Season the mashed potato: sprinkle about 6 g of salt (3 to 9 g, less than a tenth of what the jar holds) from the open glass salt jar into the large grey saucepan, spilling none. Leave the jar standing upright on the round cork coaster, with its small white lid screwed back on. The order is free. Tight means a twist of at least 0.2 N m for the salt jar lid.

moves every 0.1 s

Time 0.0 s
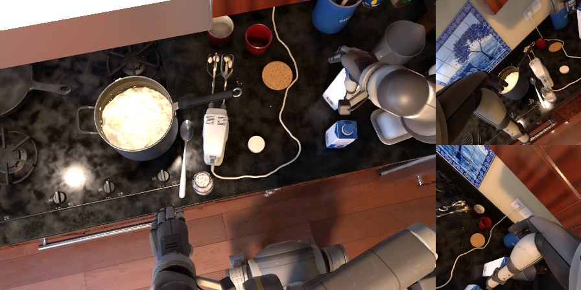C578 R568691324500600500480500598080t513490603i518589604m503590605r489590602l476588586e639689285 L487692247500600500520500402081t513510603i518411604m503411605r489410602l476412586e458699174

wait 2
Ri501500500r500491501l500498501
Rm501500500r500464495l502480506
Ri502500500m502500500r502447472l505455497
Rr502458456l506449473
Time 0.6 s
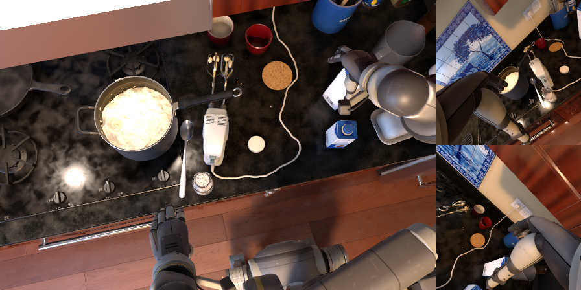C578 R568691324500600500480500598080t513490603i519589604m504590605r489551595l478564591e639689285 L487692247500600500520500402081t513510603i518411604m503411605r489410602l476412586e458699174

Rr502482464l503469461
Rl502491469
Rl500500489
Rr500500496l501500496
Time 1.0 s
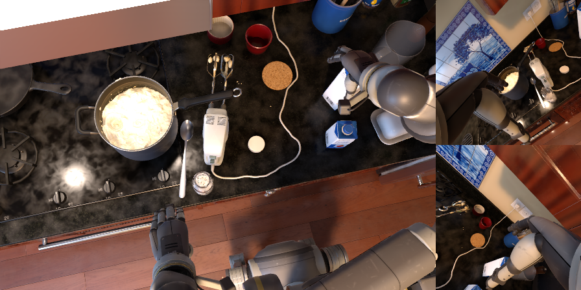C578 R568691324500600500480500598080t513489603i520589604m505590605r491533559l482532552e639689285 L487692247500600500520500402081t513510603i518411604m503411605r489410602l476412586e458699174

R498505499500499500500r500500498 L499504502501499498500
R495512499500498500500r500500498 L497510505503498494500
R488524498500497500500r500500499 L491521510506495488500
R481537496500495500500l500501499 L486532515510492481500
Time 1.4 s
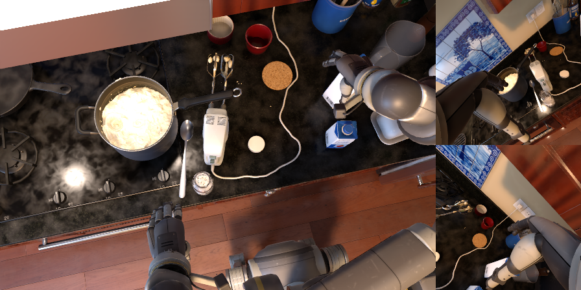C578 R566696323500600500478500597080t513489603i520589604m505590605r492533556l482532551e639691286 L486696249509599505524503403081t513510603i518411604m503411605r489410602l476412586e454706175

R477545495500493500500 L485539518512491478500
R477546495500493500500 L487540520512492477500
R479546495500493500500 L489540520511491477500e489594548
R478549494500493500500 L487543520512490476500e505595537
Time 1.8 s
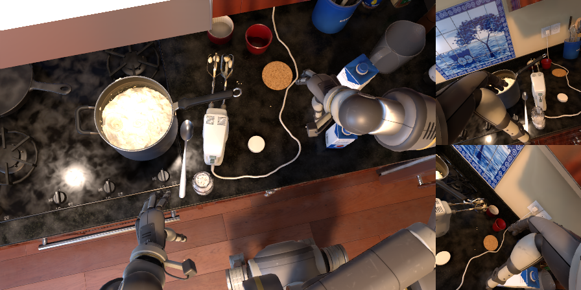C578 R556716321500600500468500595080t513489603i520589604m505590605r492533556l482533550e638700292 L481713258540588525538509408081t513510603i518411604m503411605r489410602l476412586e445743193

R476551493500493500500 L485548520512490475500e519594519
R475551493500493500500 L487552520513490474500e534593511
R477552494499493500500 L490556519513490475500
R479554495499493500500 L495559519512491477500
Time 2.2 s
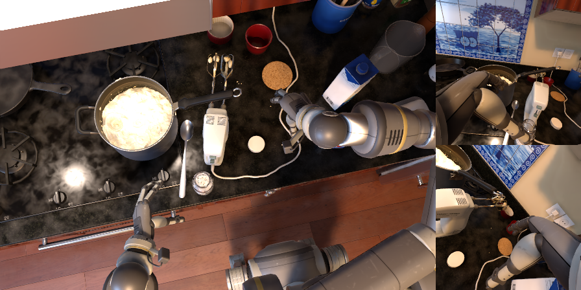C578 R546738318501600500458500591080t513489603i520589604m505590605r492533556l482533550e634710296 L477734267564561547555507417081t513510603i518411604m503410605r489410602l476412586e459784199

R480554495500494501500 L499561518510492480500
R482554494500495501500 L504561514508493484500
R486555494500496500500 L509561510507494487500
R491556495 L513561508505496490500e574538486
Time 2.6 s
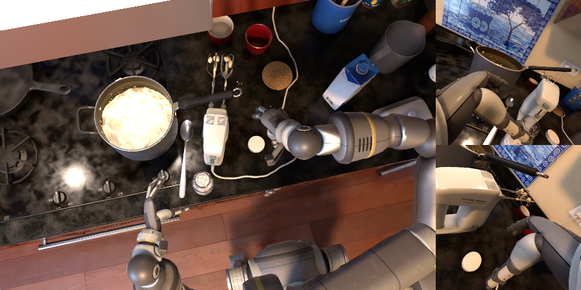C578 R538762316500600500451500587080t513489603i520589604m505590605r492533556l482533550e629722300 L478759274571537560565502424081t513510603i518411604m503410605r489410602l476412586e489811196

R495555496 L516558506503498494500e563524480
R498550498 L517550503e542509464
R499540498 L515540500500500499500e522498456
R499526499 L510528499e508494463
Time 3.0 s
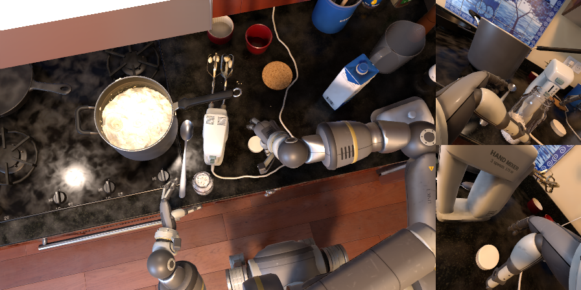C578 R536783315500600500451500587080t513489603i520589604m505590605r492533556l482533550e628733302 L485781276571531563566500425081t513510603i518411604m503410605r489410602l476412586e508816182

R500516500 L506516501e500495476
L503507501e499497489
R501502500 Le500499497
hold
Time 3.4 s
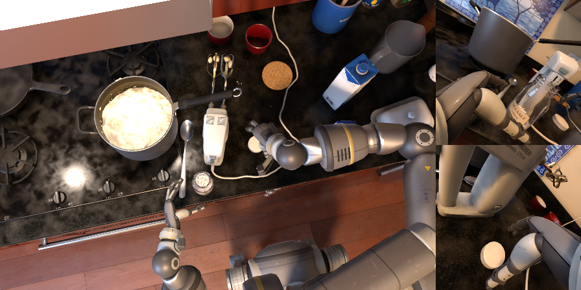C578 R536787315500600500451500587080t513489603i520589604m505590605r492533556l482533550e628735302 L487785276571531563566500425081t513510603i518411604m503410605r489410602l476412586e508815176

hold
R501508500t500503501i500496501m500497500 L505502507t500498501i500502501m500503500r500503500l500502501
R501515498t500504501m500498500r500500499 L512504513t500496501i500505501m500505500r500505500l500503502
R501519498t500517504i500490503m500491501r500500498l500500499 L517504516t500496501m500505500r500505500e503502504
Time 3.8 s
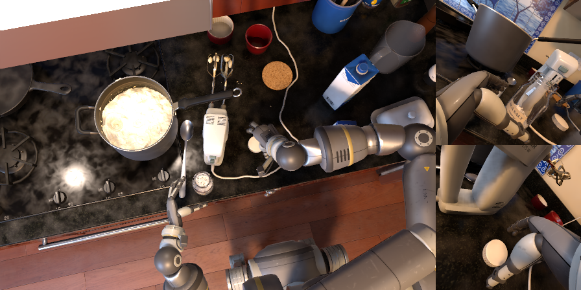C578 R537790315500600500451500587080t513492604i520586605m505588605r492533556l482533550e628737302 L489786278572531562566500425081t513508604i518414605m503413605r490413602l477414587e509816177

R501519499t500501500i500499500m500498500r500501500l500500501 L518503517t500496500i500505500m500505500r500505500e497500500
R501515499l500500501 L516502515t500494500i500505500m500505500r500505500l500503502e498501503
R500511500t500494499i500503499r500500501 L514501513t500495500i500505500m500505500r500505500l500504502e503503507
L510500509t500495500i500505500m500505500r500505500e504503507
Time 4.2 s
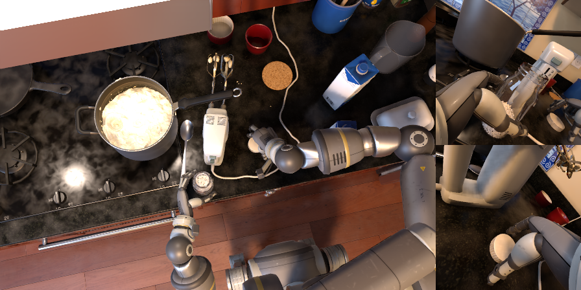C578 R537796314500600500451500587076t513494605i520581607m505585605r492534556l482533550e628741302 L495787284572531563566500425071t513502604i518420605m503419605r490419602l476417588e509816179

R500502500 L506500505t500494500i500505500m500505500r500505500l500503501e503502504
Lt500494500i500505500m500505500r500505500l500503501e502501502
R500500500 L501500501t500494500i500505500m500505500r500505500
Lt500495500i500505500m500505500r500505500l500503502
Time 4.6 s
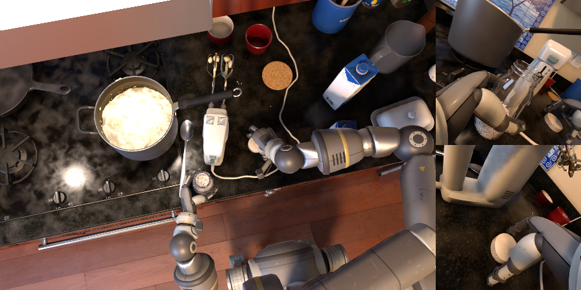C578 R537797314500600500451500587078t513493604i520582606m505585605r492534556l482533550e627741302 L498787286572531563566500425056t513495604i518427605m504426605r490426602l477421590e510816180

Lt500495500i500505500m500505500r500505500l500506502
Rt500502500i500504499m500499500 Lt500495500i500505500m500505500r499500500l500509501
Rt500505500i500500499m500495500 Lt499500500i500505500m500505500r500499500l500504500
Rt500505500 Lt500499500i500501500m499500500r500501500l500498499
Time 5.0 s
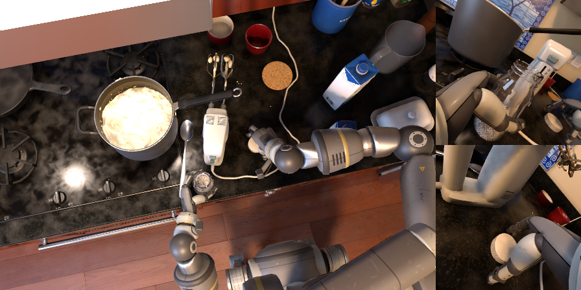C578 R537797314500600500451500587075t513496605i520584606m505584605r492534556l482533550e627741302 L498787286572531563566500425050t513494604i517432605m504431605r489427602l477428592e510817181

Rt500505500i500498499m500495500 Lt500484499i500506500m500502500l500499500
Rt500505500i500497500m500495500 Lt502467494i500513498m500506499r500504500l500503501
Rt500505500i500495500m500495500 Lt504458488i500520496m501511498r500506500l500503501
Rt500505500i500495500m500495500 Lt503462488i499521495m500512497
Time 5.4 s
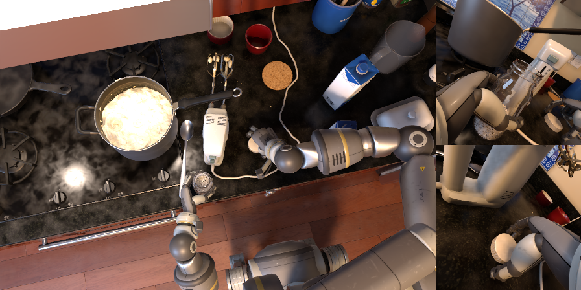C578 R537797314500600500451500587063t513502605i520579606m505577605r492534556l482533550e627741302 L498787286571531563566500425044t513489604i518433605m503431605r489428602l477427592e510817181

Rt500505500i500496500m500495500 Li499520496r500507499
Rt500505500i500496500m500495500 Lt502464489
Rt500504500i500495500m500495500
Rt500504500m500495500
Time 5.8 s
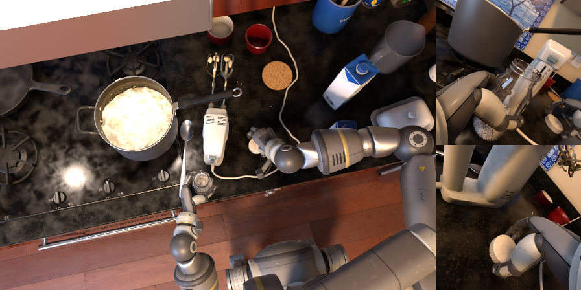C578 R537797314500600500451500587052t513508605i520573605m505571605r492534556l482533550e627741302 L498787286571531563566500425043t514488604i517433605m503432605r489429602l476427592e510817181

Rt500504500i500496500m500495500
Rt500504500i500495500m500495500
Rt500499500i500495500m501500500
Ri500495500m500501500 Lt500464489r501507500l501502500
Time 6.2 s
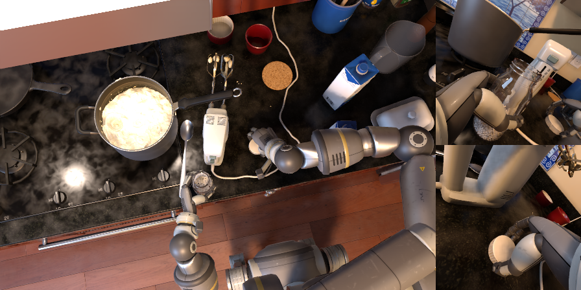C578 R537797314500600500451500587047t513509605i520569605m505568606r492534556l482533550e627741302 L498787286571531563566500425043t514488604i517433605m503432605r489429602l476427592e510817180

Rt500507500i500498500m500496499r500500499
Rt501525496i499492499m499488497r500500498l500500498
Rt503538489i499484497m499482495r500500497
Rt504540487i499480496m500480494l501500498
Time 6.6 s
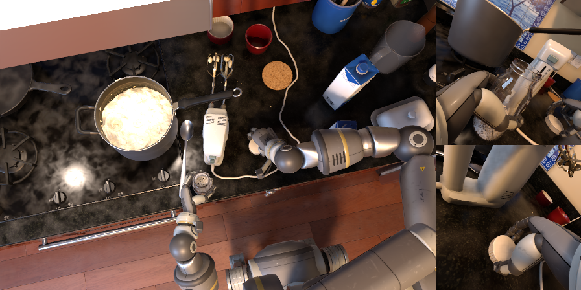C578 R537797314500600500451500587043t513512604i520568605m505567605r492534554l482533549e627741302 L498787286571531563566500425043t514488604i517433605m503432605r489429602l477427592e510817180

Rt504540486i498478495m500478493r500500498l501500498
Rr500500498
Rr500500498l500500498
Rr500500498l500500498
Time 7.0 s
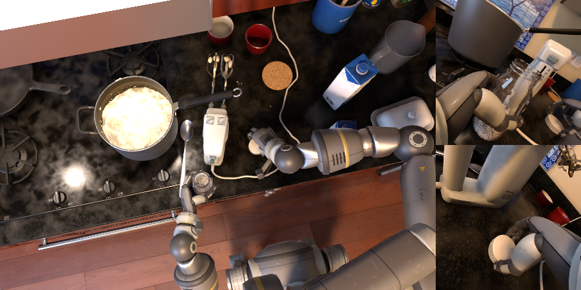C578 R537797314500600500451500587042t513512605i519567605m505566605r492533551l482533546e627741302 L498787286571531563566500425043t514488604i517433605m503432605r489429602l477427592e510817180

hold
R500496500r500500498l500501498 L498496500t499464489m501511497l500503501
R501491499500500501500 L496490501500499500500
R502482499501500502500 L492477501501499501500
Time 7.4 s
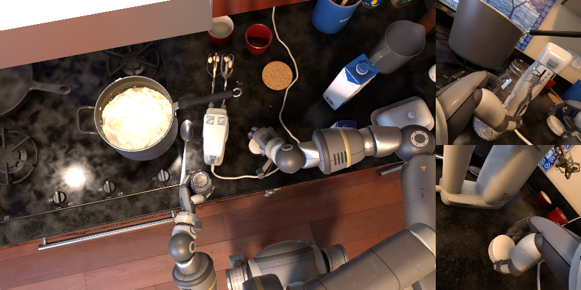C578 R537795314499600500451500587042t513512605i519567605m505566605r492533549l482534544e628740302 L497784286571531563567500425043t512488604i517434605m503431605r489429602l476427592e509816181

R503474498501500503500r500501498l500501499 L489466500501500502500
R503465498501500503500 L484456500500500503500l501502500
R504460497501500504500 L481450501499499503500
R506457498501501504500 L480445501500499503500
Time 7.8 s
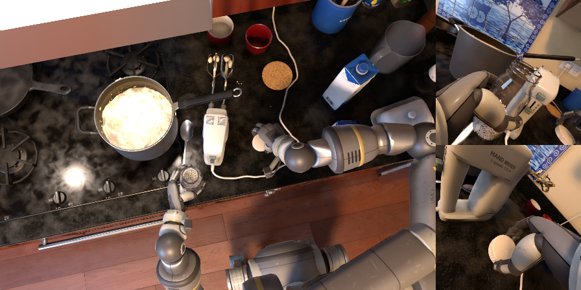C578 R539779313494600502451495587042t513512605i519567605m505566605r492534548l482535543e632733301 L489765287569534564567503426043t512488604i517434605m503431605r489429602l477426591e494813190

R507456498501501504500t503540485r500501499l500500499 L480445501500499503500t502464489l501504501
R508455498502500505500e514477496 L478446504500499504500
R509456498502500506500e516478495 L475448507500498506500
R511457499502500506500 L470453512500497510500
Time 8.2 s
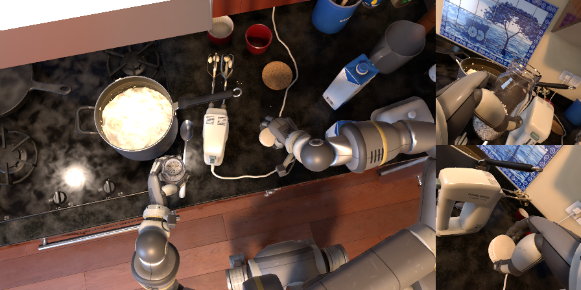C578 R541762312487599505452490587042t513512605i519567605m505567605r492535547l482535543e638724300 L481745289566538565568507427043t512488604i517434605m503431605r489429602l477427592e472799203

R513457500502501506500 L465459518500496514500
R515458500502501506500 L461469525499495518500l500503501
R517459501502500507500 L459478530499494521500e475463512
R519460502502500507500 L459489534500493523500
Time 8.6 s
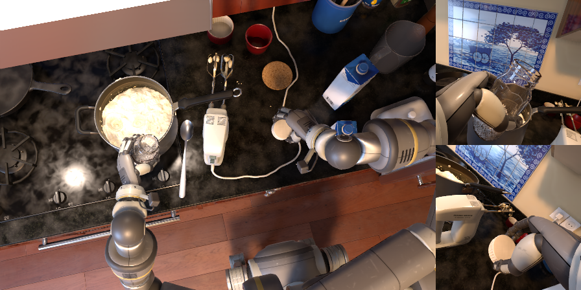C578 R548742313476597508455482587042t513512605i519567605m505567605r492535547l482535543e647718296 L462731301547555569569526432043t512488604i517434605m504431605r489429602l476426592e458781209

R521460502502501508500 L460497536500493525500t503464490l501502500
R522461503502501508500 L462502534499493525500
R524462503503501508500 L465503532499494525500
R526463503503500508500 L470504527499495525500
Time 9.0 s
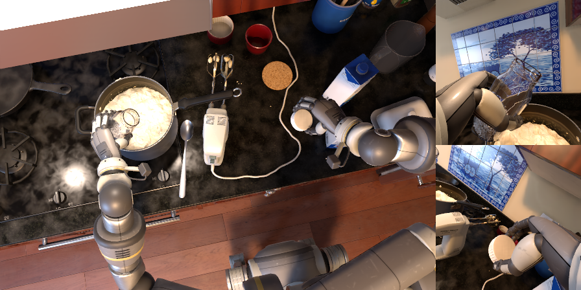C578 R558725314465593513458473587042t513512605i519567605m505567605r492535547l482535543e658715291 L445732315518568571561550438044t513488604i517434605m504432605r489429602l477427592e453771213

R526464504503500509500 L475505522499497526500l500503501
R527464504503501509500e527497484 L480505518498498526500
R527464504503501509500 L483506515497498525500
R527464504503501509500 L486505512497498525500t501464489l500501500
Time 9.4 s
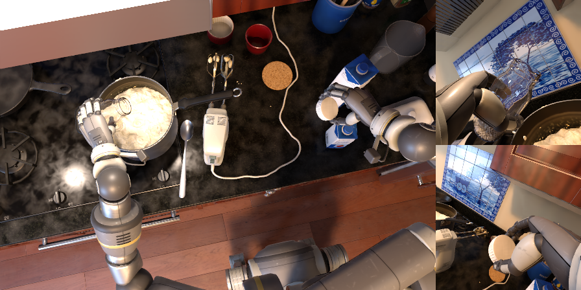C578 R569709316453587517463463586042t513512605i519567605m505567605r492535547l482535543e669714284 L435734323489571569540567438044t514488604i517434605m504432605r489429602l477427592e452768216

R527465504503501509500 L487505510497499525500
R526467504503500509500 L489505508497500524500
R524470504502500508500 L491505506497500521500
R519475503502501506500 L494504504497500516500l501502500
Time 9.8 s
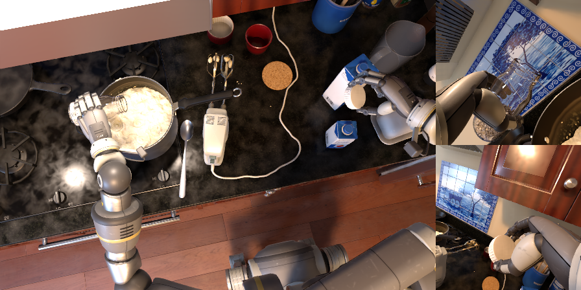C578 R579695317443580521469456584042t513512605i519567605m505567605r492535547l482535543e677715279 L430736326465566567517574435043t514488604i517434605m504432605r489429602l476427592e451766215

R515480502502501505500 L496502502498500510500
R510487502501500503500
R506492501500500502500 L500500500t503460486i500523495m500514497r500505499l500503501
R503496500
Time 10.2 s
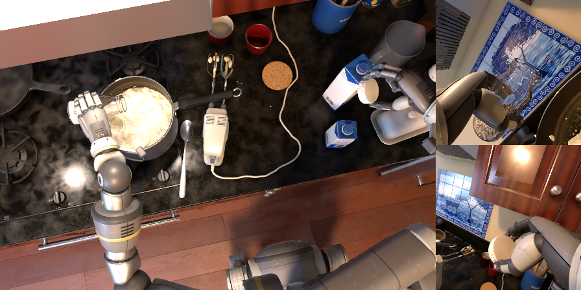C578 R583690318440577522471453584042t513512605i519567605m505567605r492535547l482535543e679715277 L429737327462565566512574434043t514488604i517434604m503432605r489429602l477428592e451766215

hold
hold
hold
hold
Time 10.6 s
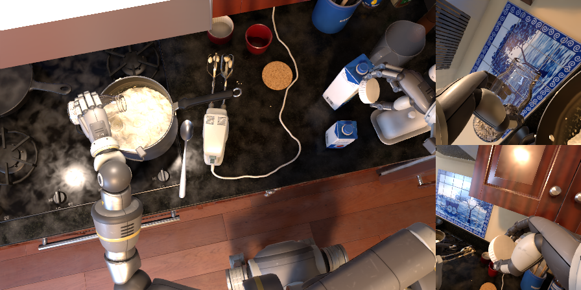C578 R583690318440577522471453584042t513512605i519567605m505567605r492535547l482535543e679715277 L429737327462565566513574434043t515488604i517434604m503432605r489429602l477428592e451766215

L500499500500500501500
hold
hold
Rt502539485r499501500
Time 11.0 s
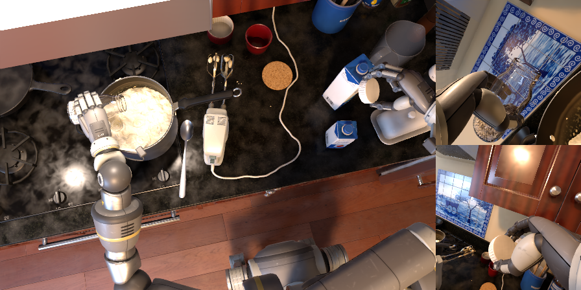C578 R583690318440577522471453584042t513512605i519567605m505567605r492535547l482535543e679715277 L429737327461564566512574434043t515488604i517434604m503432605r489429602l477428592e451766215

L501500499
hold
R500500500
L500498500499500501500
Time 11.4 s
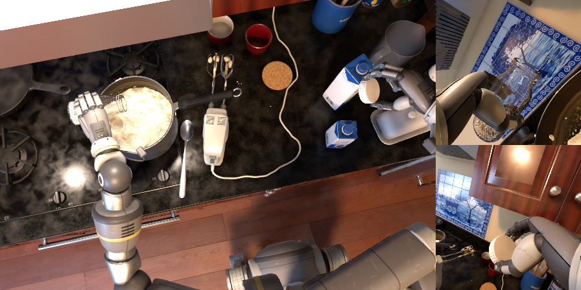C578 R583690318440577522471453584042t511512604i519567605m505567605r491536547l481535542e679715277 L429737327461564566512574434043t515488604i517434604m503432605r489429602l477428592e451766215

L501497500499500504500
L502496500499500508500
L503494500498500514500
L504492500497500518500
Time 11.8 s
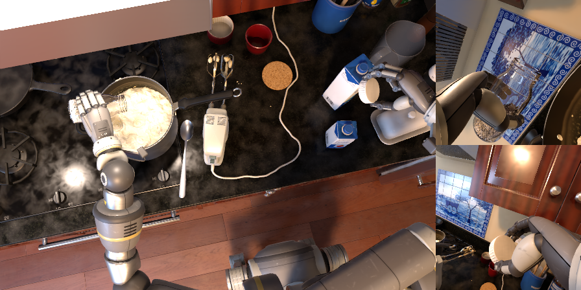C578 R583690318440577522471454584042t511512604i519567605m505567605r491536547l481535542e679715277 L430735327451559564501574433043t515488604i517434604m503432605r489429602l477428592e451765214

L506491500497500519500
L506491501497500518500
Rt505539486 L506491501497500517500
L506492501497500515500
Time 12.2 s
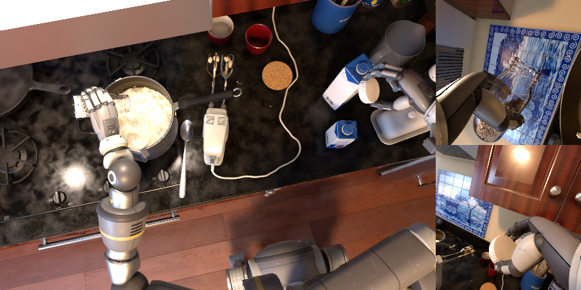C578 R583690318440577522471454584042t512512604i519567605m505567605r491536547l481535542e679715277 L432731327437547562482569430043t515488604i517434604m503432605r489429602l477428592e450763214

L505493500498500513500
L504494500498500511500
L503496500498500508500
L502496500499500506500
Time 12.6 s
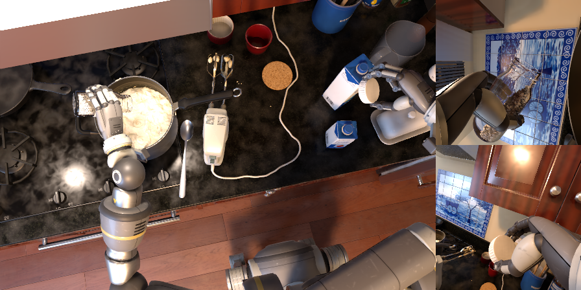C578 R583690318440577522471454584042t512512604i519567605m505567605r491536547l481535542e679715277 L433729327431539561472563428043t515488604i517434604m503432605r489429602l477428592e449762214

L502497500500500504500
L501498500500500503500
hold
hold
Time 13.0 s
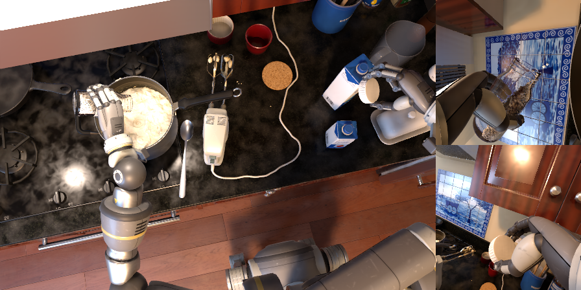C578 R583690318440577522471454584042t512512604i519567605m505567605r491536547l481535542e679715277 L433728327430536561470562428043t515488604i517434604m503432605r489429602l477428592e449762214

hold
hold
hold
L501499500499500501500
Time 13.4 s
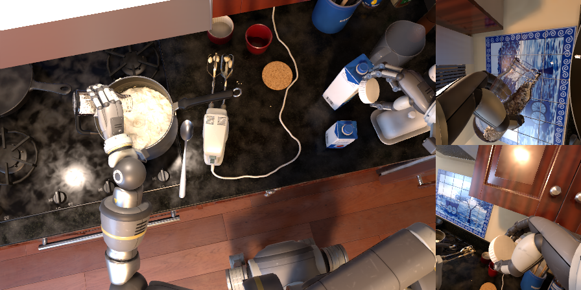C578 R583690318440577522471454584042t512512604i519567605m505567605r491536547l481535542e679715277 L433728327429536561470562428043t515488604i517434604m503432605r489429602l477428592e449761214

L502499500499500502500
hold
hold
L500499500
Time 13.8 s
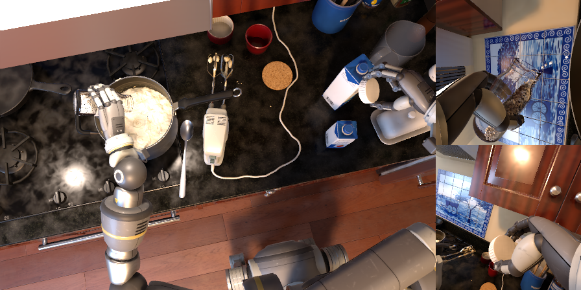C578 R583690318440577522471454584042t512512604i519567605m505567605r491536547l481535542e679715277 L434728327429535561469561428043t515488604i517434604m503432605r489429602l477428592e449761214

hold
hold
hold
hold
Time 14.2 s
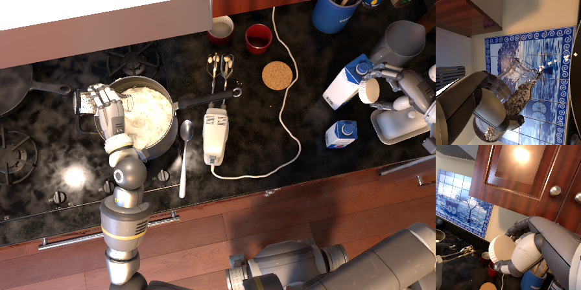C578 R583690318440577522471454584042t512512604i519567605m505567605r491536547l481535542e679715277 L434728327429535561469561428043t515488604i517434604m503432605r489429602l477428592e449761214

L495505498502500487500
L490512498505500473500
L488516498505500468500
L491516498505500468500
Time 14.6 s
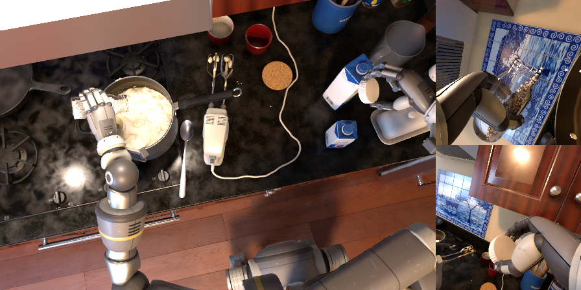C578 R583690318440577522471454584042t512512604i519567605m505567605r491536547l481535542e679715277 L430734327446555563494572431043t515488604i517434604m503432605r489429602l477428592e450764214

L496509498505500468500
L501501498505500469500
L511493496506501470500
L522489493506502473500e503504504
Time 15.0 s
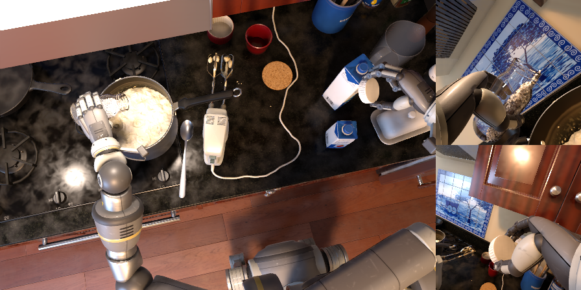C578 R583690318440577522471454584042t512512604i519567605m505567605r491536547l481535542e679715277 L432735326472568568524573436043t515488604i517434604m503432605r489429602l477428592e452767217

Rt505540486i498478495 L537483489505503480500e502503502
L549478486504503487500
L555477486504503491500
L555477486504504492500
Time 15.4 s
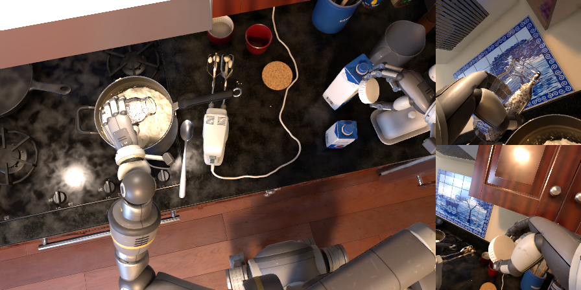C578 R583690318440577522471454584042t514512604i519567605m505566605r491536547l481535542e679715277 L455726320493567574538570440043t515488604i517434604m503432605r489429602l477428592e453769219

L555477486504504492500
L555477486504504492500
L556479488504504492500
L557482491504504492500
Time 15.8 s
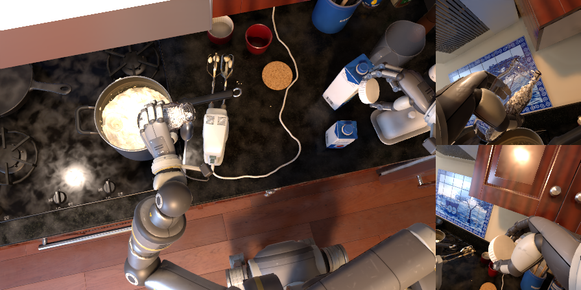C578 R583690318440577522471453584042t514512604i519567605m505566605r491536547l481535542e679715277 L479716314505562578544569442043t515488604i517434604m503432605r489429602l477428592e456769228

L558484495504503492500
L560487498504504492500
L561490501504504492500
L560493505504504492500
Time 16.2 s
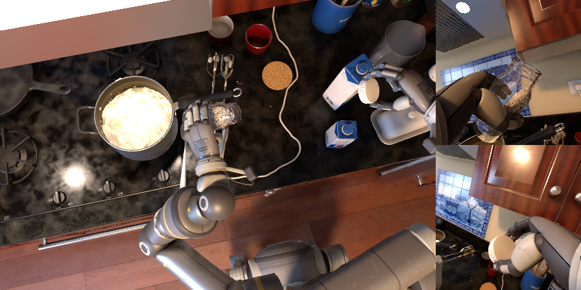C578 R583690318440577522471454584042t514512604i519567605m505566605r491536547l481535542e679715277 L505711314516556581549567444043t515488604i517434604m503432605r489429602l477428592e465768245

L560497509504504492500e533498540
L560500512503503493500e536499537
R497500499 L559502514503503493500e539501534
R494499498 L558504515504503493500e541503530
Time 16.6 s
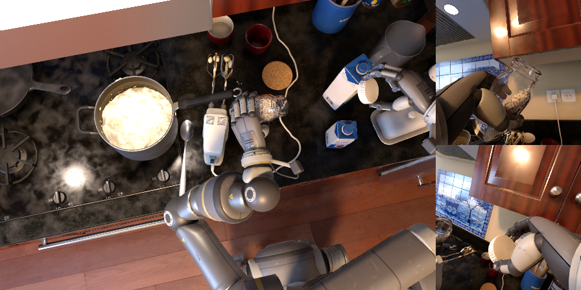C578 R583690318440577522472453584042t514512604i519567605m505566605r491536547l481535542e679715277 L528711318525551583553564445043t515488604i517434604m503432605r489429602l477428592e481768261

R488500497 L554505516503503494500e539505525
R483500497t502540486m500480494 L549504515503503495500e537504520
R481502496 L541503511503502496500e530503514
R481504497 L532503508502502496500e523502510
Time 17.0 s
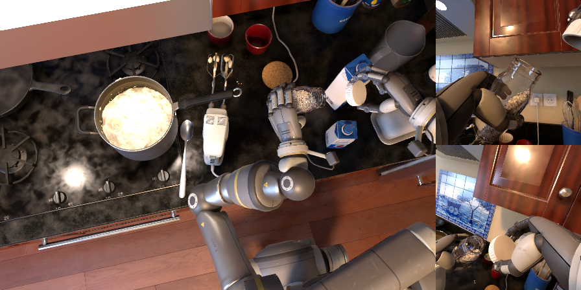C578 R575690316440577522471454584042t512512604i519567605m505567605r491536547l481535542e675713280 L551713324532544584556562446043t515488604i517434604m503432605r489429602l477428592e497769270

R483507499 L521502506e513498506
R485508501 L512501504500501499500e504495504
R490506500 L505499501e499496502
R494504500 Le499499500
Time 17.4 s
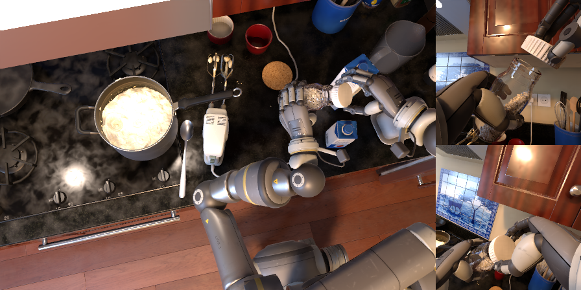C578 R570693317440577522471454584042t512512604i519567605m505567605r491536547l481535542e671713282 L556714326534543584557561445043t515488604i517434604m503432605r489429602l477428592e501768272

hold
R500500500
hold
hold
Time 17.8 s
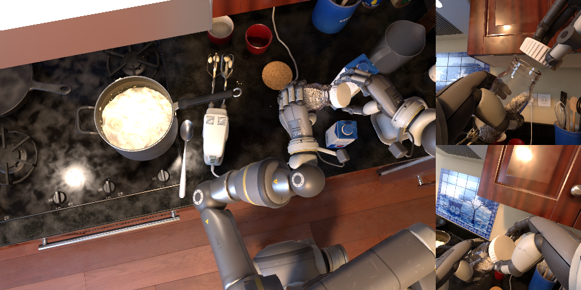C578 R570693317440577522471454584042t512512604i519567605m505567605r491536547l481535542e671713283 L556714326534543583557561445043t515488604i517434604m503432605r489429602l477428592e500768271

hold
hold
hold
hold
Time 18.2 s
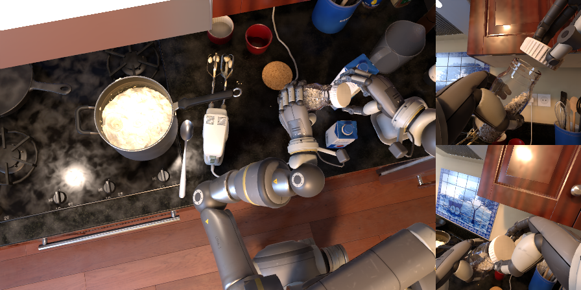C578 R570693317440577522471454584042t512512604i519567605m505567605r491536547l481535542e671713283 L556714326534543583557561445043t515488604i517434604m503432605r489429602l477428592e500768271

hold
hold
hold
hold
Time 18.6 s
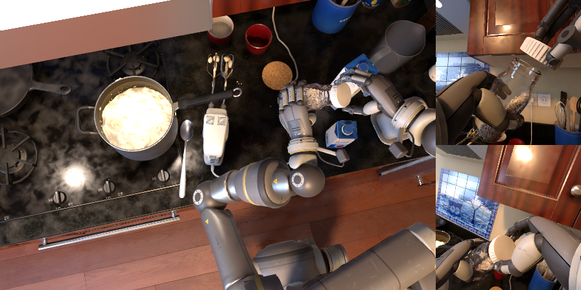C578 R570693317440577522471454584042t512512604i519567605m505567605r491536547l481535542e671713283 L556714326534543583557561445043t515488604i517434604m503432605r489429602l477428592e500768271

hold
hold
hold
hold
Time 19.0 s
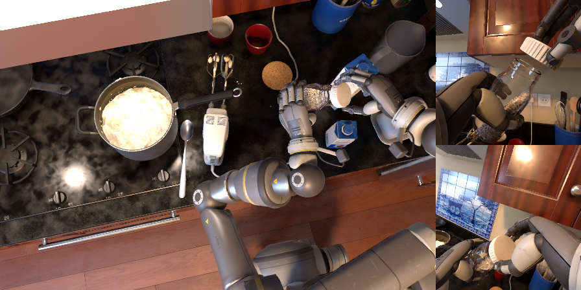C578 R570693317440577522471454584042t512512604i519567605m505567605r491536547l481535542e671713283 L556714326534543583557561445043t515488604i517434604m503432605r489429602l477428592e500768271

hold
hold
hold
hold
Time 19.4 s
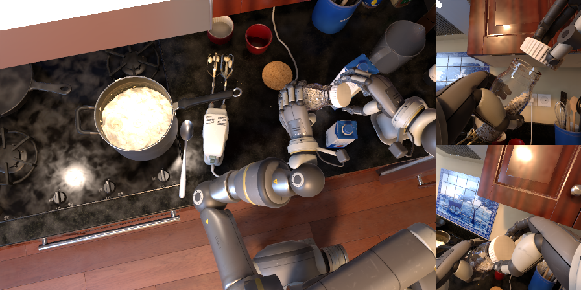C578 R570693317440577522471454584042t512512604i519567605m505567605r491536547l481535542e671713283 L556714326534543583557561445043t515488604i517434604m503432605r489429602l477428592e500768271

hold
hold
hold
hold
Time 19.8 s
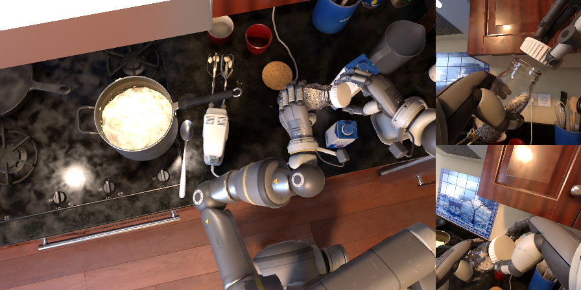C578 R570693317440577522471454584042t512512604i519567605m505567605r491536547l481535542e671713283 L556714326534543583557561445043t515488604i517434604m503432605r489429602l477428592e500768271

hold
hold
Rt505540486
hold
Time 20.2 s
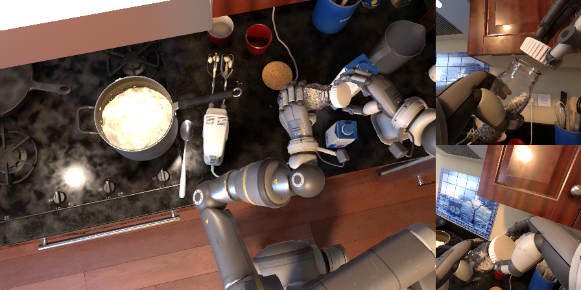C578 R570693317440577522471454584042t513512604i519567605m505567605r491536547l481535542e671713283 L556714326534543583557561445043t515488604i517434604m503432605r489429602l477428592e500768271

hold
hold
hold
hold
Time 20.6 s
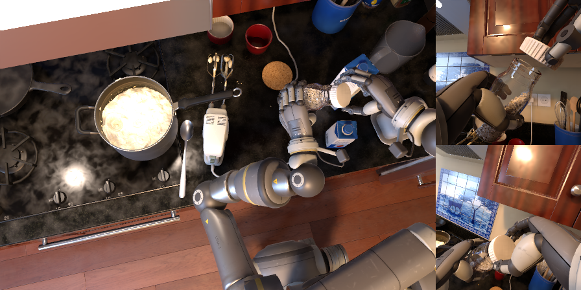C578 R570693317440577522471454584042t513512604i519567605m505566605r491536547l481535542e671713283 L556714326534543583557561445043t515488604i517434604m503432605r489429602l477428592e500768271

hold
hold
hold
hold
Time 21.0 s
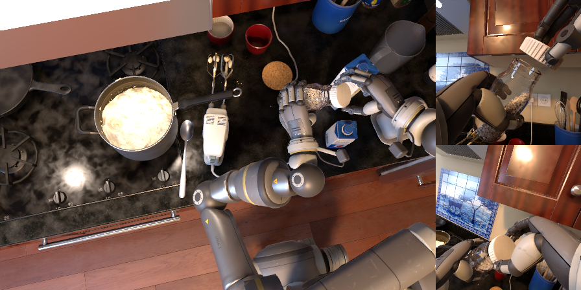C578 R570693317440577522471454584042t513512604i519567605m505566605r491536547l481535542e671713283 L556714326534543583557561445043t515488604i517434604m503432605r489429602l477428592e500768271

hold
hold
hold
R498500500
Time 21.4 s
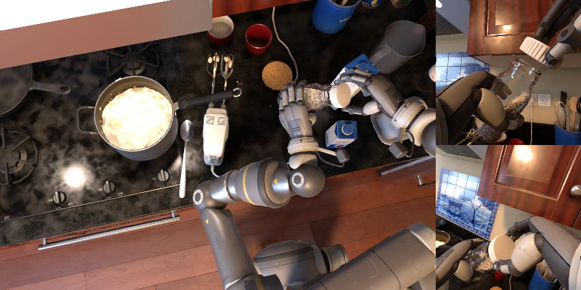C578 R570693317440577522471454584042t513512604i519567605m505566605r491536547l481535542e671713283 L556714326534543583557561445043t515488604i517434604m503432605r489429602l477428592e500768271

R495501501500500499500
R494502501499500498500
R495503501t503540486
R496504501
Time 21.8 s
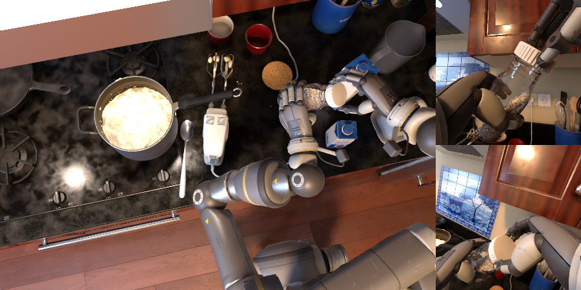C578 R568694317441578522471455584042t513512604i519567605m505566605r491536547l481535542e669712284 L556714326534543583557561445043t515488604i517434604m503432605r489429602l477428592e500768271

R497504501
R497504501
R496504501
R496504501
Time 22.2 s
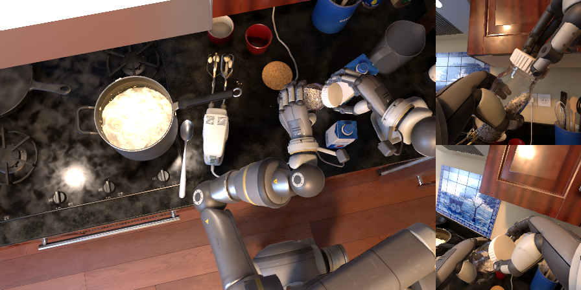C578 R566696318441578522471455584042t513512604i519567605m505566605r491536547l481535542e668713285 L556714326534543583557561445043t515488604i517434604m503432605r489429602l477428592e500768271

R497504501
R498504501
R498503500
R498502500e501498499
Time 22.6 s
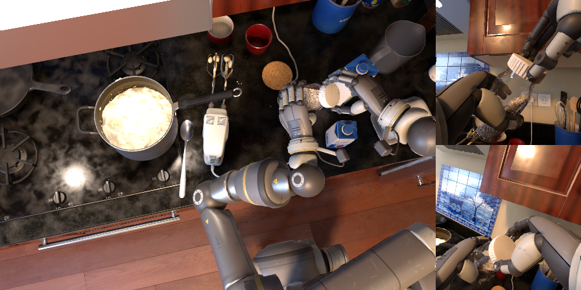C578 R565697318441578522471455584042t513512604i519567605m505566605r491536547l481535542e668713285 L556714326534543583557561445043t515488604i517434604m503432605r489429602l477428592e500768271

hold
hold
hold
R500501500493509503500
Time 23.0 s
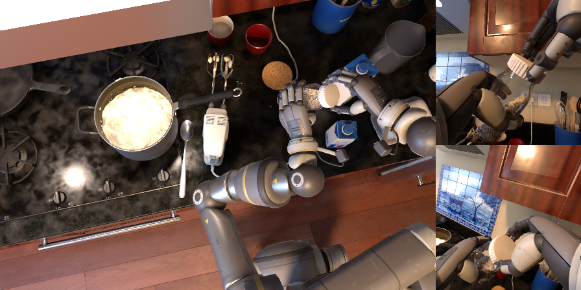C578 R565698318441578522471455584042t513512604i519567605m505566605r491536547l481535542e668712285 L556714326534543583557561445043t515488604i517434604m503432605r489429602l476428592e500769271

R499501500485519505500
R498501500477530508500
R499501500470539510500
R499502500467544511500
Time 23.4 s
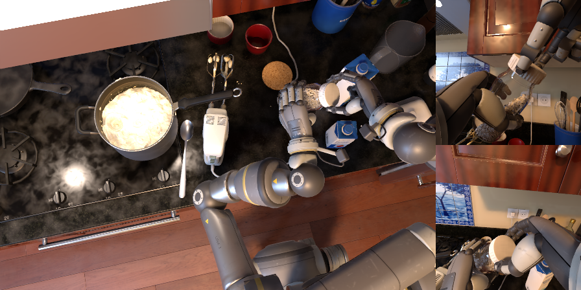C578 R565698318441578521520489597042t512512604i519567605m505567605r491536547l481535542e659705286 L556714326535543583557561445043t514488604i517434604m503432605r489429602l476428592e500769271

R499502499466545511500e463469500
R498502499466545511500e465465493
R499501499466544511500e470463487
R499500499466544511500e472468486 Le500498500
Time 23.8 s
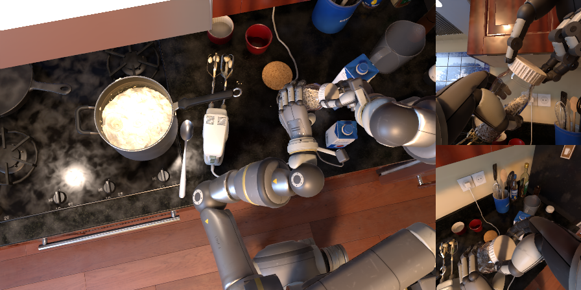C578 R565698318441578521572538558042t512512604i519567605m505567605r491536547l481535542e645690284 L556714325534543583557561445043t514488604i517434604m503432605r489429602l476427592e500768271

R499501500466545512500e472479491
R499501501466545512500e474486495
R499501501466544512500
R499499499467544512500
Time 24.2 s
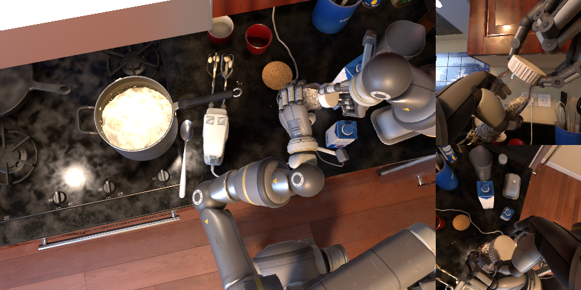C578 R565698318441578522575563480042t512512604i519567605m505567605r491536547l481535542e635684282 L556713325534543584557561445043t513488604i517434604m503432605r489429602l476427592e500768271

R499501499467544511500e489506508
R498502502466544512500
R499501501466544512500
R500500500467544512500
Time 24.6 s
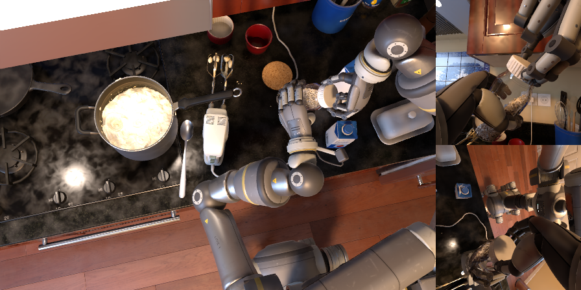C578 R564698318442578521530545416042t512512604i519567605m505567605r491536547l481535542e633688285 L556714326535543583557561445043t513488604i517434604m503432605r489429602l476427592e500769271

R500500500467544512500 Lt505460487r501506500l500502500
R499501501467544512500
R499502501467544512500 L500500500500499500500
R500501500467545512500 Ll500503501
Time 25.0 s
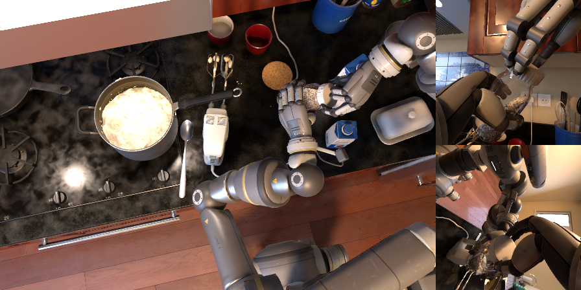C578 R564698318442578521464499407042t512512604i519567605m505567605r491536547l481535542e646695287 L556714326534543584557561445043t515488604i517434604m503432605r489429602l476428592e500769271

R500501500468543512500
R500501500472537511500
R500502500479529508500
R499501500487518505500t507539486m500478493 Ll501501500
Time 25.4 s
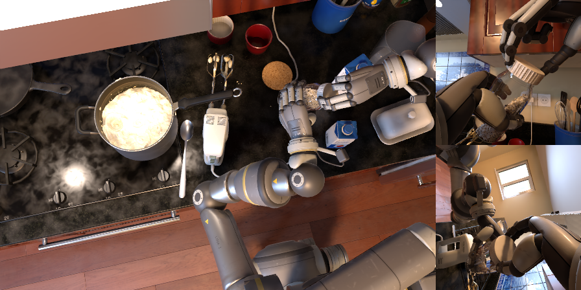C578 R564698318441578521428462441042t508512604i520567605m505567606r491536547l481535542e662700282 L556714326534543584557561445043t516488604i517434604m503432605r489430602l476428592e500769271

R499501500493509503500
R499501501496506502500t511539486
R500501501496506501500e504497496
R500501500496505501500
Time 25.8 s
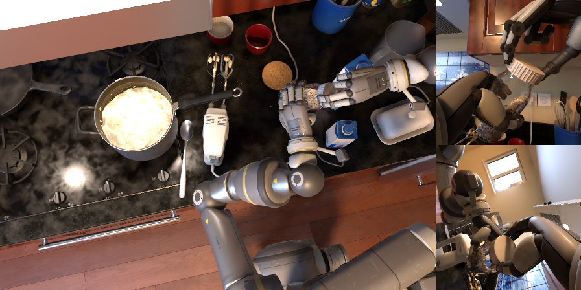C578 R564698318441578521425456451042t508512604i520566605m506567606r491536547l481535542e665700280 L556714326535543583557561445042t515488604i517434604m503432605r489430602l477428592e500769271

R499500500497505502500t512540486
R500500500500500500500 L500499500500500500500t502460486l500502500
hold
Rt512540486
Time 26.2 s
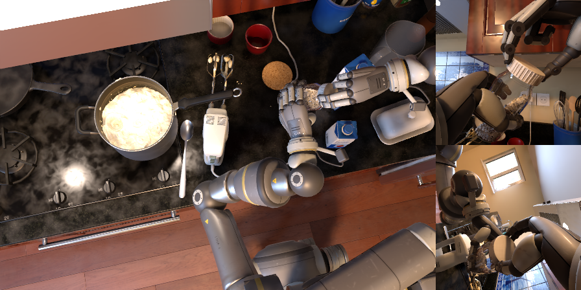C578 R564698318441578521425456451042t510512604i520566605m506567606r491536547l481535542e665700280 L556714326535543583557561444042t514488603i517434604m503432605r489430602l477428592e500768271

hold
Ll500503501
hold
R500500500497504501500t511541485
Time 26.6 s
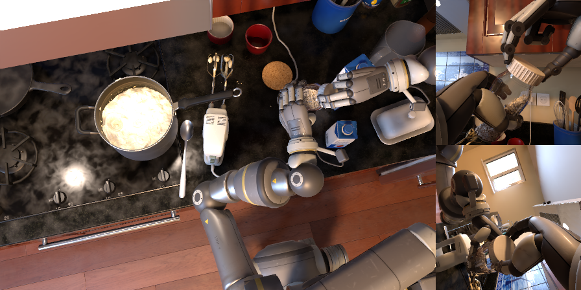C578 R564698318441578521425456451042t511512604i520566605m506567606r491536547l481535542e665700280 L556714326535543583556561444042t514488603i517434604m503433605r489430602l476428592e500768271

R500500500494508502500
R500500500492511503500
R500500500491512503500
R500500500491512503500t512541485i496478495
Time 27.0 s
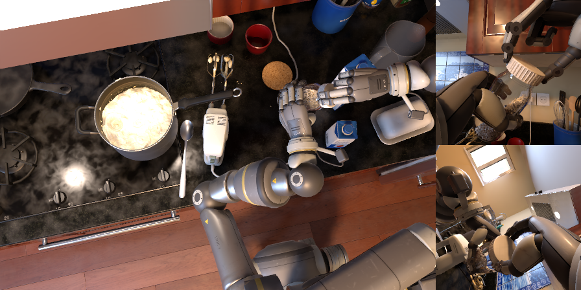C578 R564698318441578521421448468042t511512604i520567605m506567606r491536547l481535542e668699278 L556714326535544583556561444041t514487603i517435604m503433605r489430602l477428592e500768271

R500500500491512503500
R500500500494509502500
Rt514541485
hold
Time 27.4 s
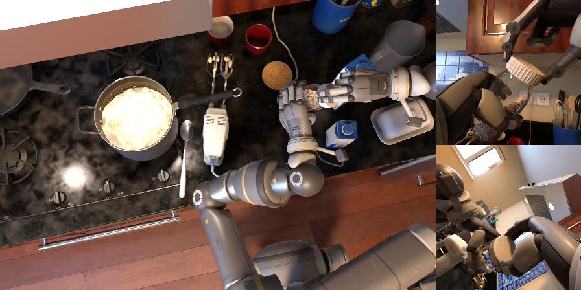C578 R564698318441578521419445478042t509511604i520566605m507567606r491536547l481535542e671698275 L556714326536544582556560443040t514487603i517435604m503434605r489430602l477428592e500768271

Rt516541484m498478492
hold
hold
R500500500
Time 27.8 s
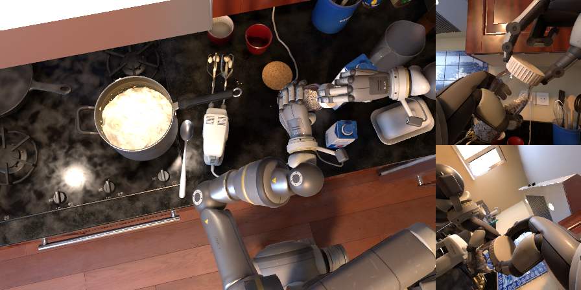C578 R564698318441578521419445477042t510511604i520566605m506567605r491536547l481535542e671698275 L556714326536544582556560443040t514487603i517435604m503434605r489430602l477428592e500768271

Rt517542484
hold
hold
hold
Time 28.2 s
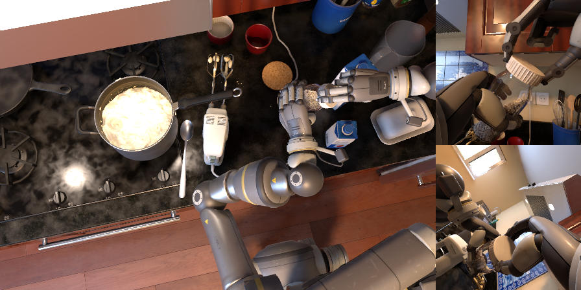C578 R564698318441578521419445477042t510511604i520566605m506567605r491536547l481535542e671698275 L556714326536544582556560443040t514487603i517435604m503434605r490430602l477428592e500768271

hold
hold
hold
hold
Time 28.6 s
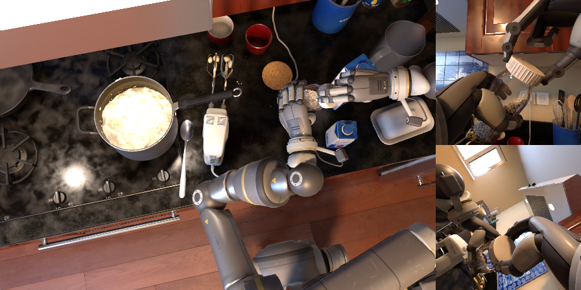C578 R564698318441578521419445477042t511511604i520566605m506567605r491536547l481535542e670698275 L556714326536544582556560443040t514487603i517435604m503434605r490430602l477428592e500768271

hold
hold
hold
hold
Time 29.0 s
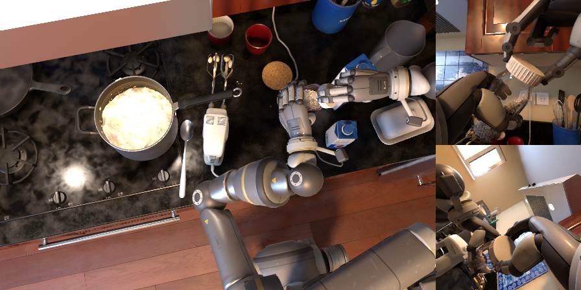C578 R564698318441578521419445477042t510511604i520566605m506567605r491536547l481535542e670698276 L556714326536544582556560443040t514487603i517435604m503434605r490430602l477428592e500768271

hold
hold
L500500499t501479496i500512499m500507499r500503500l500501500
Lt501500500i500501500m500501500r500501500l500500501
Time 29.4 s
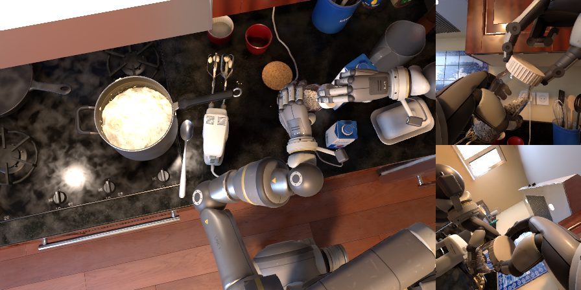C578 R564698318441578521419445477043t512511604i519566605m506566605r491536547l481535542e670698276 L556714326536544582556560443041t513488603i518435605m503434606r489430602l477427592e500768271

Lt500501500i500499500m500499500r500499500l500499500
Lr500498500
Rt502541485i499478495m499482494 Li500499500m500498500r500498500l500499500
R501499499499501500500t495539486m500484494 Lt501498500i500499500m500498500
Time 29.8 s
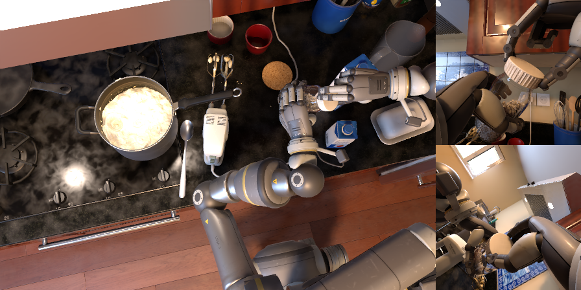C578 R564698319441578521419445479039t529513604i516567605m503562604r491536547l481535542e671698275 L556714325535543583557561444047t513492603i518433604m503432606r489428602l477425592e500769271

Rt492538487 Lt501502500i500495500m500495500r500495500l500496499
Rt491539487 Lt500505501i500492501m500491500r500491500l500494498
R500500499t490539486 Lt499509501i500489501m500490500r500490500l500492497
Rt490539486 Lt499512500i500489500m500490499r500490500l500491496
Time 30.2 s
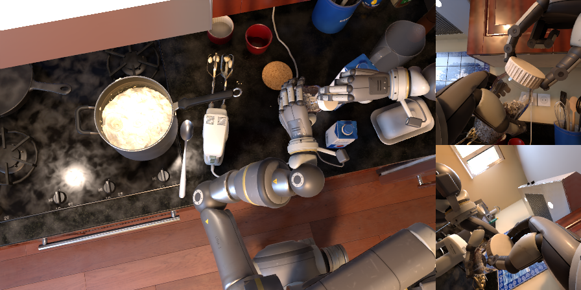C578 R564698318441578521419445480040t524512604i516567605m503563605r491536547l481535542e671698275 L556714326535543583557561445065t513500604i518423605m503422606r489418603l477418589e500769271

Rt490539486i501478495m502484494 Lt499514498i500492500m500491499r500491500l500493496
Li500494500m500494500r500495499
Rt494540486m501482494 L500500500t500502500i500496500r500499499
Lt500497501r500502500l499498499
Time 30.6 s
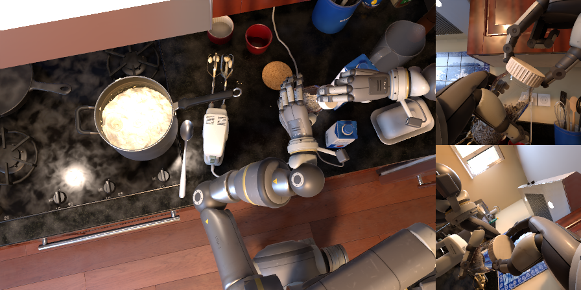C578 R564698318441578521419445480042t514511605i519567605m504566606r491536547l481535542e671698275 L556714326535543583557561445081t513510603i518415605m503414605r489412602l477415587e500769271

L498500498t500496502r500502500l499499499
L494500494r500502500l499500500
R501500502 L487501486
R503501504499502499500i499479495m501479492 L480502479
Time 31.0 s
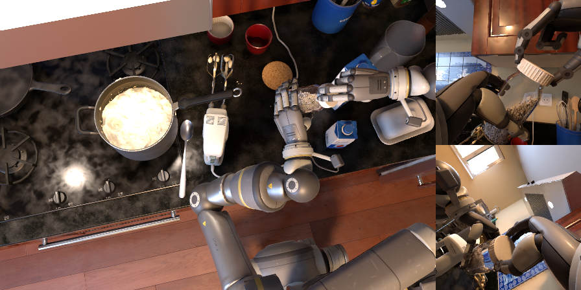C578 R565698319441578521419445480042t512511605i519567605m504566606r491536547l481535542e671698275 L553714323535543583557561445080t513507604i518414605m503414605r489414602l477416588e498769270

R504505509497504497500 L474506478
R504511514496506496500 L470513481e471514477
R501520519495509494500 L470519488e470517472
R496528522494511492500 L473520494e474518471
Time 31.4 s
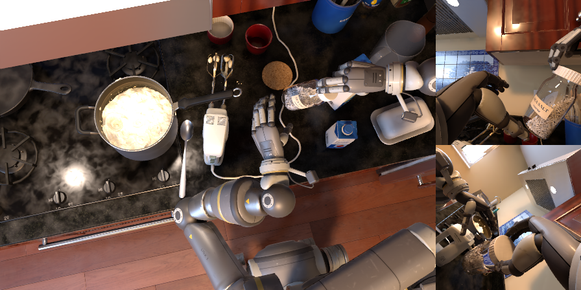C578 R566705326450584521413451493042t510511604i520566605m506566606r491536547l481535542e669697275 L540720315535543583557561445080t513507604i518414605m503414605r489414602l477417588e487775261

R492534523492513490500 L480517496e481515475
R490539524491514490500t505540486 L487512498
R490539526492514490500 L493506499
R490539529492514490500t506540486e471494513
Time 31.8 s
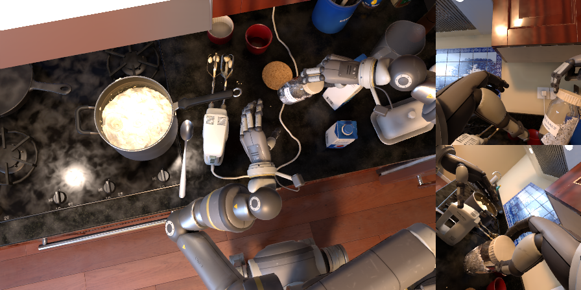C578 R563723336468593518408465517042t510511604i520566605m506566606r491536547l481535542e661692278 L535724314535543583557561445080t513507604i518414605m503414605r489414602l477417588e481780253

R490538532492514490500 L500501500
R491538535492514490500
R491536537492513490500
R491536539492513490500
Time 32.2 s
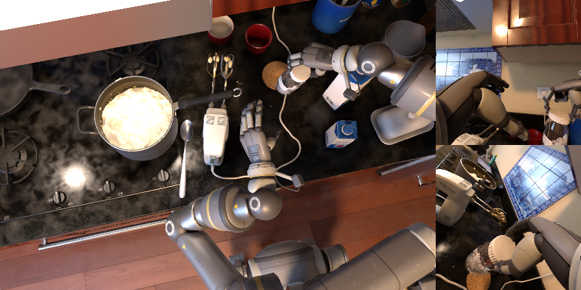C578 R559739352485598510409482539042t512511605i520566605m506566605r491536547l481535542e645691285 L535724314535543583557561445080t513507604i518414605m503414605r489414602l477417588e481780253

R492535541493513490500t506541485
R492531540494511491500
R493525535495509494500
R495519529496507496500
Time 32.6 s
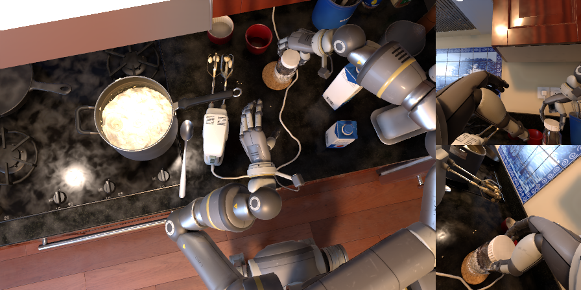C578 R557752368497600501415497553042t514511605i520566605m506566605r491536547l481535542e626700293 L535725314535543583557561445080t513507604i518414605m503414605r489414602l477417588e481780253

R497512522498504497500e476525510
R497507514499502498500e485520507
R499503507
R500501502500501499500 L500500500
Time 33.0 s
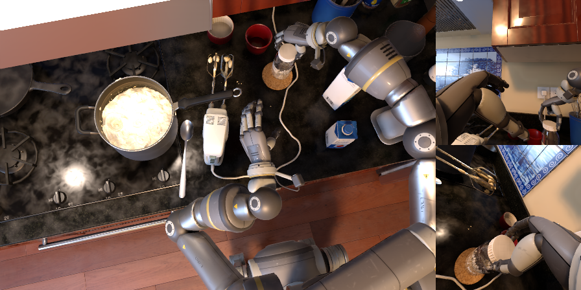C578 R556756373500600499417500556042t514511605i520566605m506565605r491536547l481535542e618708297 L535725314535543583557561445080t513507604i518414605m503414605r489414602l477417588e481780253

hold
R500498499
hold
R500502501
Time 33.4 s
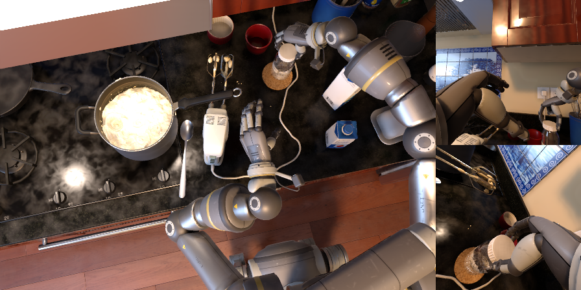C578 R556755373500600500417500556042t514511605i520566605m506565605r491536547l481535542e618708296 L535725314535543583557561445080t513507604i518414605m503414605r489414602l477417588e481780253

R500505501
R501510501e504508503
R501516501e505512504
R501520502
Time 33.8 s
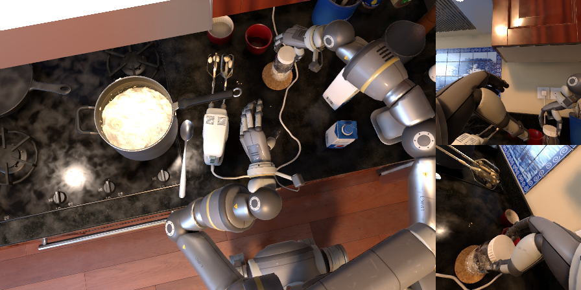C578 R556761374500600500417501556042t514511605i520566605m506565605r491536547l481535542e619711298 L535724314535543583557561445080t513507604i518414605m503414605r489414602l477417588e481780253

R500516501
R500512500
R500507500
R500505500
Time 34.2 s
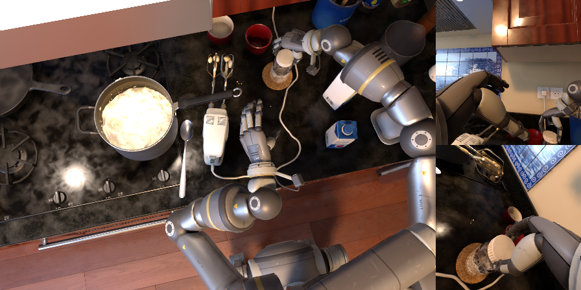C578 R556766374500600500417500556042t514511605i520566605m506565605r491536547l481535542e620714298 L535725314535543583557561445080t513507604i518414605m503414605r489414602l477417588e481780253

R500503499
R500502499
hold
hold
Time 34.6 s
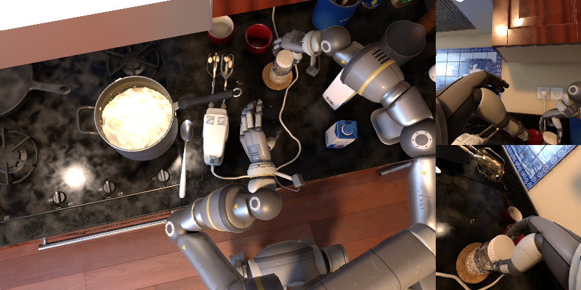C578 R556767374500600500417500556042t514511605i520566605m506565605r491536547l481535542e620714299 L535725314535543583557561445080t513507604i518414605m503414605r489414602l477417588e481780253

Rt502541485m498480493
R500502500t501522496i499489499m499490498
Rt501500500i501500500m501500500
R500501500t501500500i500501500
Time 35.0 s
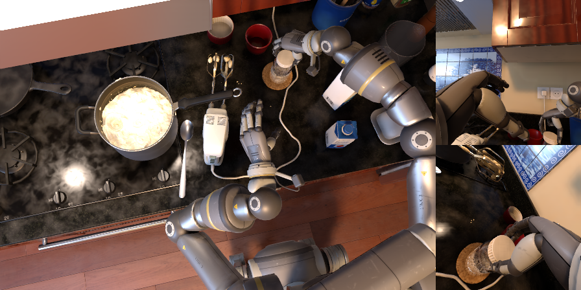C578 R556767374500600500417500556045t514508605i520567605m506566605r491536547l481535542e620715299 L535725314535543583557561445080t513507604i518414605m503414605r489414602l477417588e481780253

Rt500500499m501501500
Rt500501500i499501500m500501500
Rt500501500i500501500m500501500
Rt500497500i500505500m500505500
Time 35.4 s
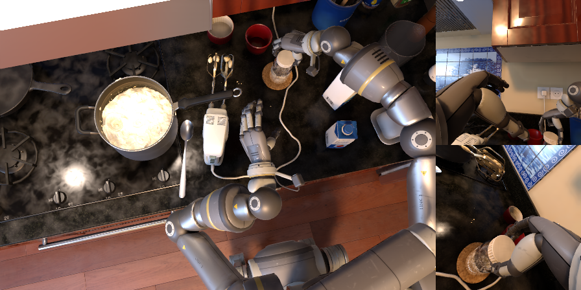C578 R556767374500600500417500556048t514507604i520568605m506567605r491536547l481535542e620715299 L535725314535543583557561445080t513507604i518414605m503414605r489414602l477417588e481780253

Rt499494500i500508500m500508500r500500501l500500501
Rt499491500i500510500m499510500r500498505l501498504
Ri500510500m499510500r500499504l501497504
Rt499493500i500509500m499510500r501498504l501499505
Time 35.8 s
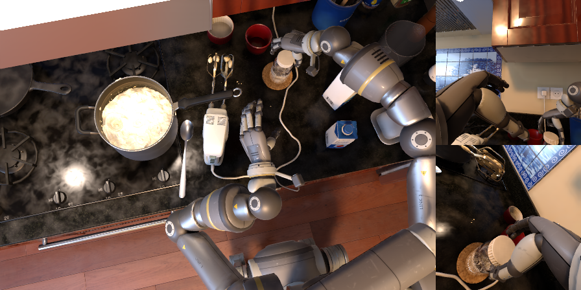C578 R556767374500600500417500556069t513498604i520581606m505580605r491534551l482533546e620715299 L535724314535543583557561445080t513507604i518414605m503414605r489414602l477417588e481780253

Rt499495500i500507500m500508500r500499504l500500503
Rm500504500r500500504l500500502
Ri500499500m500500499r500500502l500500502
R500499500m500499500r500500501
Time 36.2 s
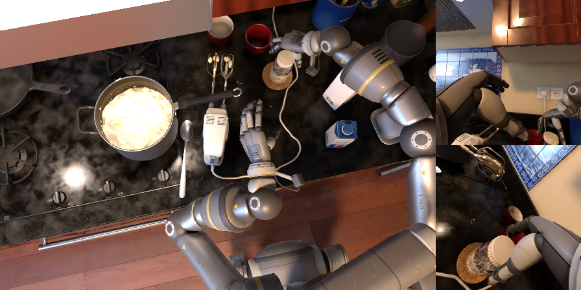C578 R556767374500600500417500556077t512494604i520583606m505584605r492534555l482533550e620715299 L535724314535543583557561445080t513507604i518414605m503414605r489414602l477417588e481780253

R500497500
R500489500
R500478500
R500468500
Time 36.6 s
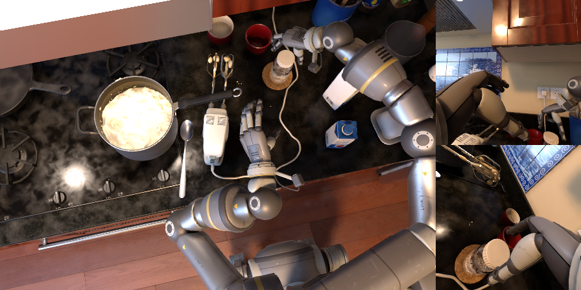C578 R556762374500600500417500556076t512494604i519581607m505584605r492534555l482533550e619713298 L535725314535543583557561445080t513507604i518414605m503414605r489414602l477417588e481780253

R500462500
R500463500
R499470500
R499481500
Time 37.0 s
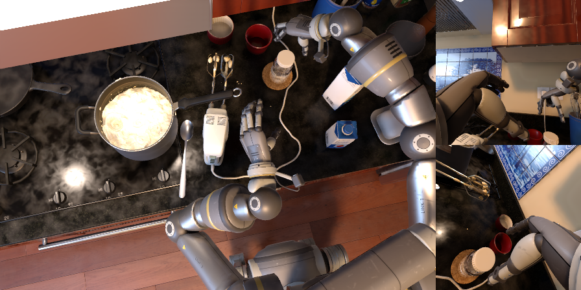C578 R556746374500600500417500556076t512494604i519581607m505584605r492534555l482533550e616708296 L535724314535543583557561445080t513507604i518414605m503414605r489414602l477417588e481780253

R500491500
hold
hold
hold
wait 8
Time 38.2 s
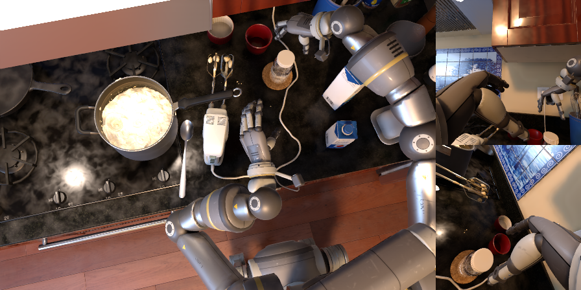C578 R556745374500600500417500556076t512494604i519581607m505584605r492534555l482533550e616707296 L535724314535543583557561445080t513507604i518414605m503414605r489414602l477417588e481780253

hold
hold
hold
hold
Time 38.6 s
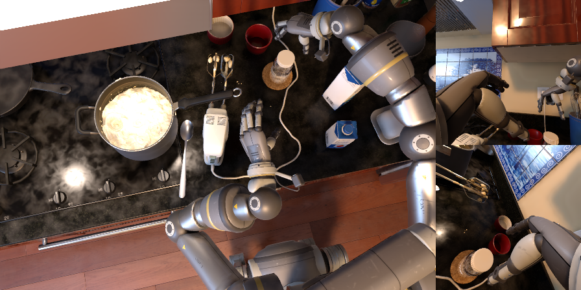C578 R556745374500600500417500556076t512494604i519581607m505584605r492534555l482533550e616707296 L535724314535543583557561445080t513507604i518414605m503414605r489414602l477417588e481780253

done
